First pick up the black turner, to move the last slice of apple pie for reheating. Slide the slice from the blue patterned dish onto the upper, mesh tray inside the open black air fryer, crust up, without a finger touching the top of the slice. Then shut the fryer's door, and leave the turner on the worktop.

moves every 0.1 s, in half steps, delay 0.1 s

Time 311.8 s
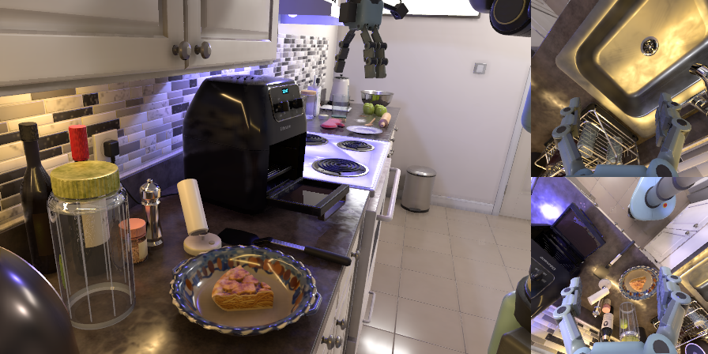C520 R546513461501600500540500409104e590433523 L539563288500600499541500409104e610526319

hold
R502494499 L500494500
R502480499e502480499 L500480500e500482500
R500462500e500464500 L502462499e500466500
R501452502e500456500 L502452499e500454500
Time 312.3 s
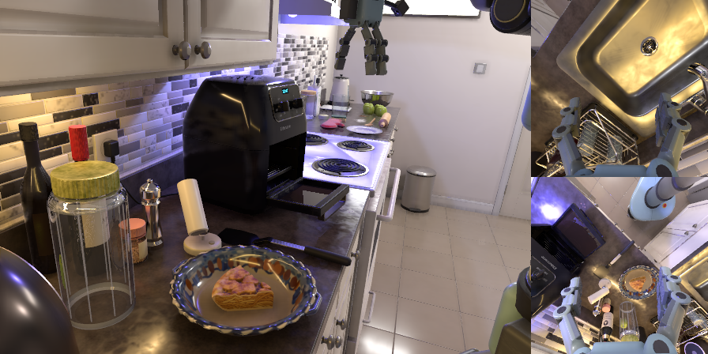C520 R546509461501600500540499409104e591429523 L539559288500600499541500409104e610522319

R503458501e498458501 L503458501e501456502
R502472499e496470502 L501472502e501466502
hold
hold
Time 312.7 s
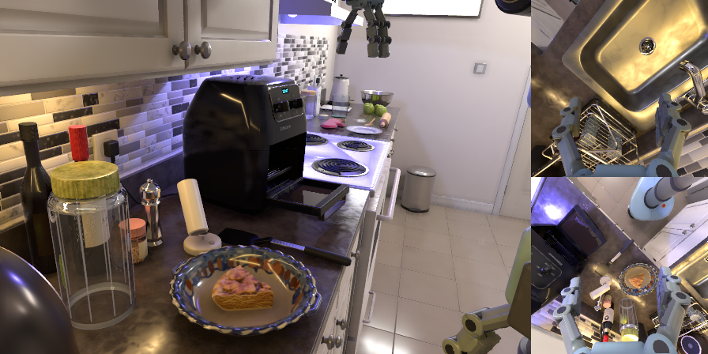C520 R546503461501600500540500409104e590423523 L539553288500600499541500409104e610515319

hold
hold
hold
R495502509505496502500
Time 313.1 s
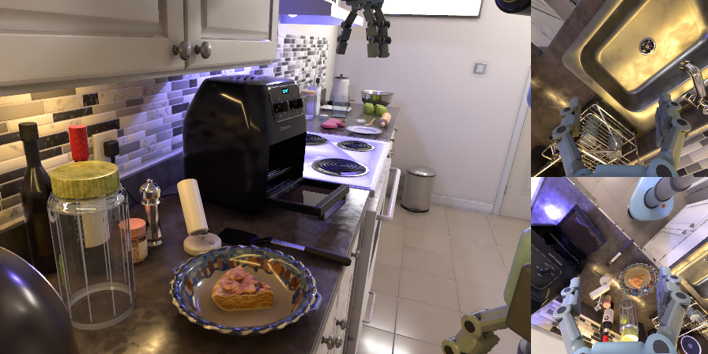C520 R546504461501600500540499409104e590423523 L539553288500600499541500409104e610516319

R486508518511492504500
R472516531520488504500
R462522540527484505500
R453534542531480505500
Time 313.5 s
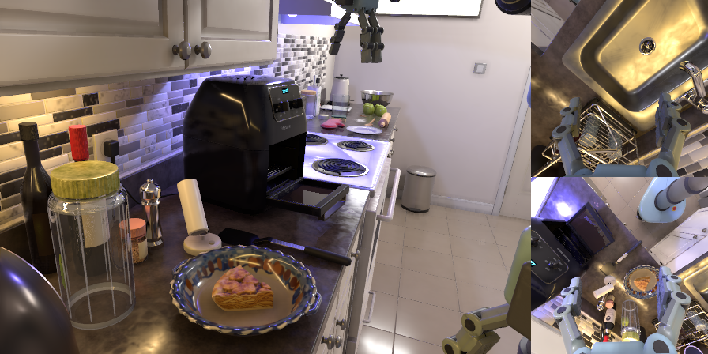C520 R541507467498599512548512413104e587418518 L539553288500600499541499409104e610516319

R451546536530480503500
R458564520521490501500
R473576499509504500500
R491576482496518500500
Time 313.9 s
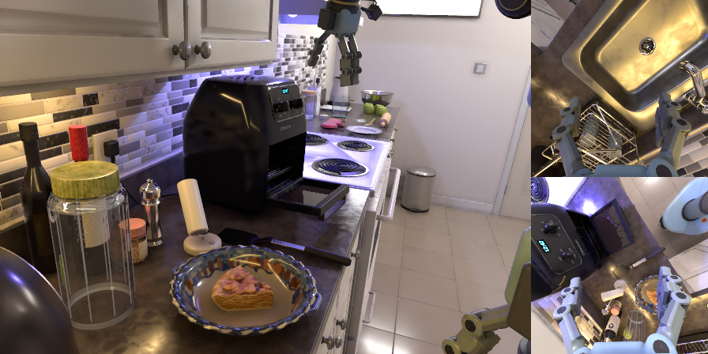C520 R533519471496596526553524419104e576414503 L539553288500600499541499409104e610516320

R505570469485528501500
R514558465479534499500
R517546465479536499500
R516536468479536499500
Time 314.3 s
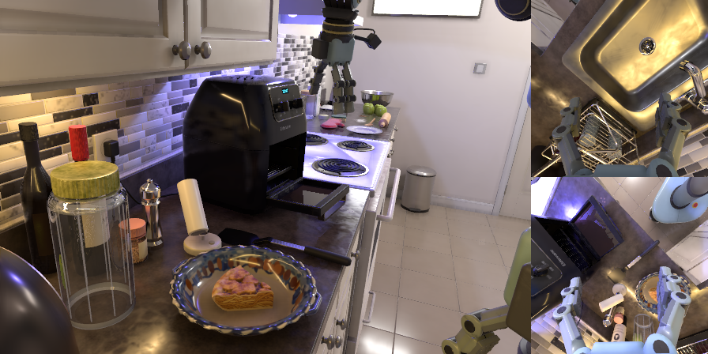C520 R534532465502599516534515407104e568417497 L539553288500600499541499409104e610516319

R516532468481536498500
R514528469481536498500
R512522470481536498500
R512520470482536495500
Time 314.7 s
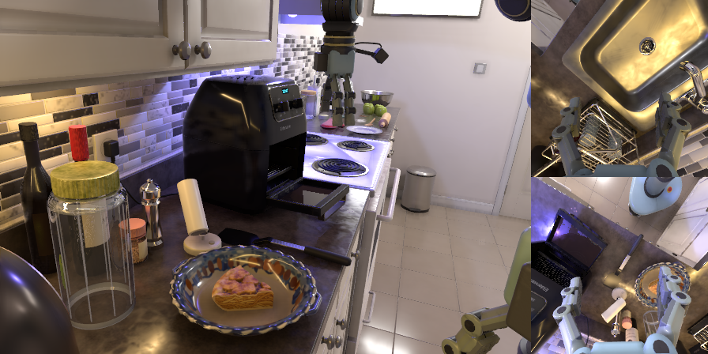C520 R537538458505600503509502400104e566420498 L539553288500600499541500409104e610516319

R513518472482536495500
R509516472484534494500
R509514472484534494500
R508510474485536496500
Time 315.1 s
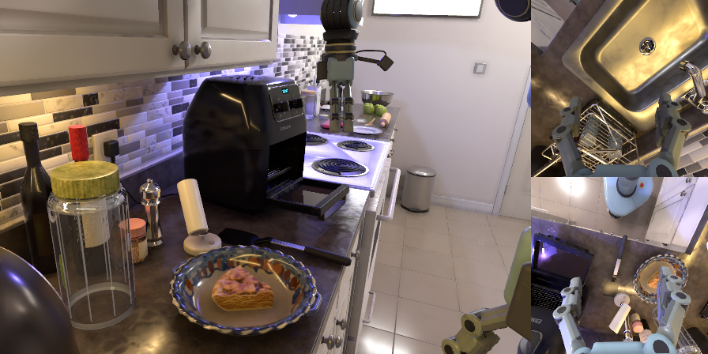C520 R539542453509599490484491402104e565423499 L539553288500600499541500409104e610516319

R508508474484536494500
R506508475486536493500
R504508476486536493500
R501506475486536493500
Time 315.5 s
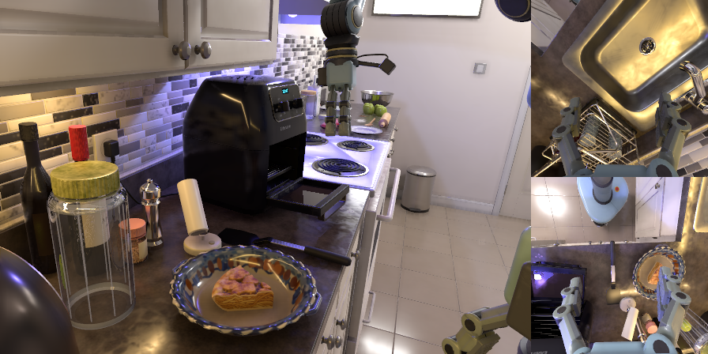C520 R540543447508597478458483411104e564426502 L539553288500600499541500409104e610516319

R500504476485534492500
R499502478487534491500
R499502478488536493500
R499500478488536493500
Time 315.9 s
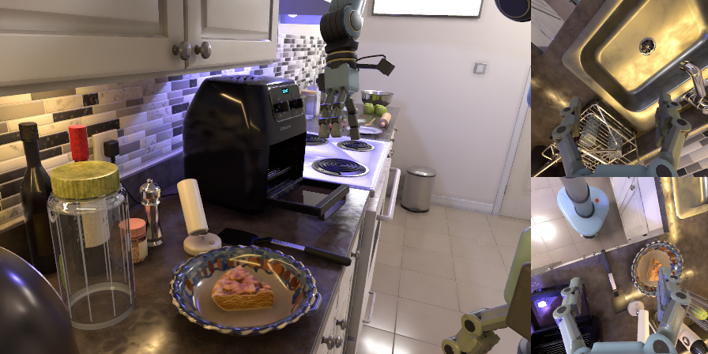C520 R540544443507594467436479426104e564428503 L539553288500600499541500409104e610516319

R497500479485536492500
R496498482485536492500
R494498483487534491500
R494498483486534489500
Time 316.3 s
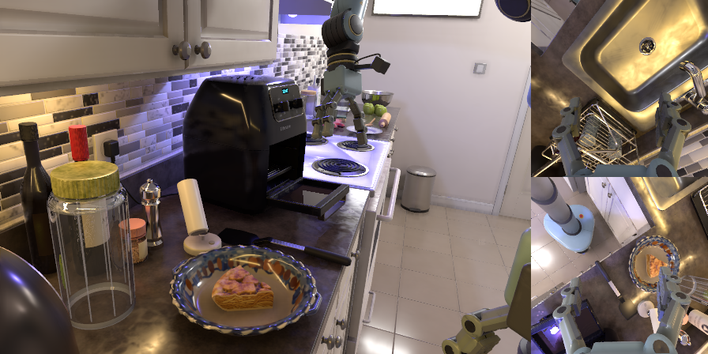C520 R539544439503590457419477447104e565431507 L539553288500600499541500409104e610516319

R492498484486534489500
R492498484486536489500
R491496486489534490500
R490496487488534488500
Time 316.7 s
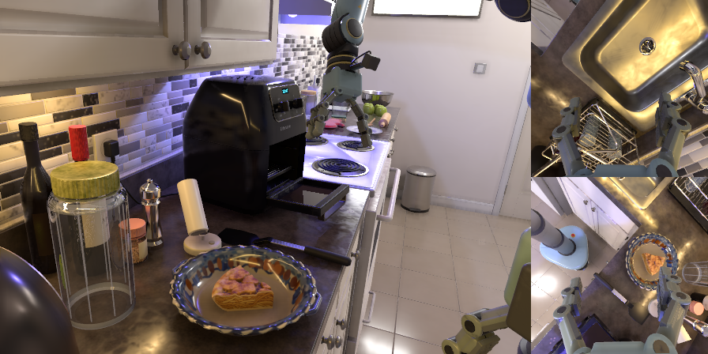C520 R537544435498586449406481471104e565434509 L539553288500600499541500409104e610516319

R488494488486534489500
R489494490486536489500
R489494490488534488500
R488494493487534486500
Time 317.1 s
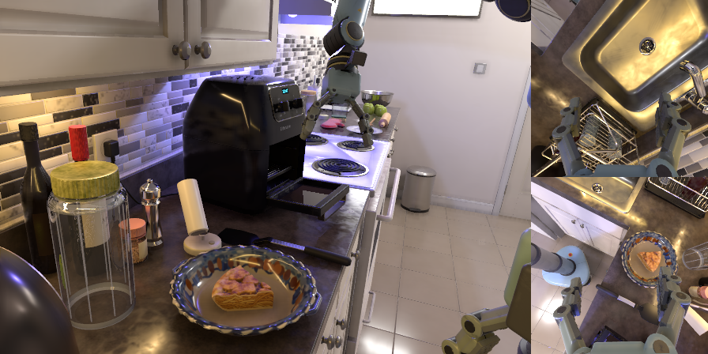C520 R534543433492581442401488496104e566437512 L539553288500600499541500409104e610516319

R485494492487534486500
R486494493485534487500
R487496495486534489500
R486494498485534487500
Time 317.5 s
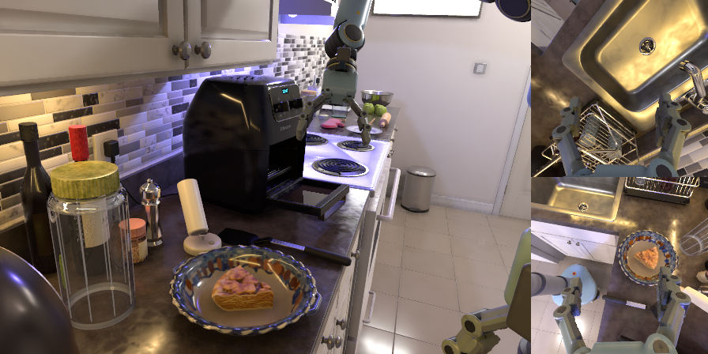C520 R531542432485577437402498521104e567440515 L539553288500600499541500409104e610516319

R486494498487532486500
R484494499487532486500
R484496499485534487500
R483496501484534485500
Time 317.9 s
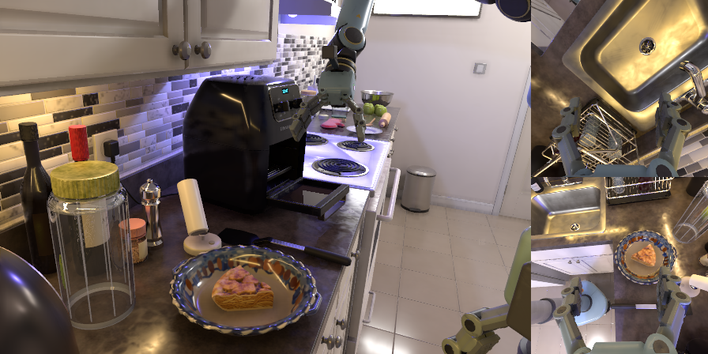C520 R528541431477572435411511543104e569442517 L539553288500600499541500409104e610516319

R484494503485532487500
R482494504487532486500
R485496505486532484500
R484496508484534485500
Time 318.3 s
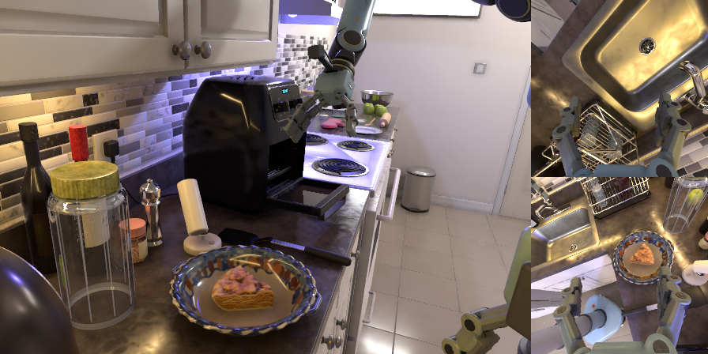C520 R524540432469568434425525561104e570445520 L539553288500600499541500409104e610516319

R484494508484534485500e514522520
R485496509484532485500e512520516
R485498509484532485500
R485498509484532485500
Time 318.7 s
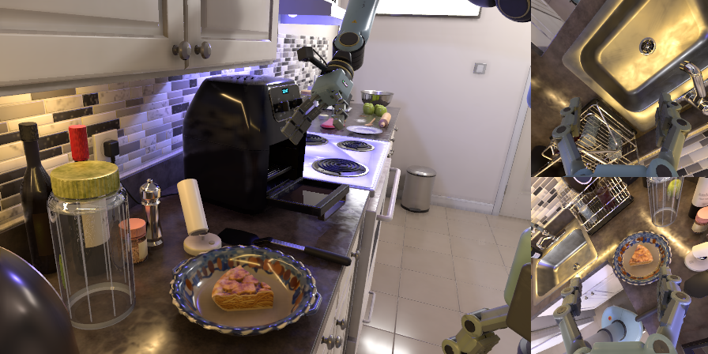C520 R521540434461565434444540573104e572449523 L539553288500600499541500409104e610516319

R485498511484532485500
R485498511484530485500
R486498513485530487500
R491498509489520492500
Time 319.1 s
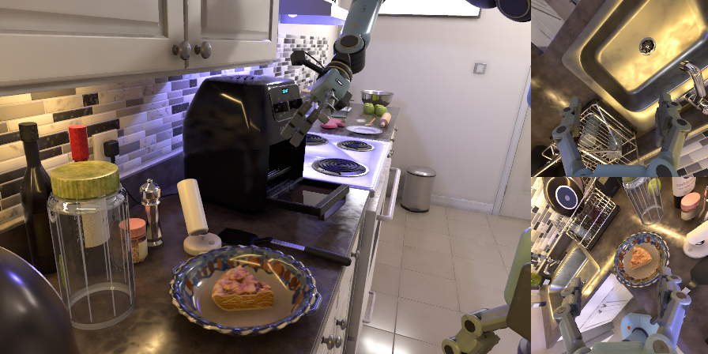C520 R518540436453562437466553577104e574452525 L539553288500600499541500409104e610516319

hold
hold
hold
hold
R496500506493512494500
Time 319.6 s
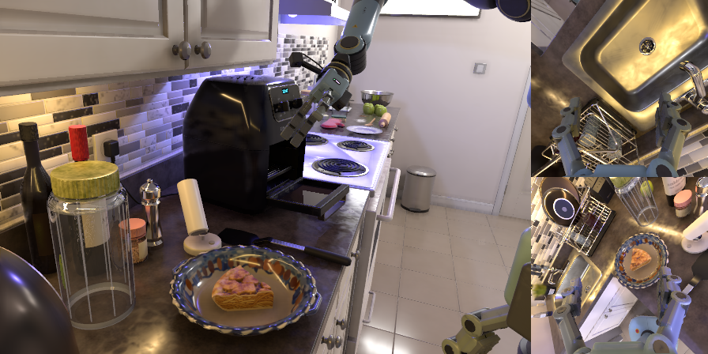C520 R517539437452561437470555578104e575453526 L539553288500600499541500409104e610516319

R490500511488524488500
R488500517483530484500
R488500517482532484500
R488502517482532484500
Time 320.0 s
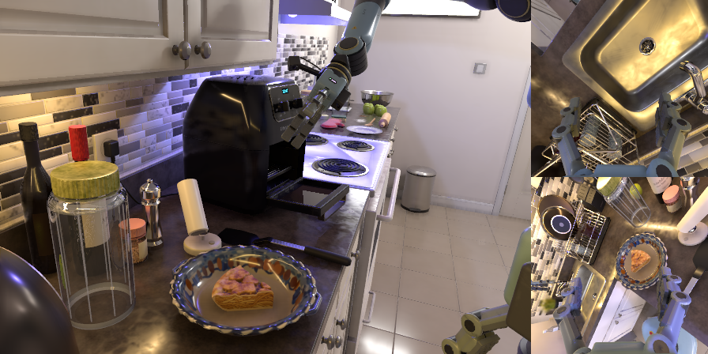C520 R515540440446560441491566575104e577457528 L539553288500600499541500409104e610516319

R489502519482532486496
R489504519482532486500
R491504518482530486493
R492504519482530484500
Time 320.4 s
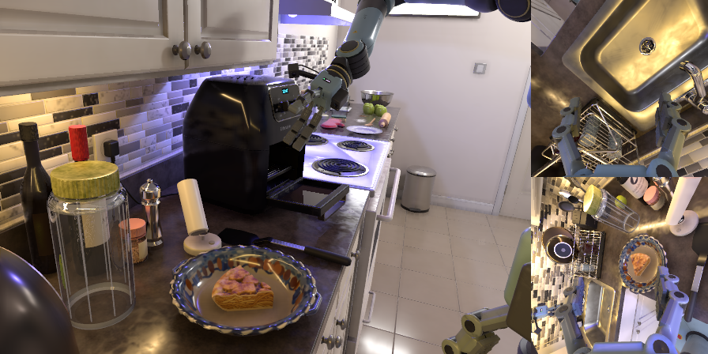C520 R512541443440559446514574565097e579460530 L539553288500600499541500409104e610516319

R492504519482530484500
R494506520482532484500
R494506520482530486496
R495506522482530486500e530548517
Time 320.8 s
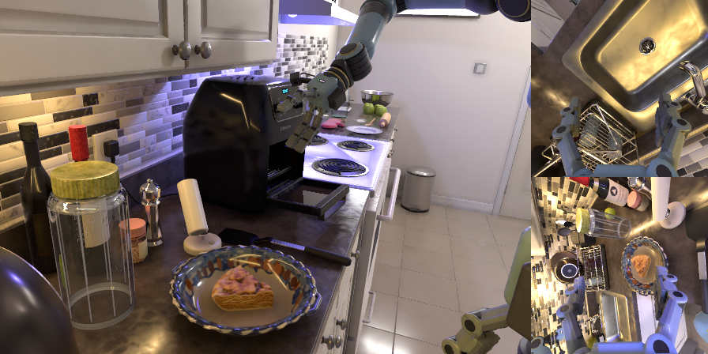C520 R511542447435559452535579550093e582465532 L539553288500600499541500409104e610516319

R495508522482532486500e535558519
R499510521480532485500e517528508
R499510521480530485495e497498499
R498510519482530486500e494488496
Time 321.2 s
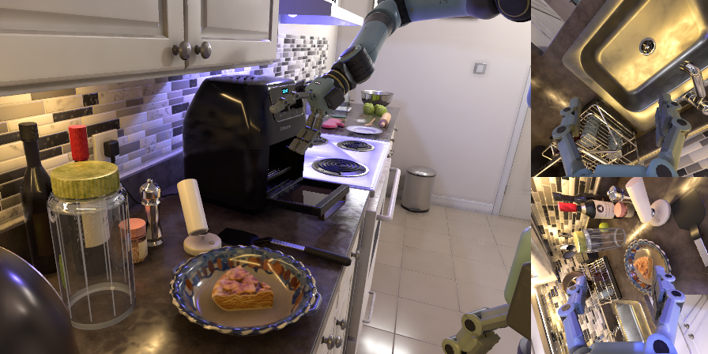C520 R510544452431560459552580529088e586471534 L539553288500600499541500409104e610516319

R498510519482530486500e492488497
R500512520480530485500e495492498
R501510522480530485496e508510503
R504514522482530484500e503504501
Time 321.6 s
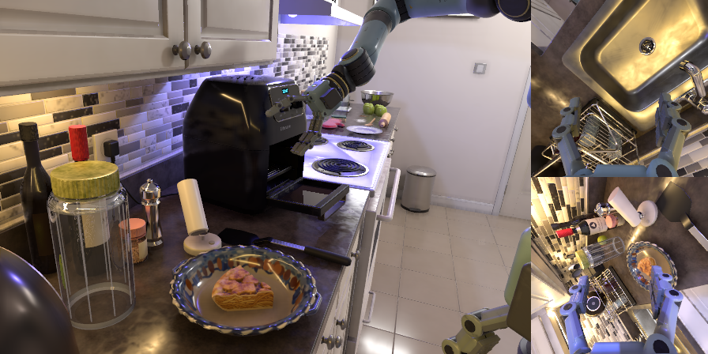C520 R510546456430562465565576505084e586471534 L539553288500600499541500409104e610516319

R505512520482530486500e504506503
R505514520482530486500e497498499
R507514519481532487495e503504501
R508514521481532487500e512518506
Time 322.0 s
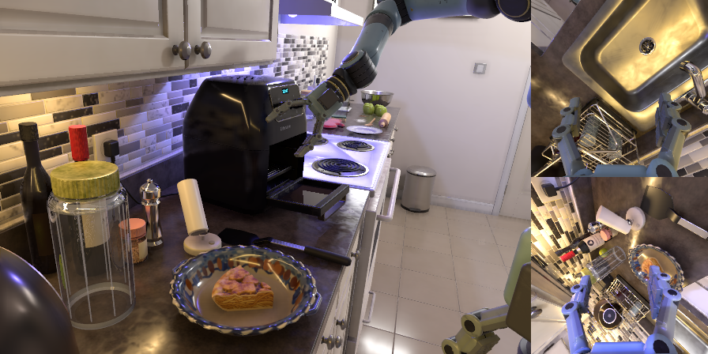C520 R510549460429565472570569481079e586471534 L539553288500600499541500409104e610516319

R509514520480530485500e519532507
R510516517480530485500e519528507
R512516516482530484496e515526504
R511518515482530484500e517530503
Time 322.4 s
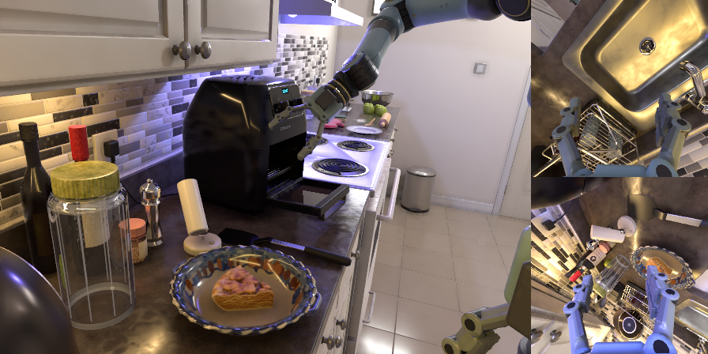C520 R512553464431569478570556456075e590477536 L539553288500600499541500409104e610516319

R511516515481530487500e517530503
R513518514481532487500e519532502
R517518512482532486496e519530502
R516518510482530484500e516530501
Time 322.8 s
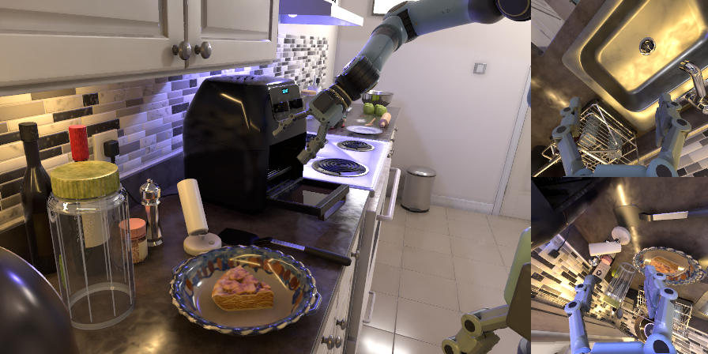C520 R515557466434573484563542434071e594484536 L539553288500600499541500409104e610516319

R516518510482530484500e518528500
R518520509481530487497e517530499
R519520508482530486495e514530498
R520520506482532486500e517530499
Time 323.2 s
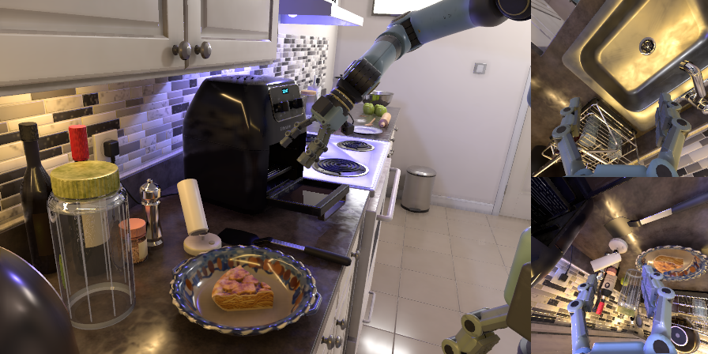C520 R518561468438578488550527418066e597490536 L539553288500600499541500409104e610516319

R520520504482532484500e515530495
R521520501482530484500e515532495
R521520501482530484496
R522520501482532484500
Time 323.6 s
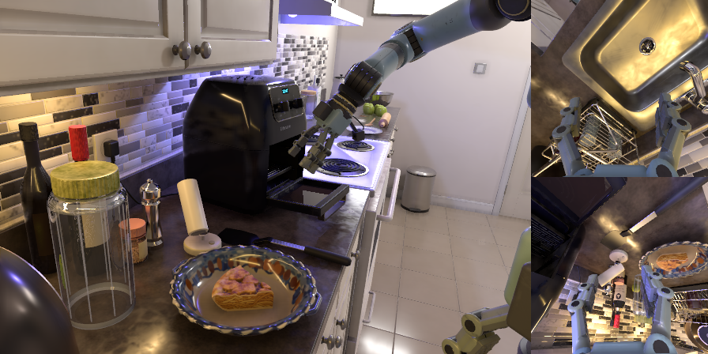C520 R522565469445583490532510406062e600496535 L539553288500600499541500409104e610516319

R523520498482532484500
R524520495482530484497
R523520493483530484495
R524518491483530484500
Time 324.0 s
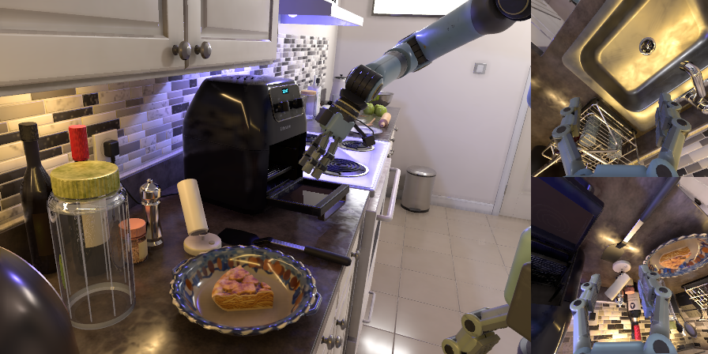C520 R527569468452587491511496401057e603503533 L539553288500600499541500409104e610516319

R525518488483530484500
R525520488483530484500
R524520486483532484496
R524518484483532484500
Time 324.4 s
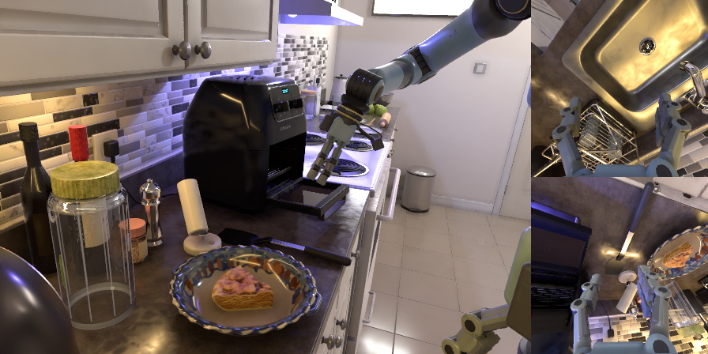C520 R532574465461591490487484402053e607511530 L539553288500600499541500409104e610516319

R524518480483530482500
R525518477483530482497
R523518474483530482495
R524518471484530481500
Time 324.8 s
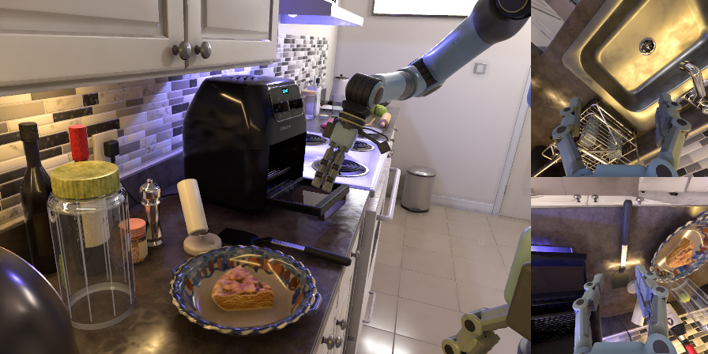C520 R537577461470594486464475410048e610519525 L539553288500600499541500409104e610516319

R521518466484530481500
R519518460484530481500
R512522455484530481500
R498528448488528484500
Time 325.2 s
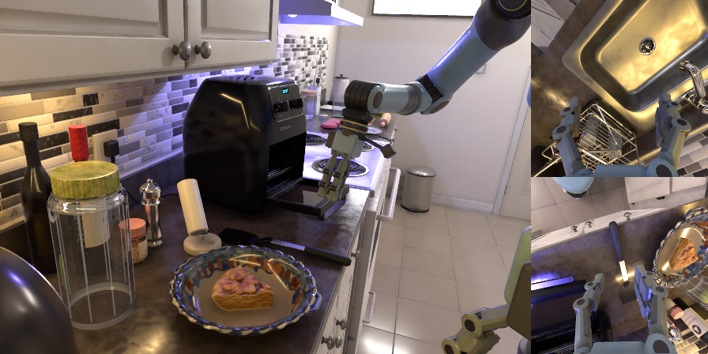C520 R541582453480596481442473423048e612530515 L539553288500600499541499409104e610516319

R481532445493524490500
R456534459506510499500
R444532480518496509500
R460520495515492508500
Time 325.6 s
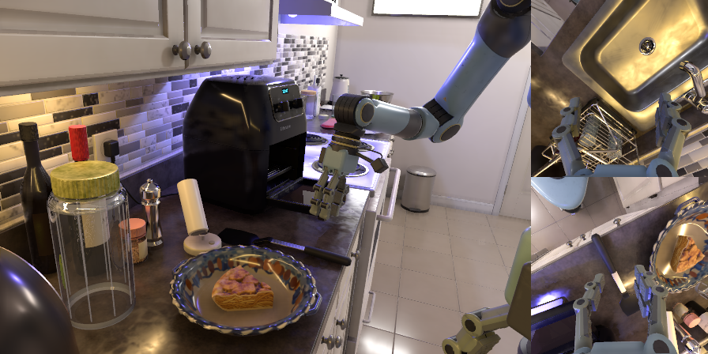C520 R533589444481597485435476428048e611544494 L539553288500600499541499409104e610516319

hold
R500500504504498503500
R501498502
hold
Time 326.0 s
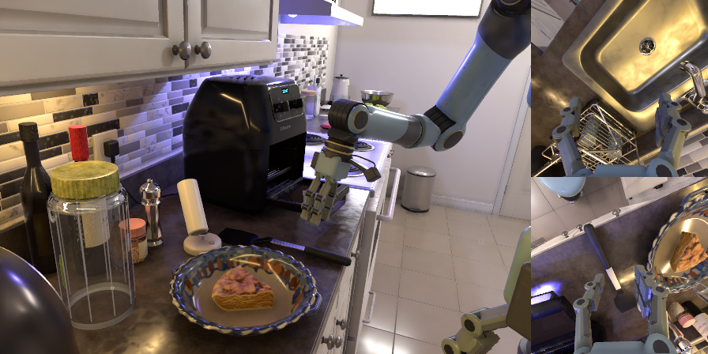C520 R531590444479597488437477426048e611545491 L539553288500600499541499409104e610516319

R495500503501498502500
R479506512512492506500
R461512521523484511500
R454514524529480515500
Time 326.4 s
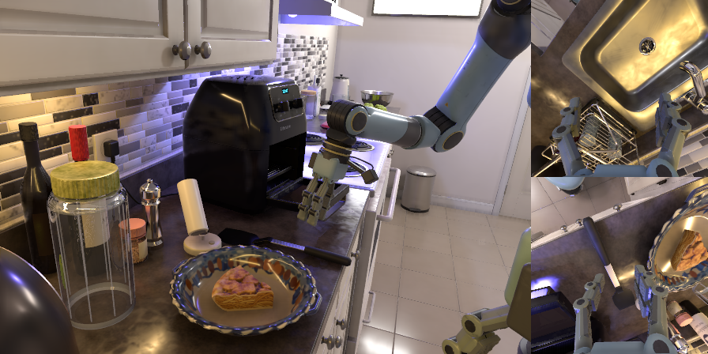C520 R527591446476597494442480421048e610546488 L539553288500600499541499409104e610516319

R457512527531478514500
R462506531532478511500
R466504531528480509500
R474500525523484507500
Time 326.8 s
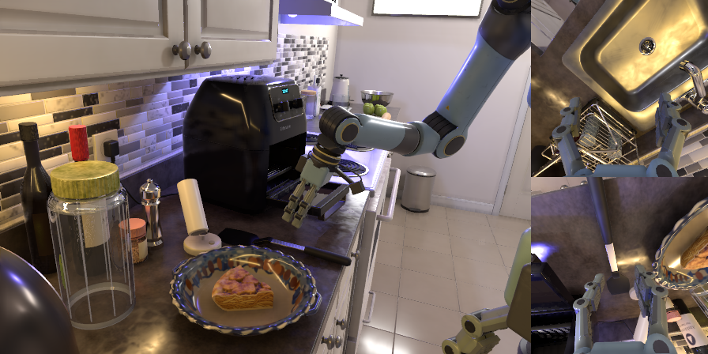C520 R519593452468594509457494410048e608548482 L539553288500600499541500409104e610516319

R485500516515490504500
R494500510510494502500
hold
hold
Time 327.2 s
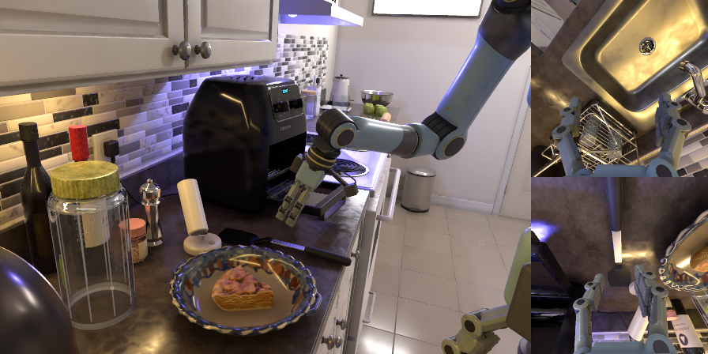C520 R517593454466593515462501408048e607548480 L539553288500600499541500409104e610516319

hold
R498506501501500506496
R495514503503500512494
R489526505508502521500
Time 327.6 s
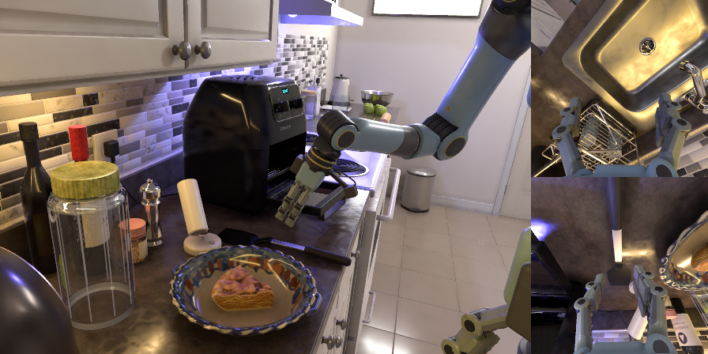C520 R516595455462591516462500408042e609549480 L539553288500600499541500409104e610516319

R486536509511502528500
R485544509514500533500
R485546509514500535494
R485544509514500533500
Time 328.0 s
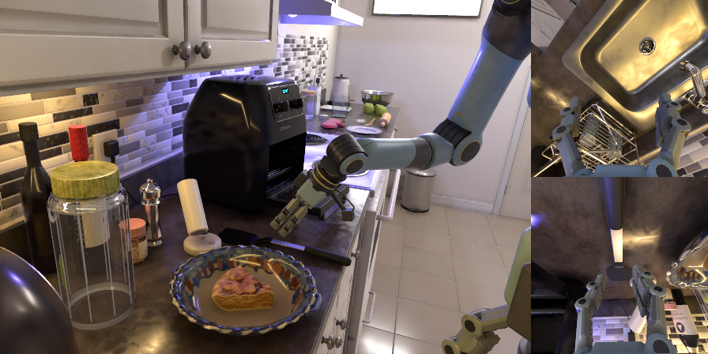C520 R513603457444579524461500408036e617551475 L539553288500600499541500409104e610516319

R488542508512500530500
R493536503509500524500
R498530501507500519500
R500522500506500513500
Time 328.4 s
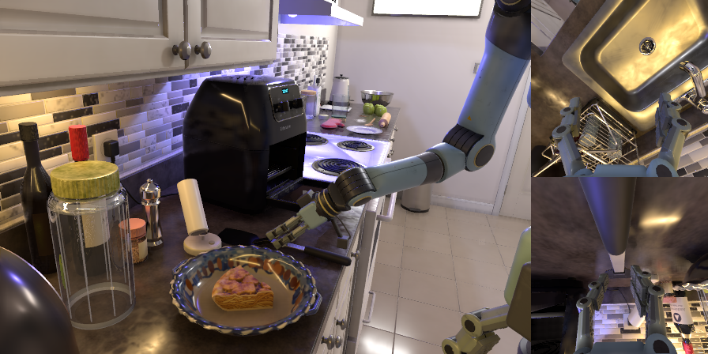C520 R511611458431567529461500408036e621552471 L539553288500600499541500409104e610516319

R502514499
R502506499
hold
hold
R501498502500500500490
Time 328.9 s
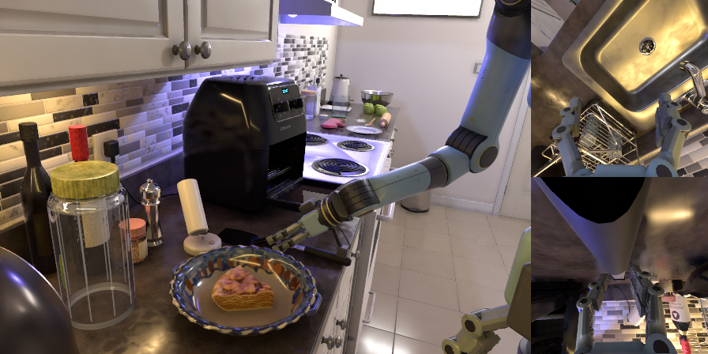C520 R511612457430564530461500408036e621552469 L539553288500600499541500409104e610516319

R501498502500500500464
hold
R500498500
hold
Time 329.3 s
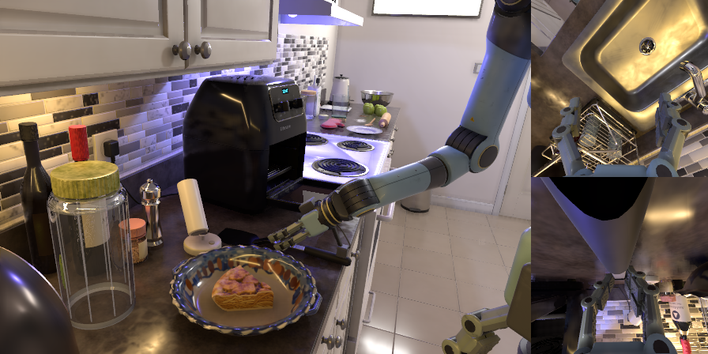C520 R511612458430564530461500408018e621552470 L539553288500600499541500409104e610516319

hold
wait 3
R503498501
hold
hold
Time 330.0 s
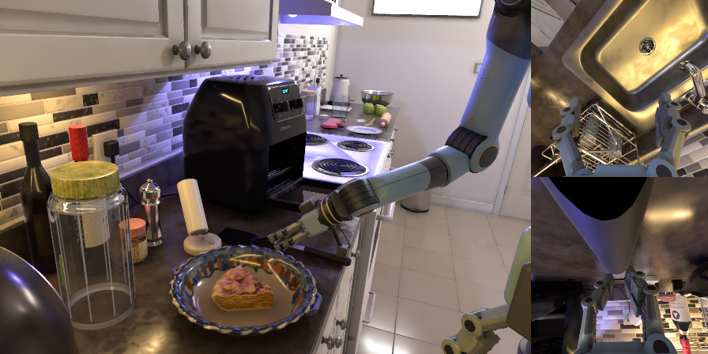C520 R511612457430564530461500408017e621552470 L539553288500600499541500409104e610516319

R500498500
hold
R500496500
R502484504500496500500
R503466507499494498500
R504438514497490495500
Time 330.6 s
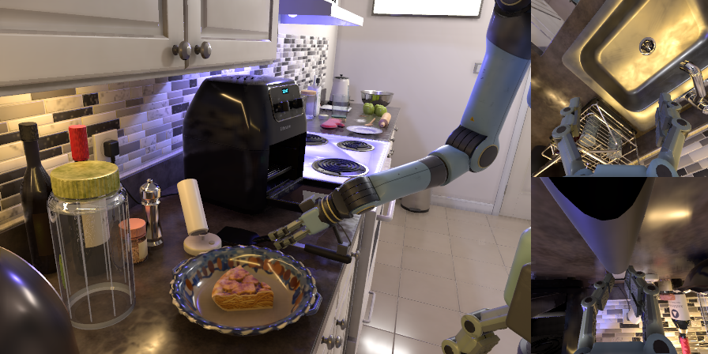C520 R511609458429565528463500407017e622552472 L539553288500600499541500409104e610516319

R503416516497488493500
R503400521498486490500
R504396522498484490500
R504396522498482490500
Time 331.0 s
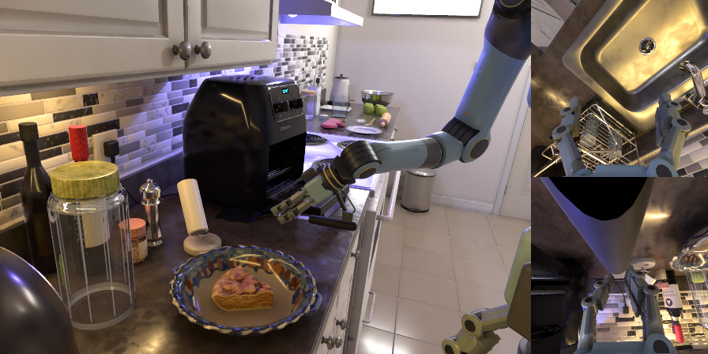C520 R512590462431570520472500404017e622548487 L539553288500600500541500409104e610516319

R501402522498482490500
R496420515498476492500
R492444506500470496500
R487472500499464498500
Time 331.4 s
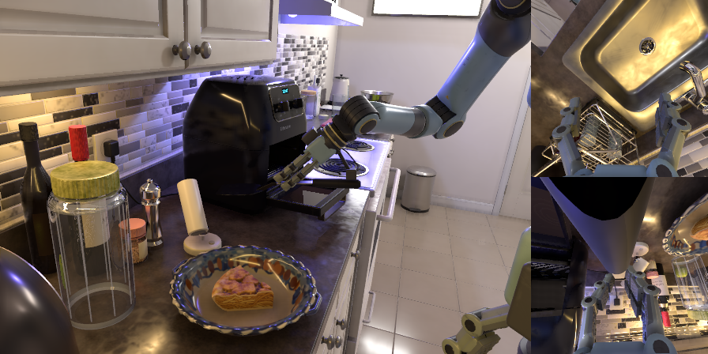C520 R511574465433574508488500401017e614537507 L539553288500600499541500409104e610516319

R484488494498458501500
R481498493499456503500
R483500492500454504500
R482500491500454504500
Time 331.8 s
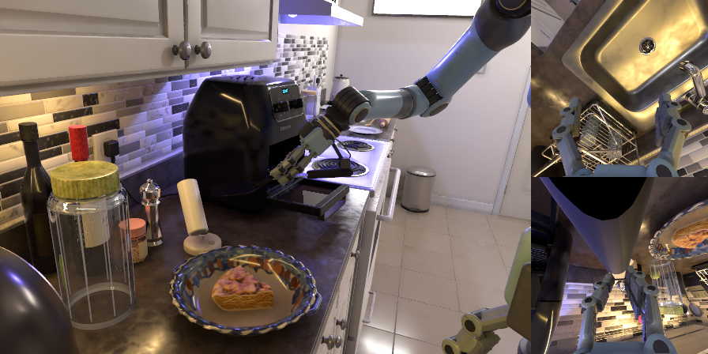C520 R508573464432573487518499402017e610526519 L539553288500600499541500409104e610516319

R482500491499456503500
R480502490502458504500
R476504487506458508500
R474510482511458510500
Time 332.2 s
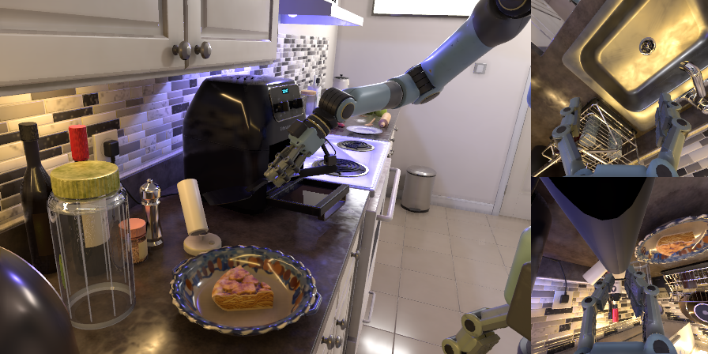C520 R504574461437571467548502412017e606521522 L539553288500600499541500409104e610516319

R471514476515460513500
R469518472518462516500
R467518472519464517500
R467518472519464517500
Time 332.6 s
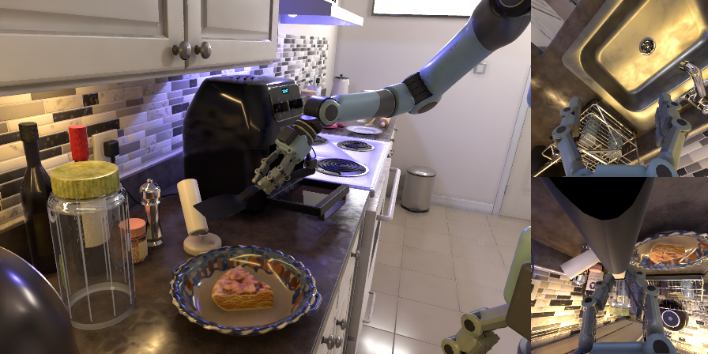C520 R497578456441569458569517429017e602529513 L539553288500600499541499409104e610516320

R468518471518462516500
R469518472520462515500
R469518472521464517500
R470516474519466517500
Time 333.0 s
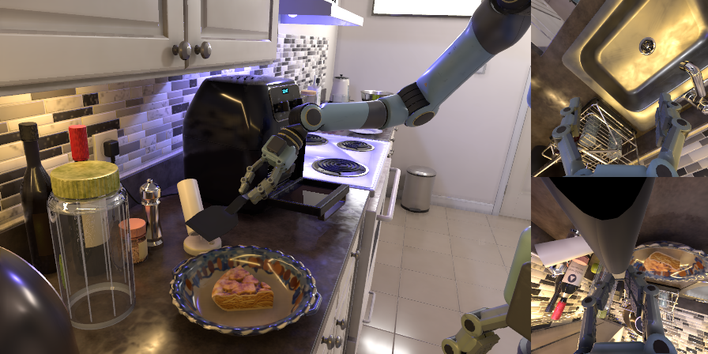C520 R490582450445568452582533453017e596535503 L539553288500600499541499409104e610516320

R473516475518468514500
R478512482514474511500
R485506487509482509500
R496502495504492505500
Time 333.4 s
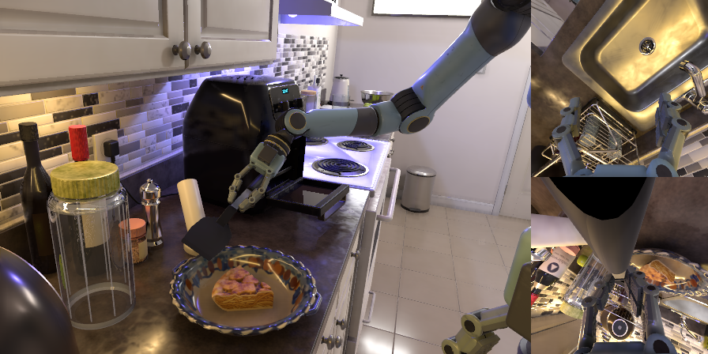C520 R486585445449569448586544473017e591536495 L539553288500600499541499409104e610516319

hold
hold
hold
R500506496504500503500
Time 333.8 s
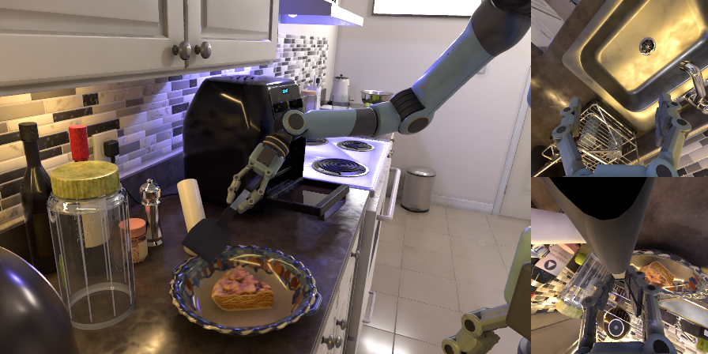C520 R486585445449569448586544474017e591536495 L539553288500600499541500409104e610516319

R503516492506498504500
R507528486509498505500
R509536487511500504500
R511536486509502496500
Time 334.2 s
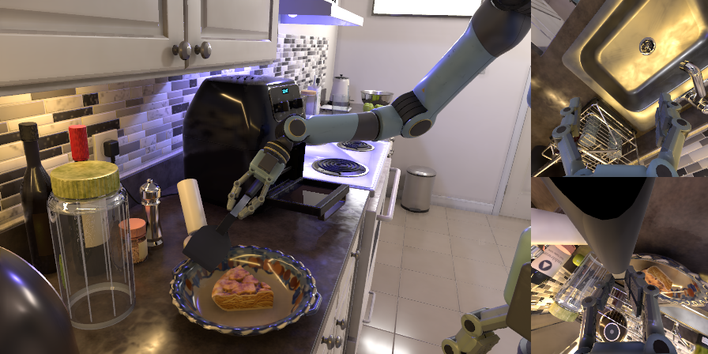C520 R486590443447570452585548477017e592539491 L539553288500600499541499409104e610516319

R515528489504504485500
R519516489499506474500
R524510489495508467500
R525506488492508464500
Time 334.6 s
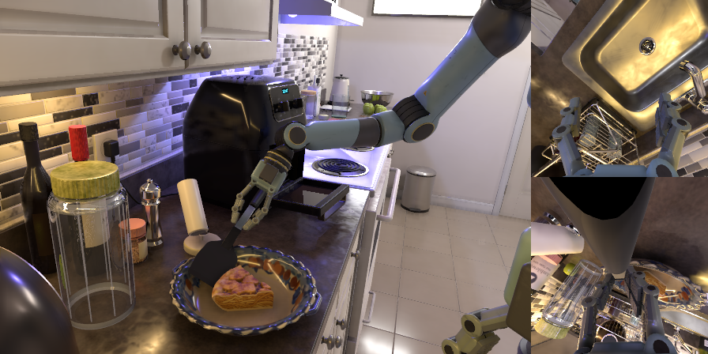C520 R490595441457578454590534474017e591540487 L539553288500600499541499409104e610516319

R525506488492508464500
R525508488493508466500
R525510488492510469500
R524510489493508475500
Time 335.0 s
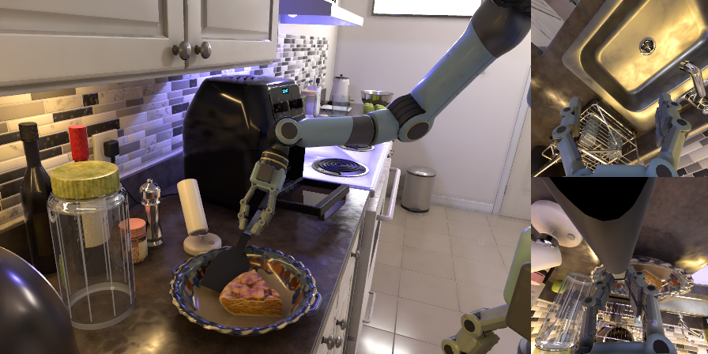C520 R495597438474583451594510466017e587539484 L539553288500600499541500409104e610516319

R524508489493506481500
R523504487497502488500
R524504484496500491500
R521500483497500495500
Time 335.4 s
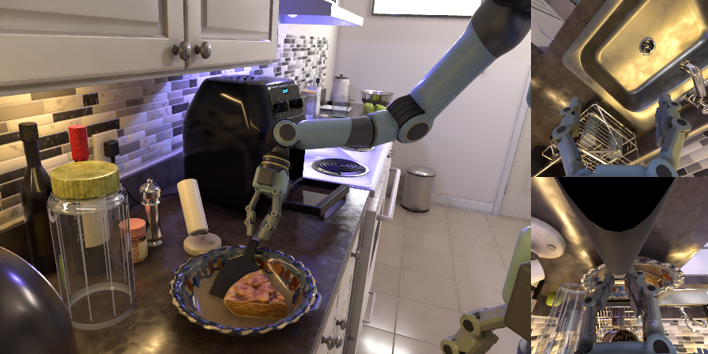C520 R499598436480584450593500463017e587539483 L539553288500600499541499409104e610516319

R519500484496500497500
R518500483
R518500483
R516498483
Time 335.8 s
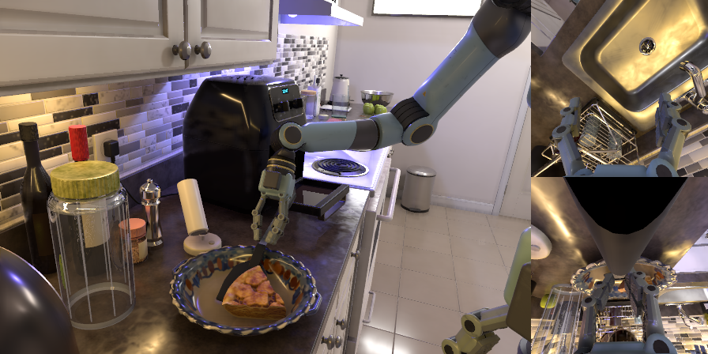C520 R503599432481584449593498463017e589541483 L539553288500600499541500409104e610516319

R516498482
R513500481
R510500480
R511498481
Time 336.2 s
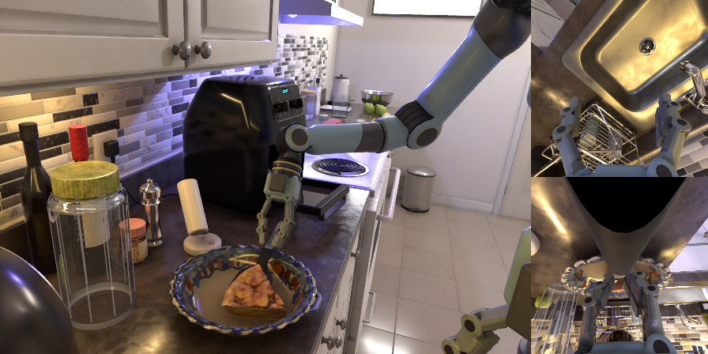C520 R505599428481584448593498463017e592543481 L539553288500600499541500409104e610516319

R511498481
R508498485
R506498490497500499500
hold
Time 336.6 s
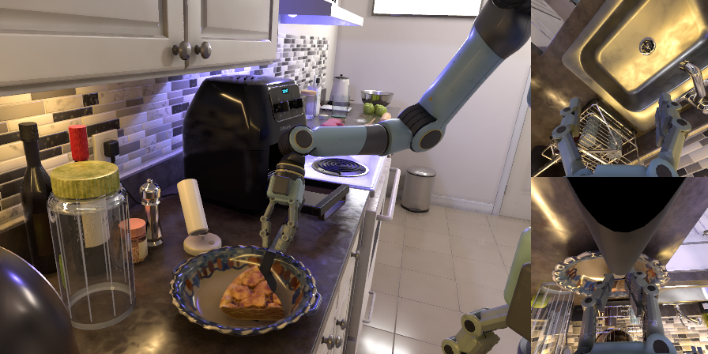C520 R507599425482584448593498463017e593544479 L539553288500600499541500409104e610516319

R502498499
R500498500
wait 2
R500498500496500502500
R501496502495500503500
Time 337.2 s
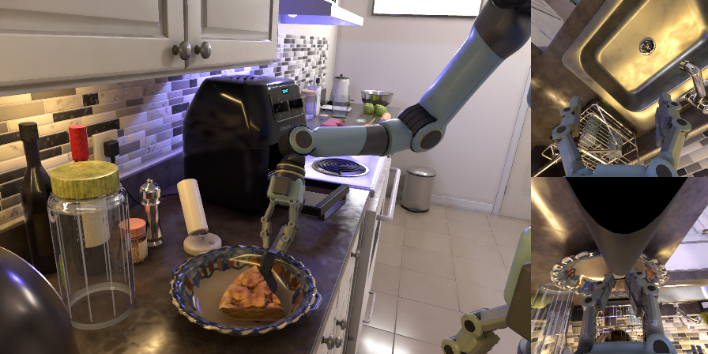C520 R507599425482583448593497463017e593543479 L539553288500600499541500409104e610516319

R504496503492500506500
R504494503488500508500
R504494503484500508500
R503492505484500508500
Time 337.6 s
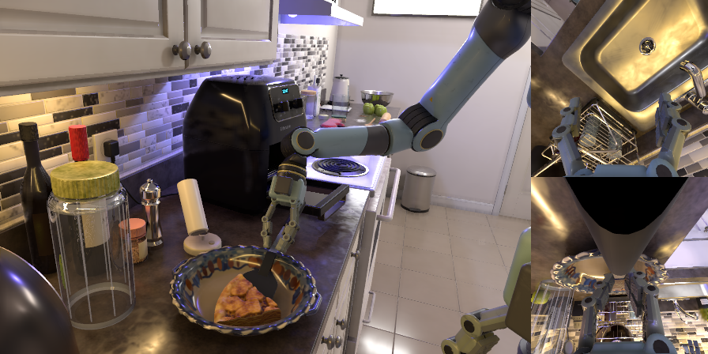C520 R507598426479579443593498463017e595543483 L539553288500600499541500409104e610516319

R503490505484500508500
R503486505486500507500
R504480505486500507500
R504472505486500507500
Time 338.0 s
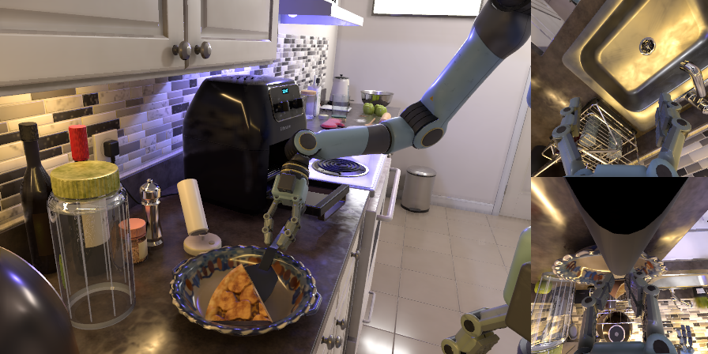C520 R508596427475571435593499463017e597543488 L539553288500600499541500409104e610516319

R505470506486498507500
R505472506486498504500
R503478505489500505500
R502486504493500503500
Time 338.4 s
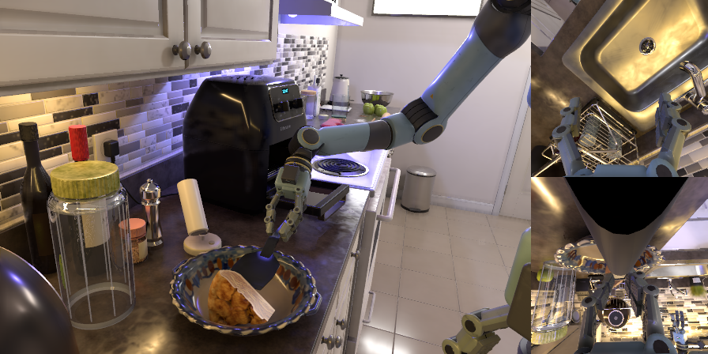C520 R509591428473563428593499464017e599541493 L539553288500600499541500409104e610516319

R501492502496500502500
hold
hold
hold
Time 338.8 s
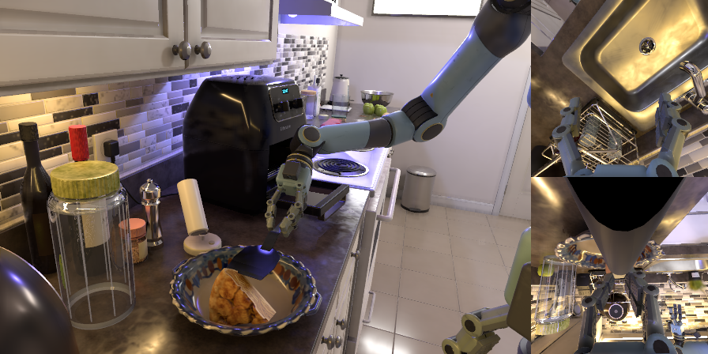C520 R509589428472561426593499464017e599541494 L539553288500600499541500409104e610516319

hold
hold
R502502499
hold
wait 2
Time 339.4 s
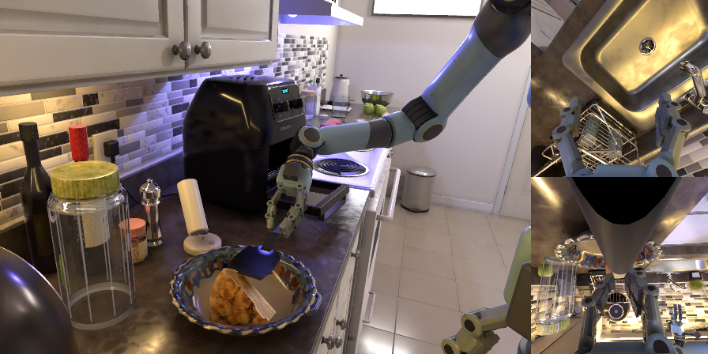C520 R509590428471561426593499463017e600541494 L539553288500600499541500409104e610516319

R501498502
R502498504502500499500
R503500507504500498500
R506500508505500497500
R506500513507500497500
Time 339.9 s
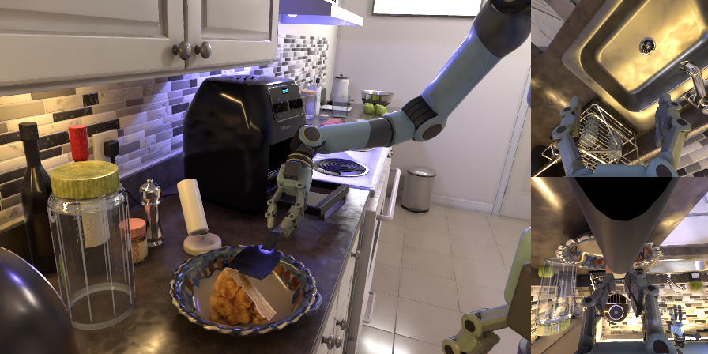C520 R509590429472563427593499463017e600540495 L539553288500600499541500409104e610516319

R506500513507500497500
R506500513507500497500
R506500513510500498500
R504500509507500497500
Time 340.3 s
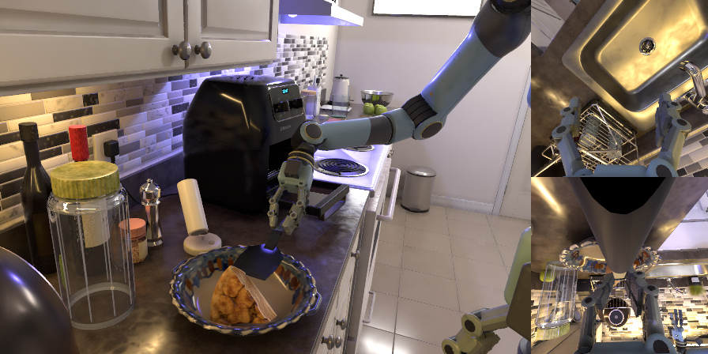C520 R510590432473567431593499463017e600540497 L539553288500600499541500409104e610516319

R503500505505500497500
hold
hold
hold
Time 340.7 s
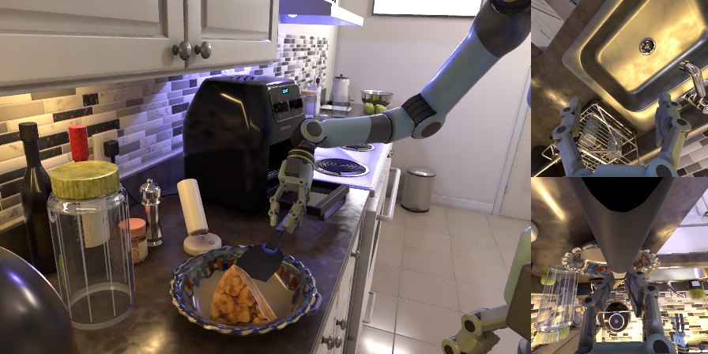C520 R511590433474569433593499463017e600539497 L539553288500600499541500409104e610516319

R504496503502500499500
R505494506505500497500
R505492511509500496500
R507490514512500497500
R509488518514500496500
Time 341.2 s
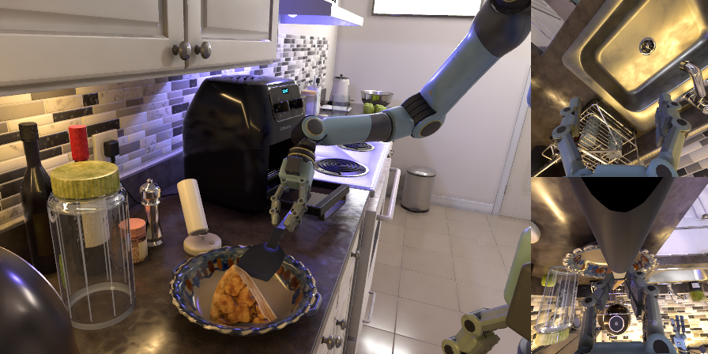C520 R511589434475573436593499463017e599539498 L539553288500600499541500409104e610516319

R509490520514500493500
R509492518516500492500
R507494514516500492500
R506494513516500492500
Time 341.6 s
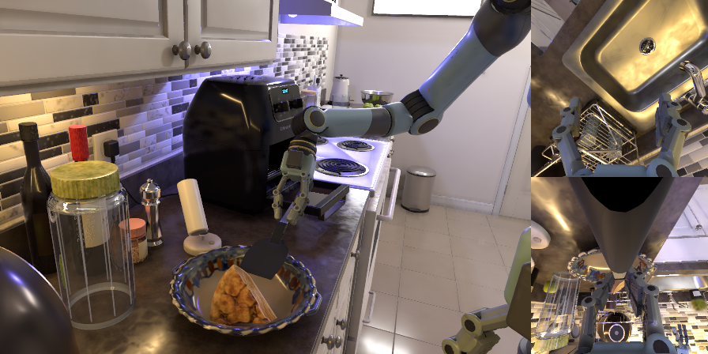C520 R513587438479580444593499463017e598537500 L539553288500600499541500409104e610516319

R504496509516500492500
R505498506516500492500
R504498505516500492500
R503500505516500492500
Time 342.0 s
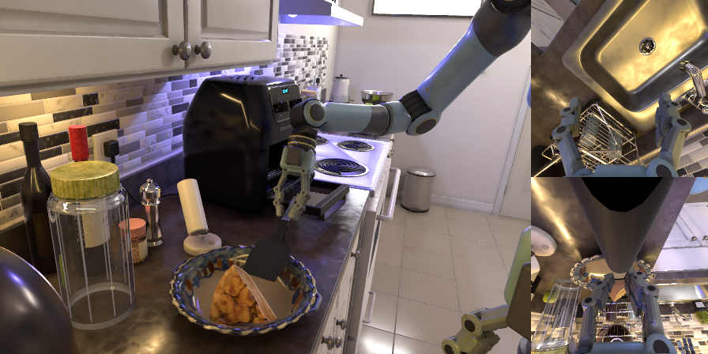C520 R514587440483587453593498463017e596538497 L539553288500600499541499409104e610516319

R503502505516500492500
R503500505514500493500
R502496510513500494500
R503494516511500495500
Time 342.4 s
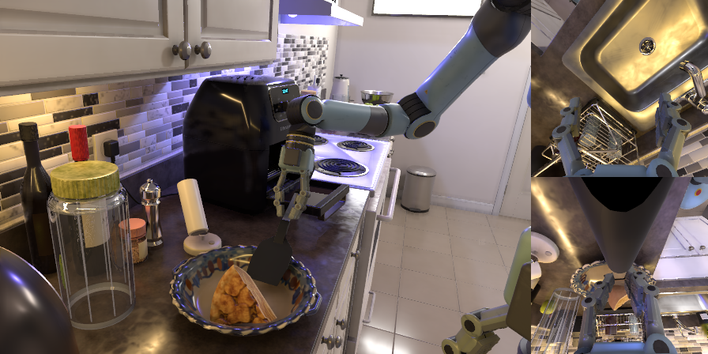C520 R514587441488592463593497463017e594539493 L539553288500600499541499409104e610516319

R505492520507500497500
R507490523504500498500
R508490523502500499500
R506490517
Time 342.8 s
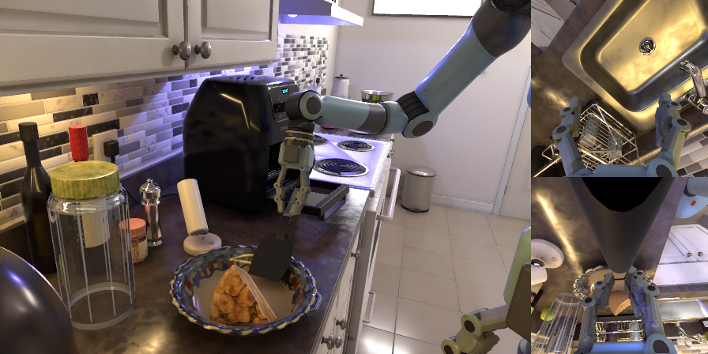C520 R515586445490594467593497462017e594537496 L539553288500600499541500409104e610516319

R503494512
R503496505
R502498504
R501498502
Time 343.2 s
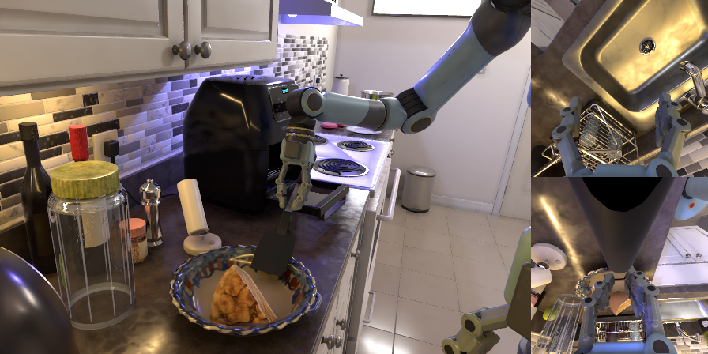C520 R516585447490594467593497463017e594536498 L539553288500600499541500409104e610516319

hold
R499500498
R497504493498500501500
R495510485495500503500
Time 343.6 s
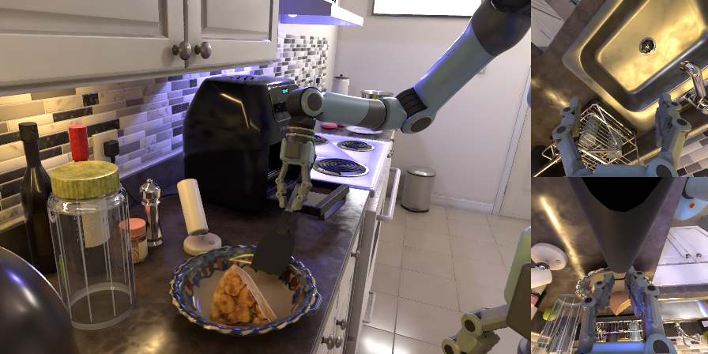C520 R515585447490594467593497463017e594537497 L539553288500600499541500409104e610516319

R489518472491500504500
R486526460487500506500
R480530454485500509500
R480530452485500509500
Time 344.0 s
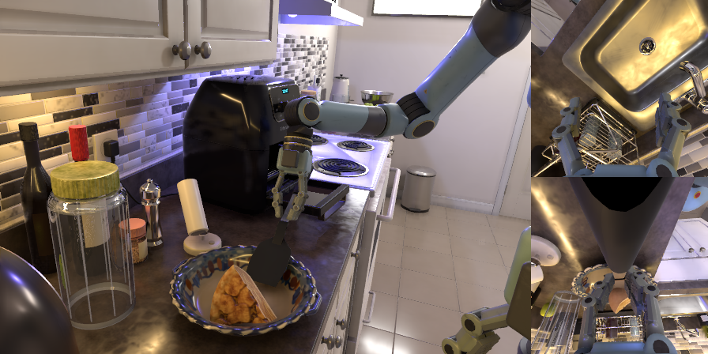C520 R512590440486590459593497463017e594540492 L539553288500600499541500409104e610516319

R480528454486500507500
R483526455487500506500
R484522461489500505500
R486518465491500504500
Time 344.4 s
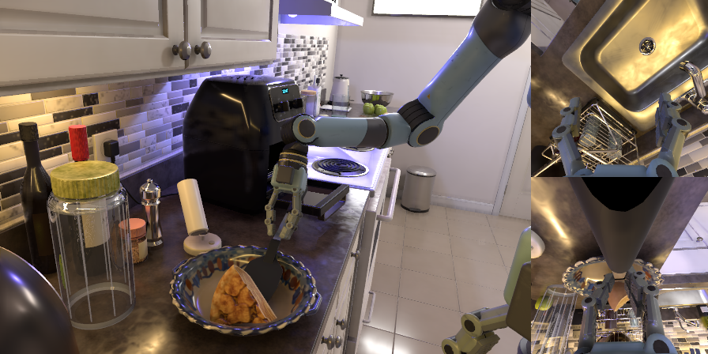C520 R509596430483585451593498463017e593542484 L539553288500600499541499409104e610516320

R490514474493500503500
R491508482495500504500
R494504487497500504500
R495502489498500501500
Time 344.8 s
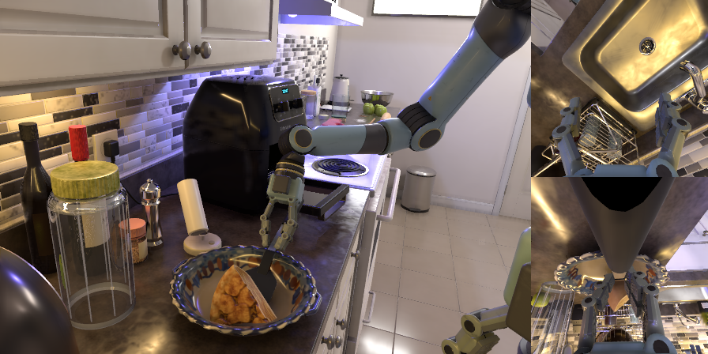C520 R506598426481583447593499464017e593543480 L539553288500600499541500409104e610516319

R496504491498500501500
R494502492496500502500
R496502491
R496500491
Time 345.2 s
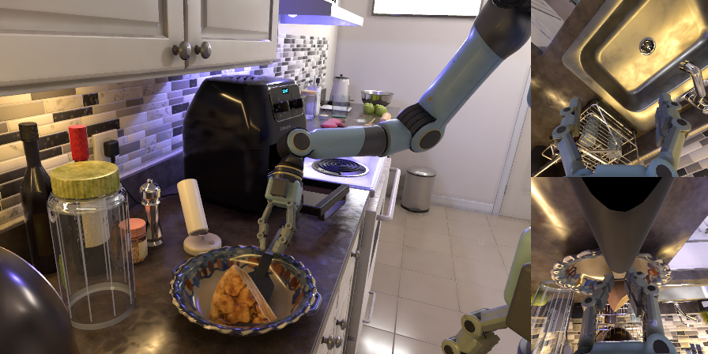C520 R505599424480582446593498464017e592543478 L539553288500600499541500409104e610516319

R496502491498500501500
R496502491496500502500
R497500495
R498498496
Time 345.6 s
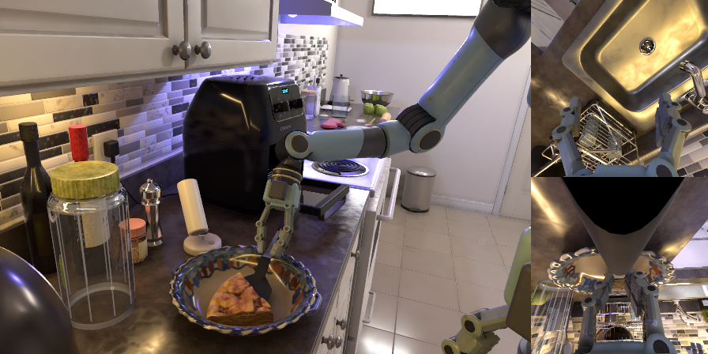C520 R504600422480581445593498464017e591543477 L539553288500600499541500409104e610516319

R499498498
hold
hold
hold
hold
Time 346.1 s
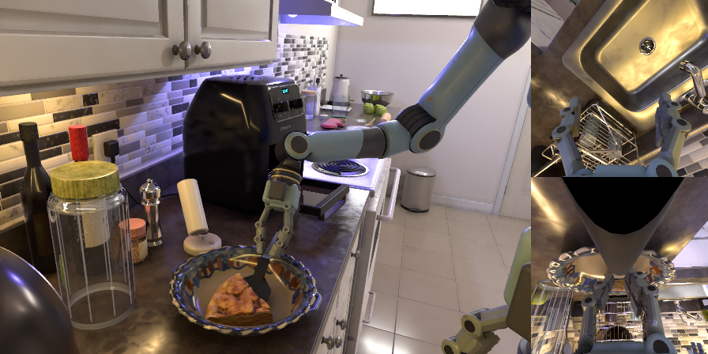C520 R504600422480581445593498464017e591543476 L539553288500600499541500409104e610516319

hold
R501496502
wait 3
R499500498498500501500
R498502496496500502500
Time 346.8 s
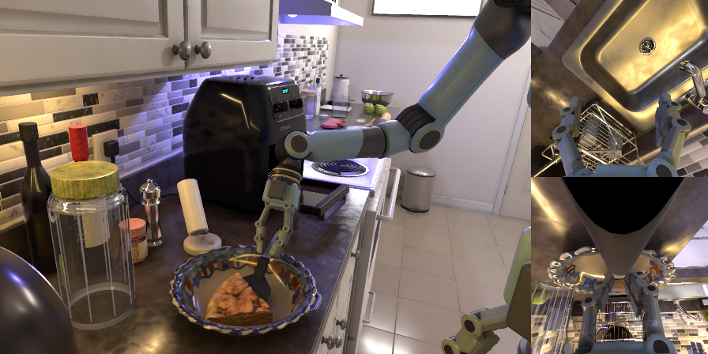C520 R504600422480581445593499464017e591543477 L539553288500600499541500409104e610516319

R495504494495500503500
R492506493495500503500
R489506492493502503500
R489506490493502503500
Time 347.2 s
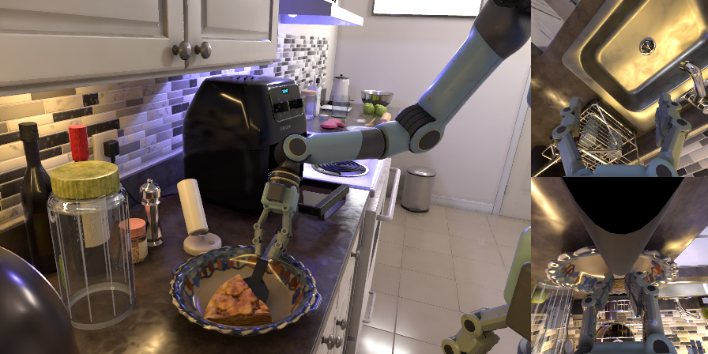C520 R503601421479579442593498464017e590543475 L539553288500600499541500409104e610516319

R492504493495500503500
R496502495496500502500
R499500498496500502500
hold
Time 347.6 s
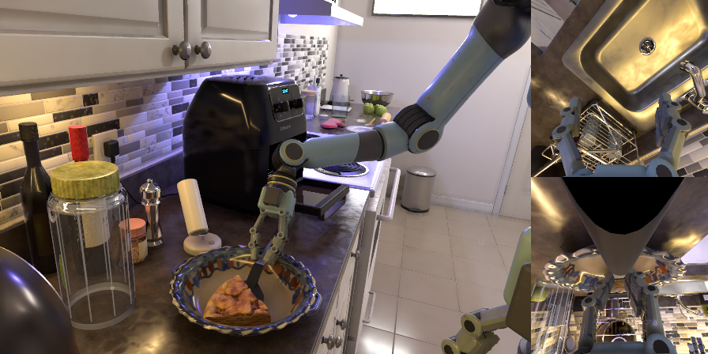C520 R501603419477576440593499463017e589543474 L539553288500600499541500409104e610516319

hold
R501496502496500502500
R503494501493500503500
R504492503489500505500
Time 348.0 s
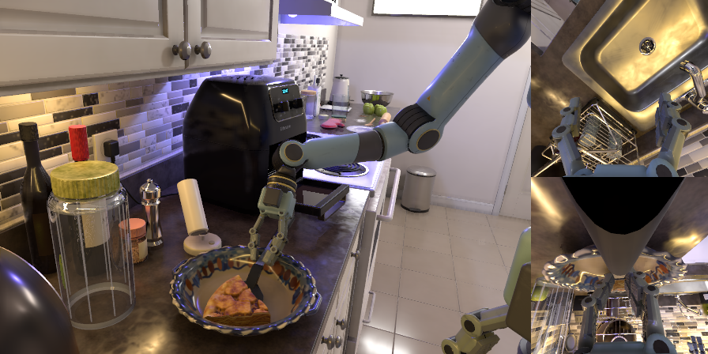C520 R501603420477575438593499463017e589543475 L539553288500600499541500409104e610516319

R504492505487500506500
R503486507486500507500
R503480505485500505500
R504470505486500504500
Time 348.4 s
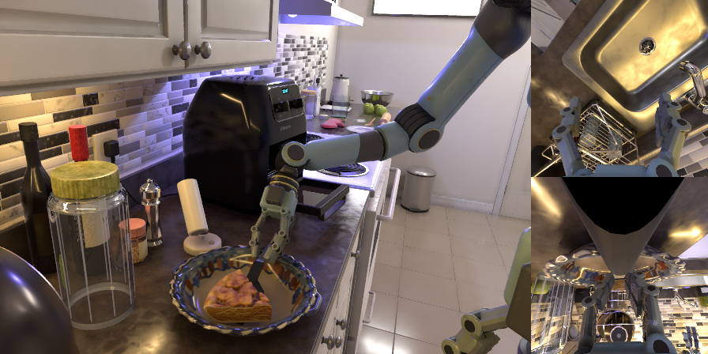C520 R501601420474569432593499463017e591543479 L539553288500600499541500409104e610516319

R503462505489500505500
R505456506491500504500
R505458506491498504500
R504464505493498503500
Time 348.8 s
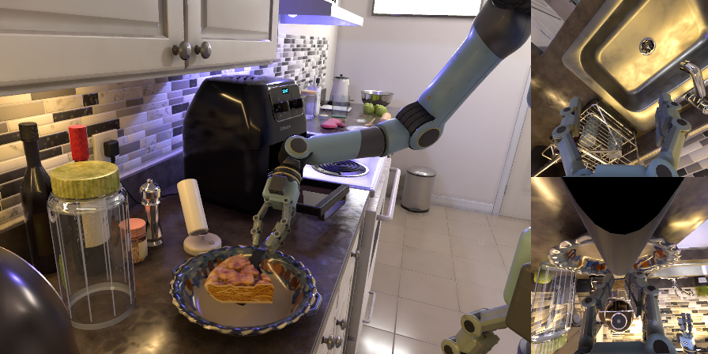C520 R502593422472563428593499463017e593542484 L539553288500600500541500409104e610516319

R504476503495500503500
hold
R500494500
hold
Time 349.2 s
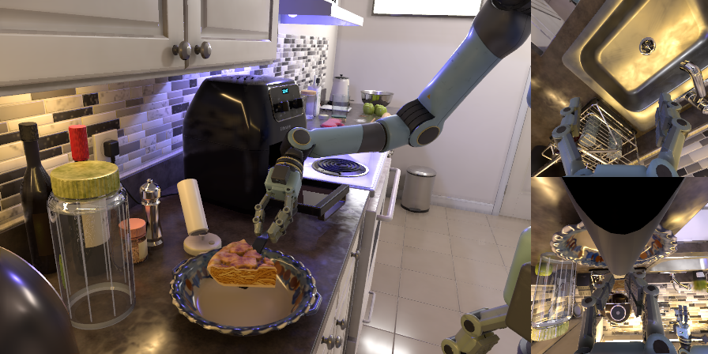C520 R502590422471561426593500463017e594542486 L539553288500600499541500409104e610516319

hold
R507498506498504501500
R511496510498510501500
R522496518498518501500
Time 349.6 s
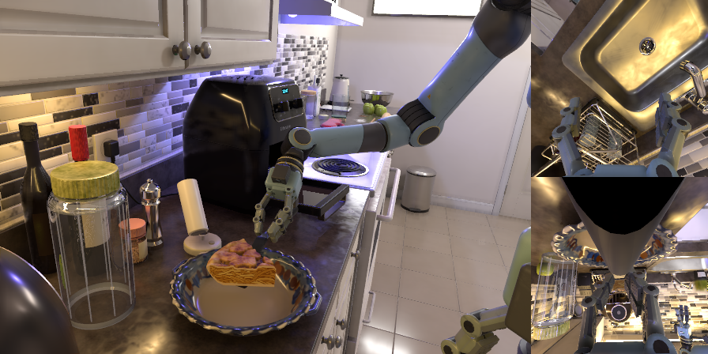C520 R503589423469561427592500460017e596542488 L539553288500600499541500409104e610516319

R529494524497524499500
R535494528497528499500
R536492529498530501500
R538494529498532501500
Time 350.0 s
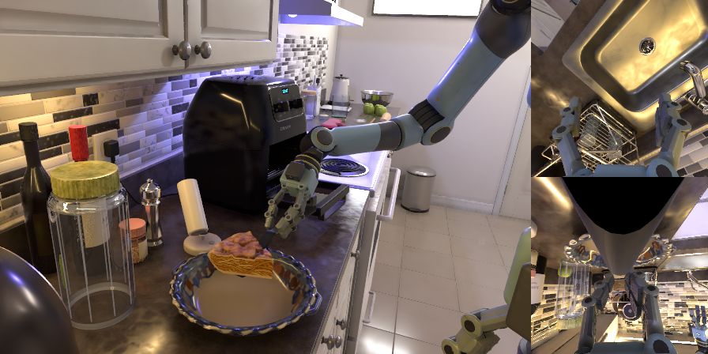C520 R509589429455561435582499443017e607542496 L539553288500600500541500409104e610516319

R538492529498532501500
R536492529498532501500
R536492529498532501500
R536494529498532501500
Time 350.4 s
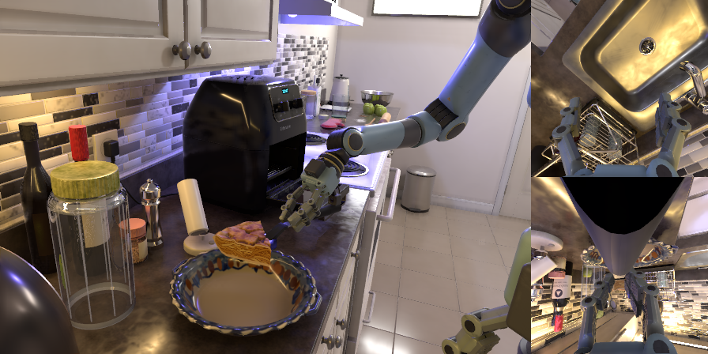C520 R516587435441561447567499425017e619541502 L539553288500600500541500409104e610516319

R536494529498532501500
R538494529498532501500
R537494531498532501500
R537494531498532501500
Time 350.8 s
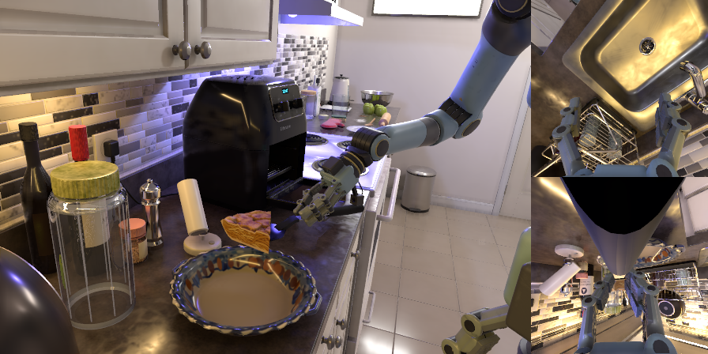C520 R524586442431561462548499412017e630540505 L539553288500600500541500409104e610516319

R537494531498532501500
R537494531498534501500
R537496531500534500500
R538496533500532500500
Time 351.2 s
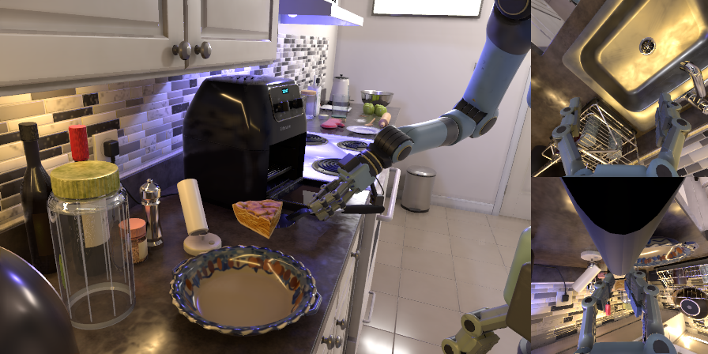C520 R531585448424561478526498404017e640539504 L539553288500600499541500409104e610516319

R538496533500532500500
R538494533501534502500
R538494533501534502500
R540494532500534500500
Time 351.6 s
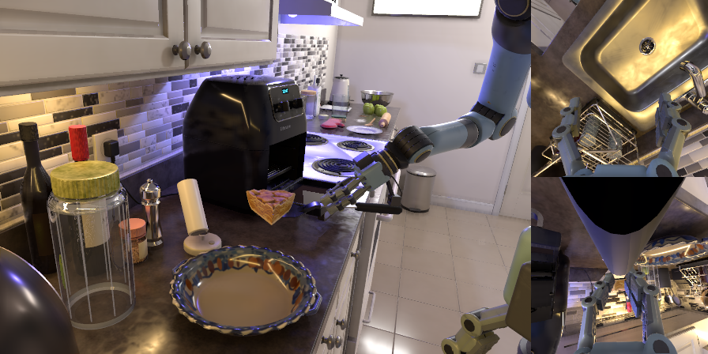C520 R539584455421561497503499400017e650539499 L539553288500600499541500409104e610516319

R540496532500534500500
R540496532500534500500
R540496532500532500500
R538496533500532500500
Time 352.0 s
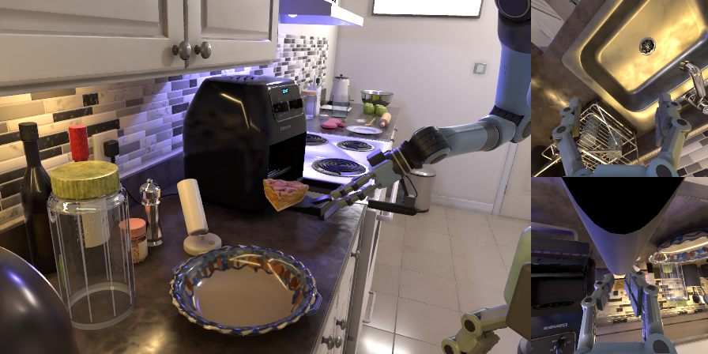C520 R547583462423561515480498402017e659539493 L539553288500600499541500409104e610516319

R536496534500532500500
R531496538501534502500
R526496541501534502500
R520496543500534500500
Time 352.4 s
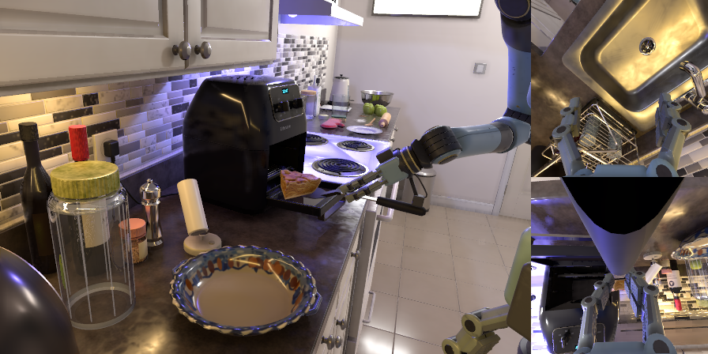C520 R553582469428561532458498409017e664539488 L539553288500600499541500409104e610516319

R517494545500532500500
R518494547502532499500
R517494545502532499500
R505496544502526499500
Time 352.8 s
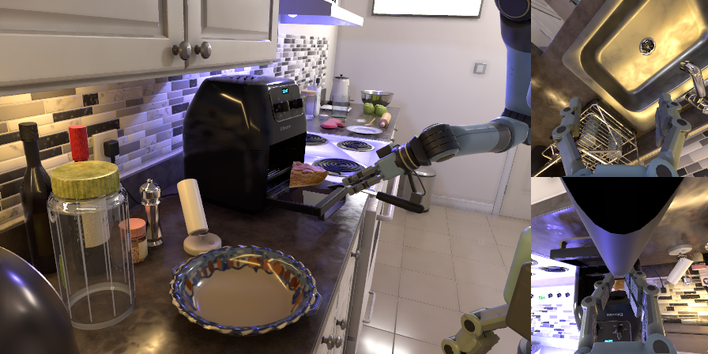C520 R557581479438562548438499421017e661540490 L539553288500600499541500409104e610516319

R486496546501520502500
R466498549
R449498551503504501500
R440498551
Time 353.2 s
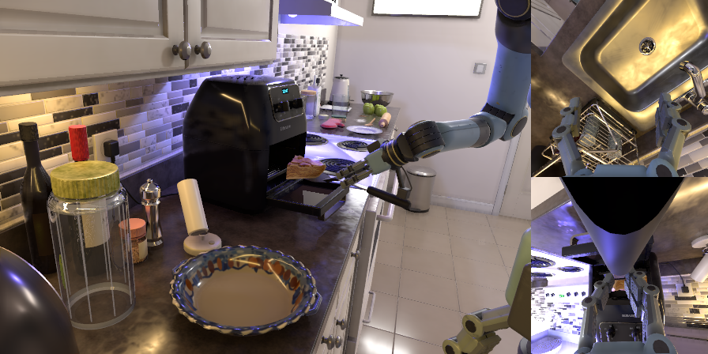C520 R551581488443562553431499428017e649538502 L539553288500600499541500409104e610516319

R437496550
R439494549501500502500
R440496551
R440496551
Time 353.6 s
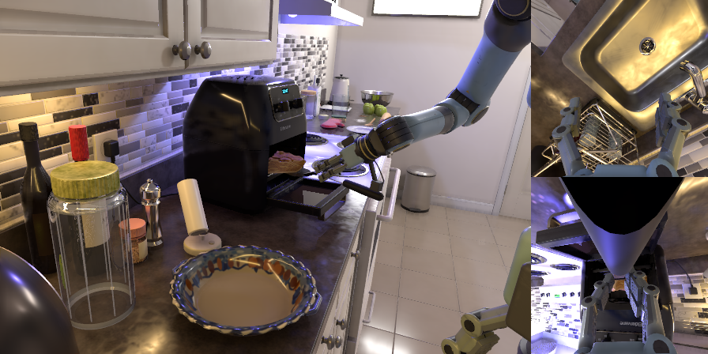C520 R538581499443562554431499428017e632531516 L539553288500600499541500409104e610516319

R440496551
R440494546500500500500
R445494544499500498500
R454494537496500497500
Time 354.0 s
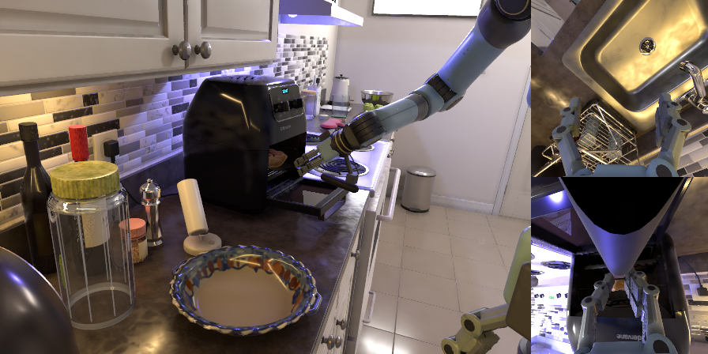C520 R525581508444564553431499428017e619523523 L539553288500600499541500409104e610516319

R463494533494500496500
R470494525492500493500
R476494520491498491500
R486494513489498492500
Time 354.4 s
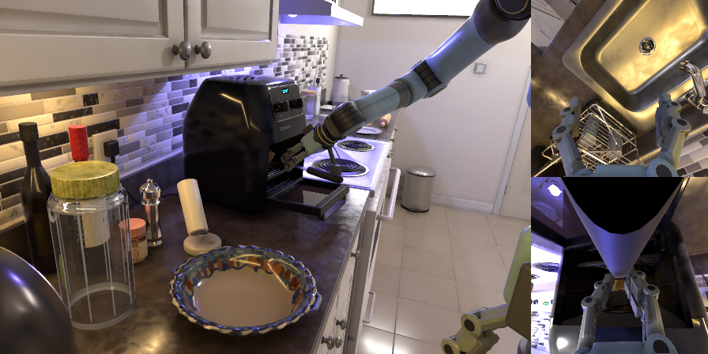C520 R518580514448570549431499428017e611515528 L539553288500600499541500409104e610516319

R493494508489500492500
R497494504491500491500
R497494504492500493500
R499494503496500495500
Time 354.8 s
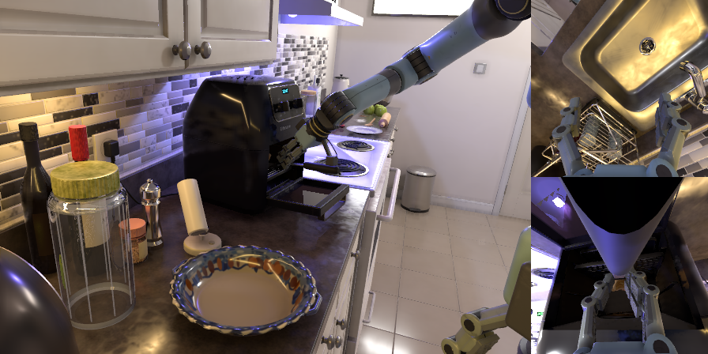C520 R517580516453577543431498428017e606507532 L539553288500600499541500409104e610516319

R499496503496500497500
hold
hold
hold
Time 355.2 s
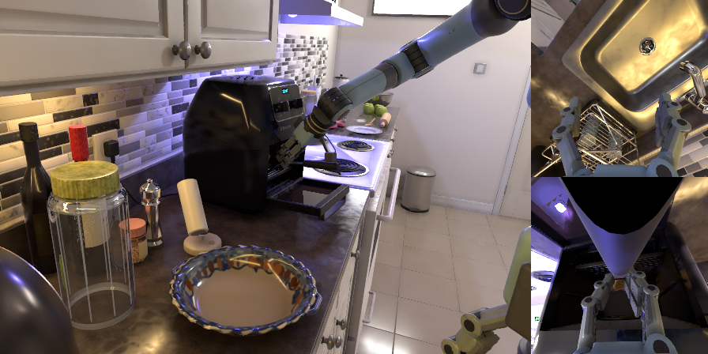C520 R517579516454579541431498428017e604505533 L539553288500600499541500409104e610516319

R503496496500500500500
R506494495499500498500
R509490491496500497500
R512486488496500495500
R515484484496500495500
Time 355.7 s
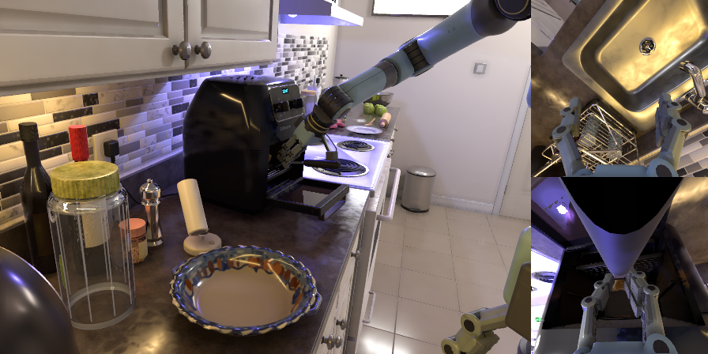C520 R518578515456581540431498428017e603501534 L539553288500600499541500409104e610516319

R516486483496500495500
R516486483494500496500
R518488483493500494500
R521490479495500494500
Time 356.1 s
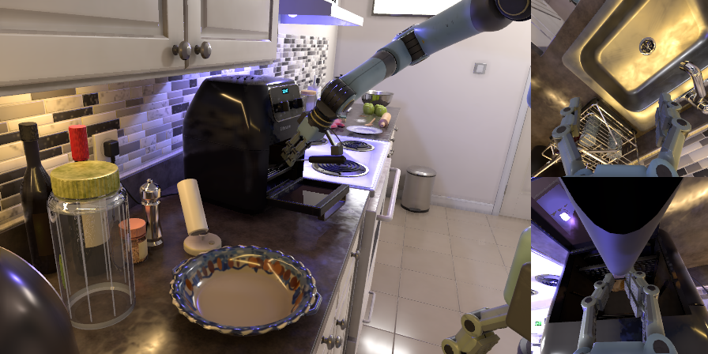C520 R521576511459584537431497428017e599492536 L539553288500600499541500409104e610516319

R522494476
R526496475496500497500
R526496475
R527496474
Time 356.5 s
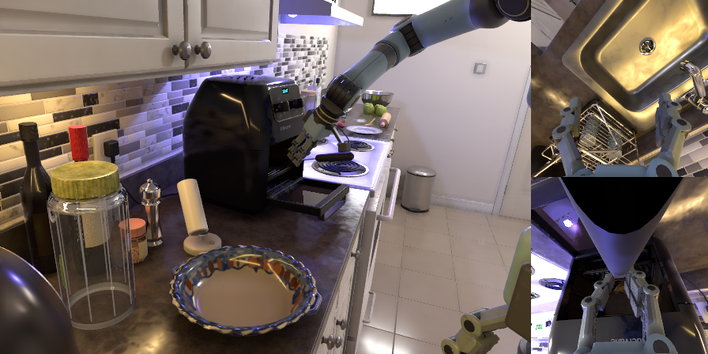C520 R525575507461585534431497428017e598489537 L539553288500600499541500409104e610516319

R527496472499502498500
R528490471
R529482468499500498500
R535476466
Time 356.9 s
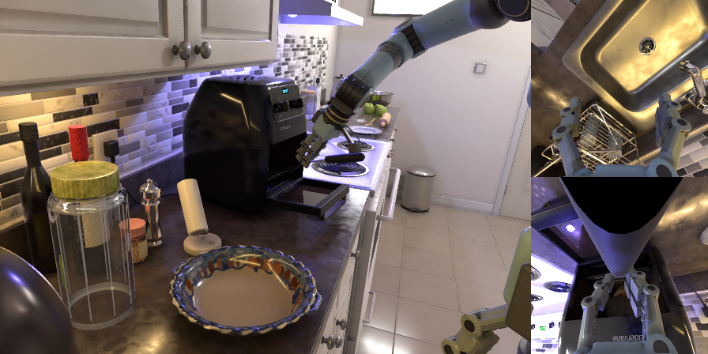C520 R531573501462586534430498428017e599491537 L539553288500600499541499409104e610516319

R540472459496500497500
R548470453495500494500
R550470447494500492500
R545476454495500494500
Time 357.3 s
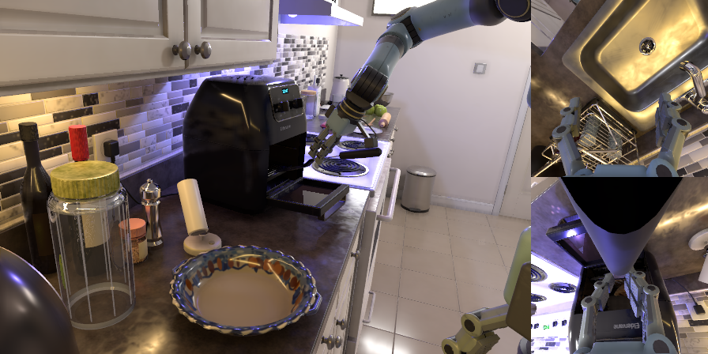C520 R539567492464588532431498428017e596485537 L539553288500600499541499409104e610516319

R533484467496500495500
R516492483496500497500
R506498495
hold
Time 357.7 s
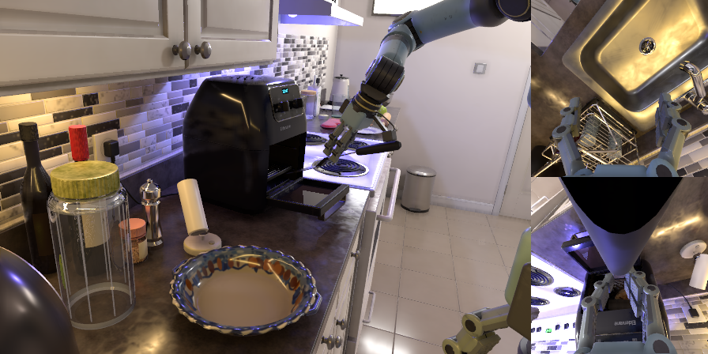C520 R545564486466589530430497428017e597487537 L539553288500600499541500409104e610516319

hold
hold
hold
R498500496500494500500
R496500491500488500500
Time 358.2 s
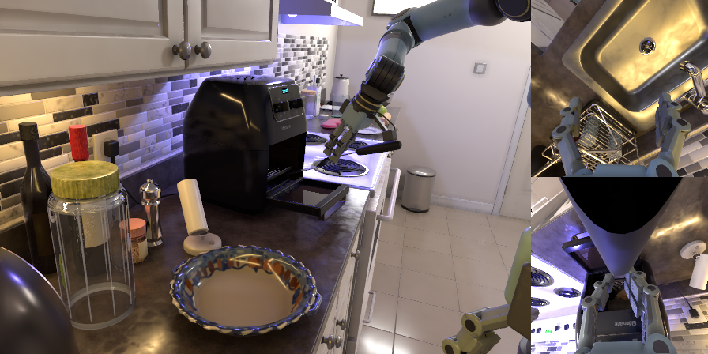C520 R545565486466589529431498427017e596486537 L539553288500600499541500409104e610516319

R492500484501478502500
R492500477502470504500
R491502476502466504500
R487502473502464504500
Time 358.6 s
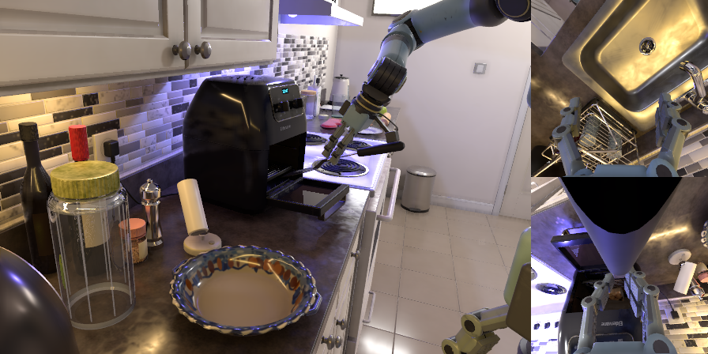C520 R543565482460589523446497416017e598488537 L539553288500600499541500409104e610516319

R479506466502466504500
R473512457502474504500
R467518449502484504500
R465522444
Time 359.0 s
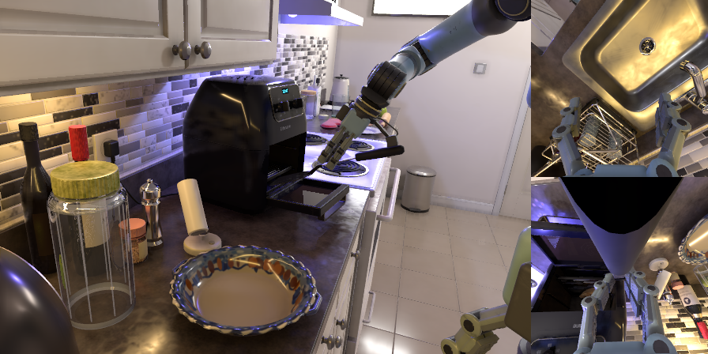C520 R538568474454587516463498407017e610513529 L539553288500600499541499409104e610516319

R458526438501498502500
R451534433
R445546435502500504500
R446562452504500509500
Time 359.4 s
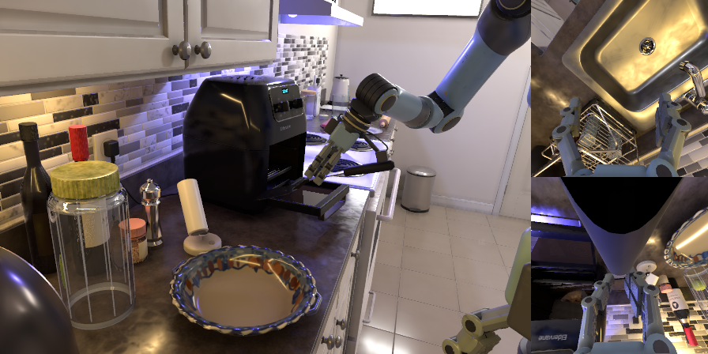C520 R528575461453587516465498406017e616542499 L539553288500600499541499409104e610516319

R450574475504500514500
R454584497506500517500
R457588512507500519500
R462582518507500519500
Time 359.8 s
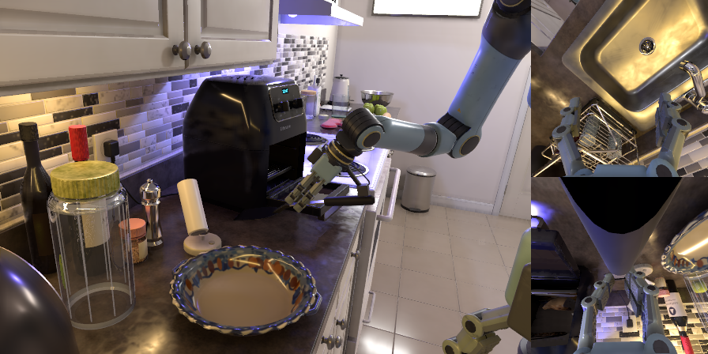C520 R518592459444581520465499406017e620549484 L539553288500600499541499409104e610516319

R469570519507500519500
R475556518506500517500
R484546512505500515500
R493536508505502515500
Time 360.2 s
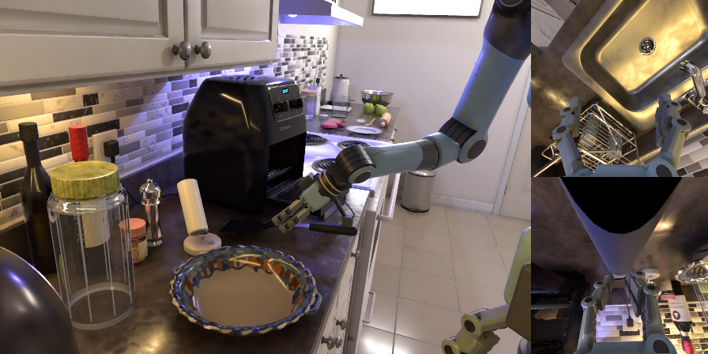C520 R512604462435572523466499406017e621550481 L539553288500600499541500409104e610516319

R502530504504502514500
R504526500503500512500
R504522500503500512500
R504516500504500509500
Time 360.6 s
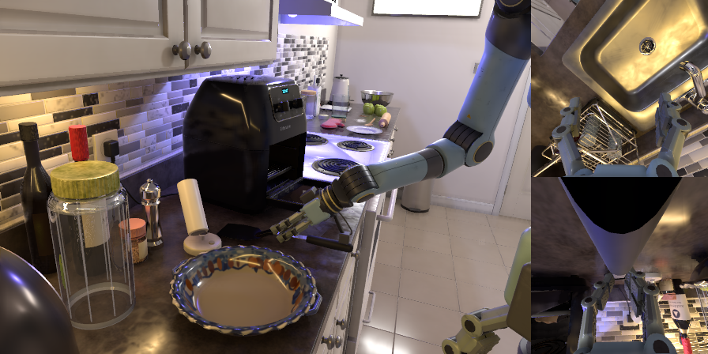C520 R512610462429565526465499406017e623551477 L539553288500600499541500409104e610516319

R504510498
R502502499501500502500
hold
hold
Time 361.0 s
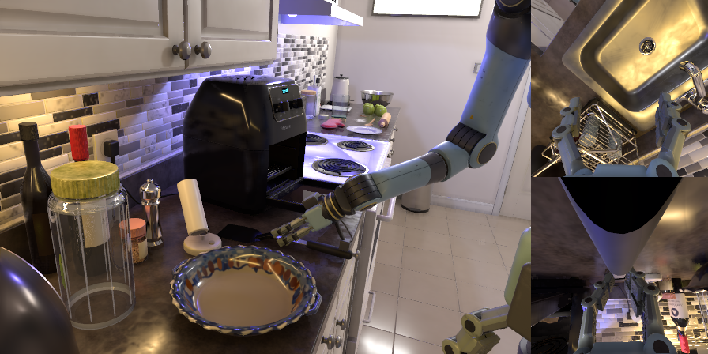C520 R513611462427563526465499406017e624551476 L539553288500600499541500409104e610516319

R501500502500500500518
hold
hold
hold
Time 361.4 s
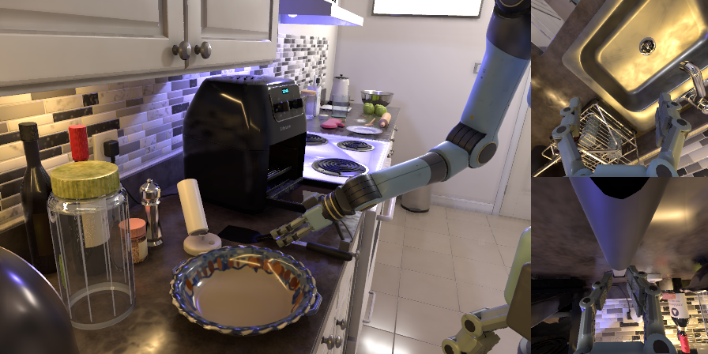C520 R513611462427563526465499406035e624551476 L539553288500600499541500409104e610516319

hold
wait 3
R500484500497502495508
R501466502498504490512
R504446505499502483500
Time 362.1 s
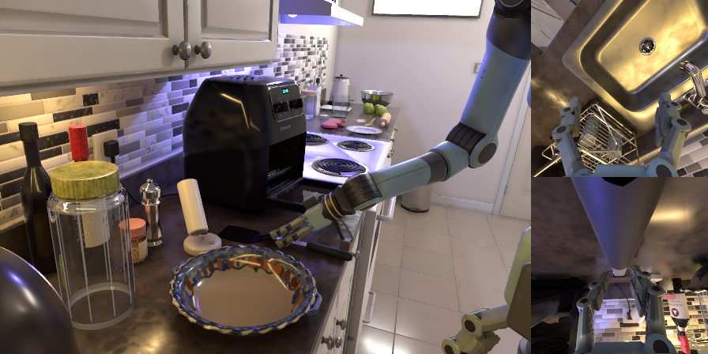C520 R513609462429565526465499407042e623551477 L539553288500600499541500409104e610516319

R512438507501498479504
R525442515512490479500
R535456523524482480504
R543466530533474485500
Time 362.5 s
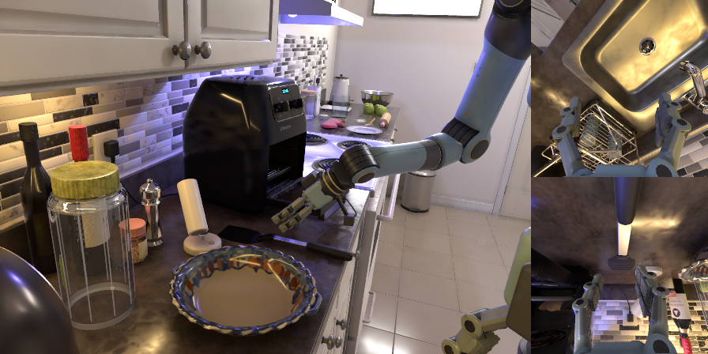C520 R516598465437573527469509405053e623549484 L539553288500600499541500409104e610516319

R544470532535470486504
R548474535538470487500
R547474533538470487504
R547474533538468487500
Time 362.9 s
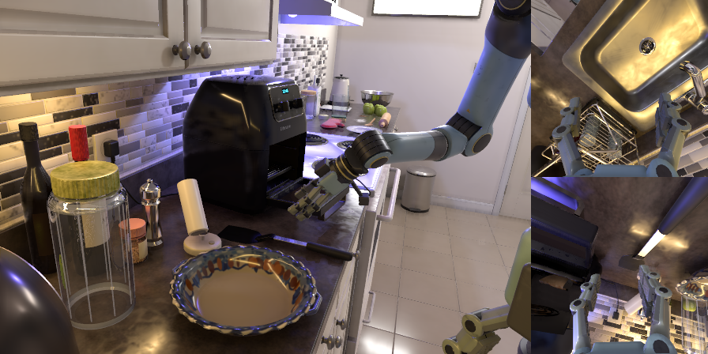C520 R525592471439572532491534406062e630546492 L539553288500600499541500409104e610516319

R545474534538468487504
R546480536539470488500
R547484533537470489505
R547488533536470487500
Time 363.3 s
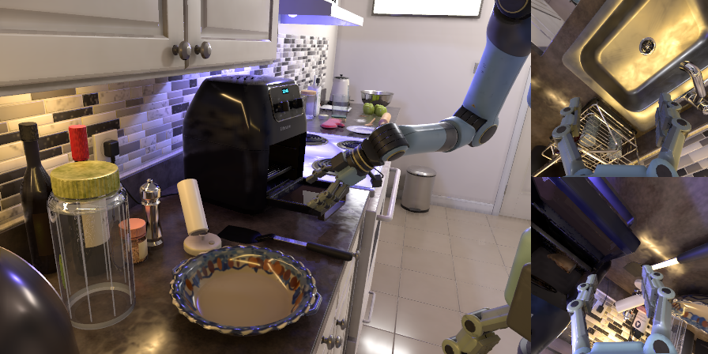C520 R534587478437568537515557419070e638541501 L539553288500600500541500409104e610516319

R546494531538470487505
R544496532538470487500
R546498531536470487500
R545500534534470488500
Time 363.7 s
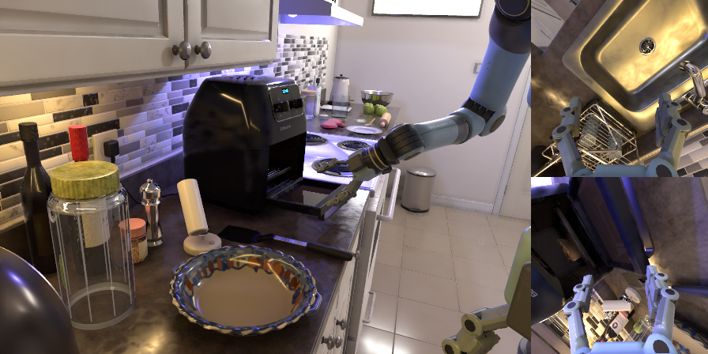C520 R544585485435564540537573442078e646535508 L539553288500600500541500409104e610516319

R540506534533474491500
R531524534530480499500
R522544536525488506503
R511560537517494512503
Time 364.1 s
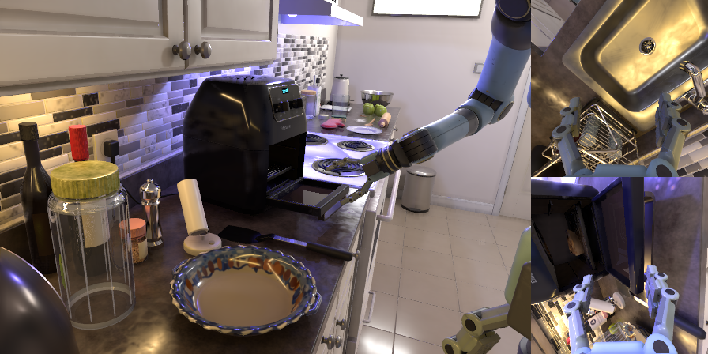C520 R551589492430558542548581467078e653531510 L539553288500600499541500409104e610516319

R502566537512498516500
R494558534509500514500
R485542529504502509500
R476522525503502505500
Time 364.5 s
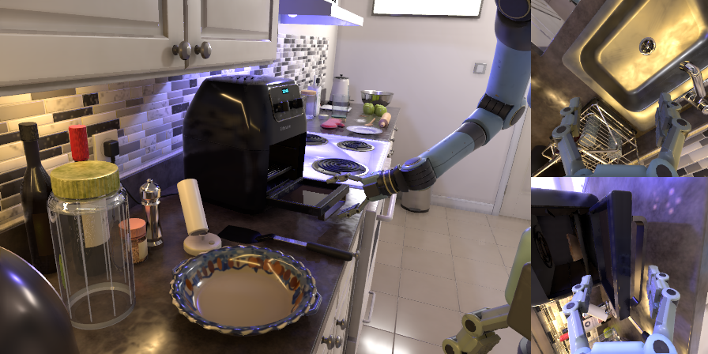C520 R551601499424547545540588476081e654534505 L539553288500600499541500409104e610516319

R473508522
R476500516
R485500509
hold
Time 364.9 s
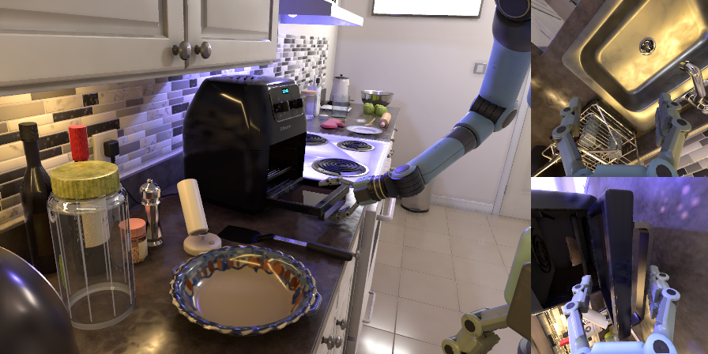C520 R546603503424546546539589476082e650535507 L539553288500600499541500409104e610516319

R495498503500500500497
R495498503500500500497
hold
hold
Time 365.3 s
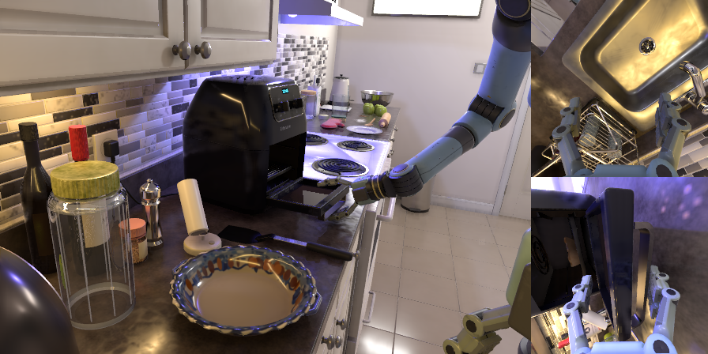C520 R546603503425547546540588475080e649535507 L539553288500600499541500409104e610516319

hold
R495490503
R496480502502500504500
R496466500
R496452500503500505496
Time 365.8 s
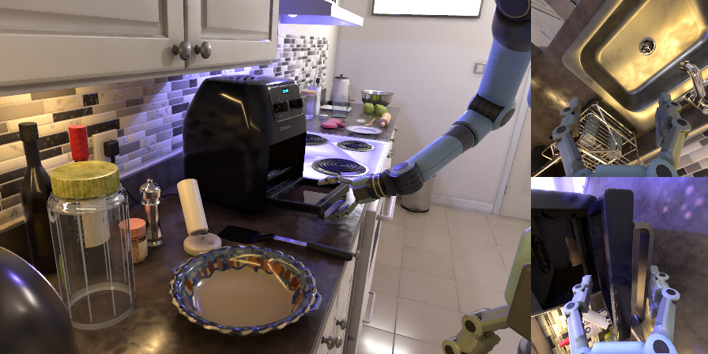C520 R547601503424546546540589476081e650533508 L539553288500600499541500409104e610516319

R496440502503500505500
R493430503503500507486
R487426506504500509500
R480422509505500511478
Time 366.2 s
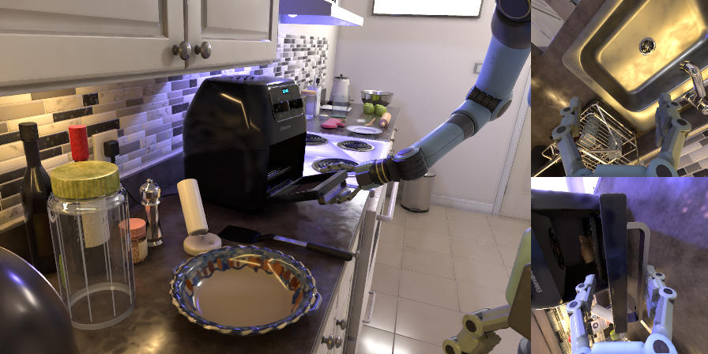C520 R546588503423544547537590477066e649527516 L539553288500600500541500409104e610516319

R476422514504500509500
R468424517504500509479
R464430522505500511500
R458434524505502511483
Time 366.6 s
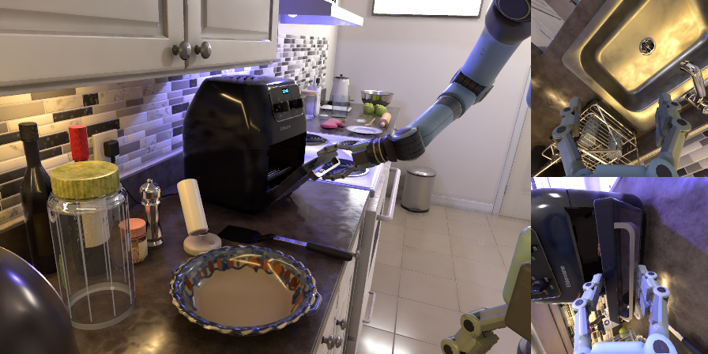C520 R540574507421539547533592480042e639517527 L539553288500600499541499409104e610516319

R458444524504502509500
R456452523504500509500
R459460521
R465466519503500507500
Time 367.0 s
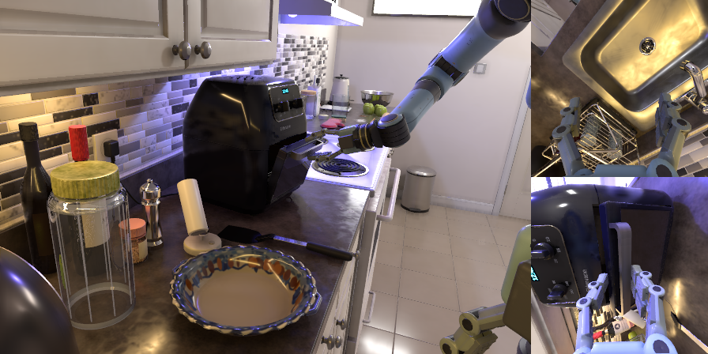C520 R531566512420535549530594482038e625508535 L539553288500600499541499409104e610516319

R473472513
R480478509
R486480504
R494484501500500504500
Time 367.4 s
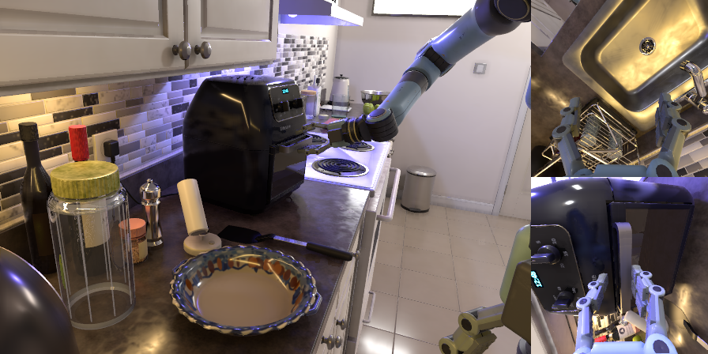C520 R526563515420533549528594482036e619503537 L539553288500600499541499409104e610516319

R497492499502498504500
R499500503
hold
hold
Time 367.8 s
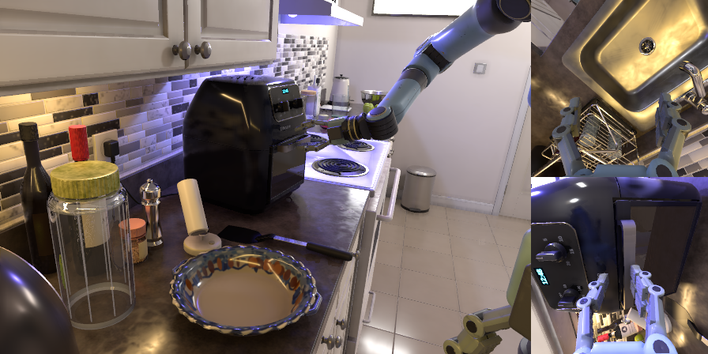C520 R526562515419532549527595483036e618502537 L539553288500600499541500409104e610516319

R509500496500502500519
R522498490500500500538
R542494476
R557492466500500500540
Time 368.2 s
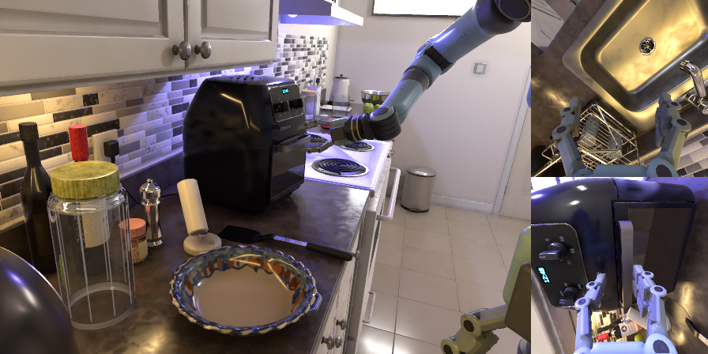C520 R530561513419532549527595483055e621503537 L539553288500600499541499409104e610516319

R563492461
R562490462
R548492471
R533496480
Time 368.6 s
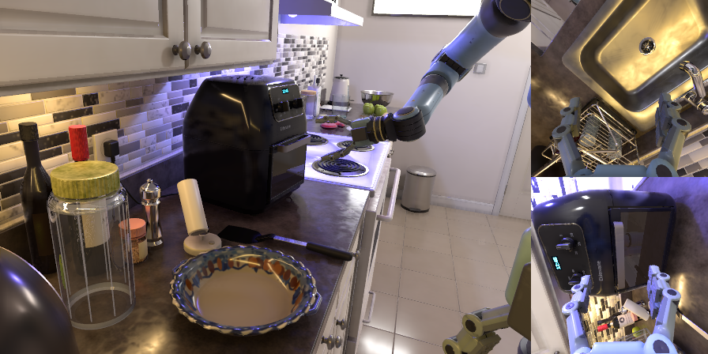C520 R542560505419532549527595483083e633508534 L539553288500600499541500409104e610516319

R515498491
hold
R500500500
hold
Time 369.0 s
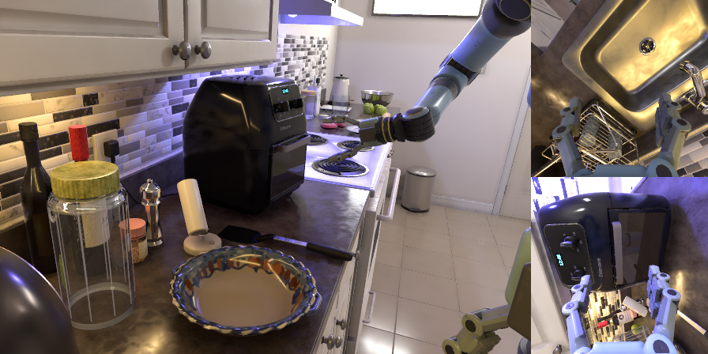C520 R544559504419532549527595483083e636510533 L539553288500600499541500409104e610516319

hold
hold
hold
hold
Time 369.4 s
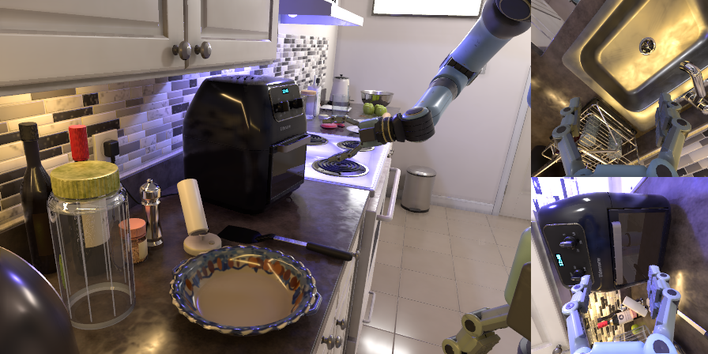C520 R544559504419532549527595483083e636510533 L539553288500600499541500409104e610516319

hold
hold
hold
hold
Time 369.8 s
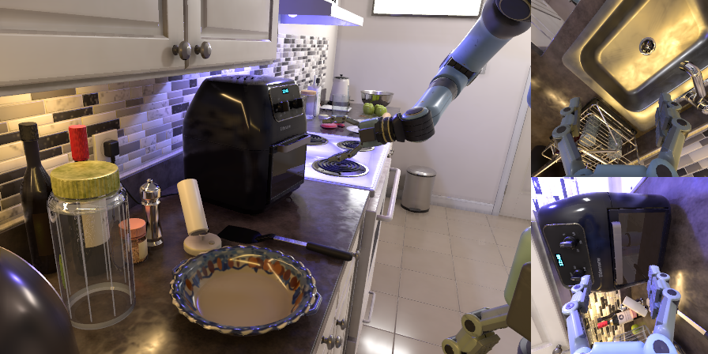C520 R544559504419532549527595483083e636510533 L539553288500600499541500409104e610516319

done
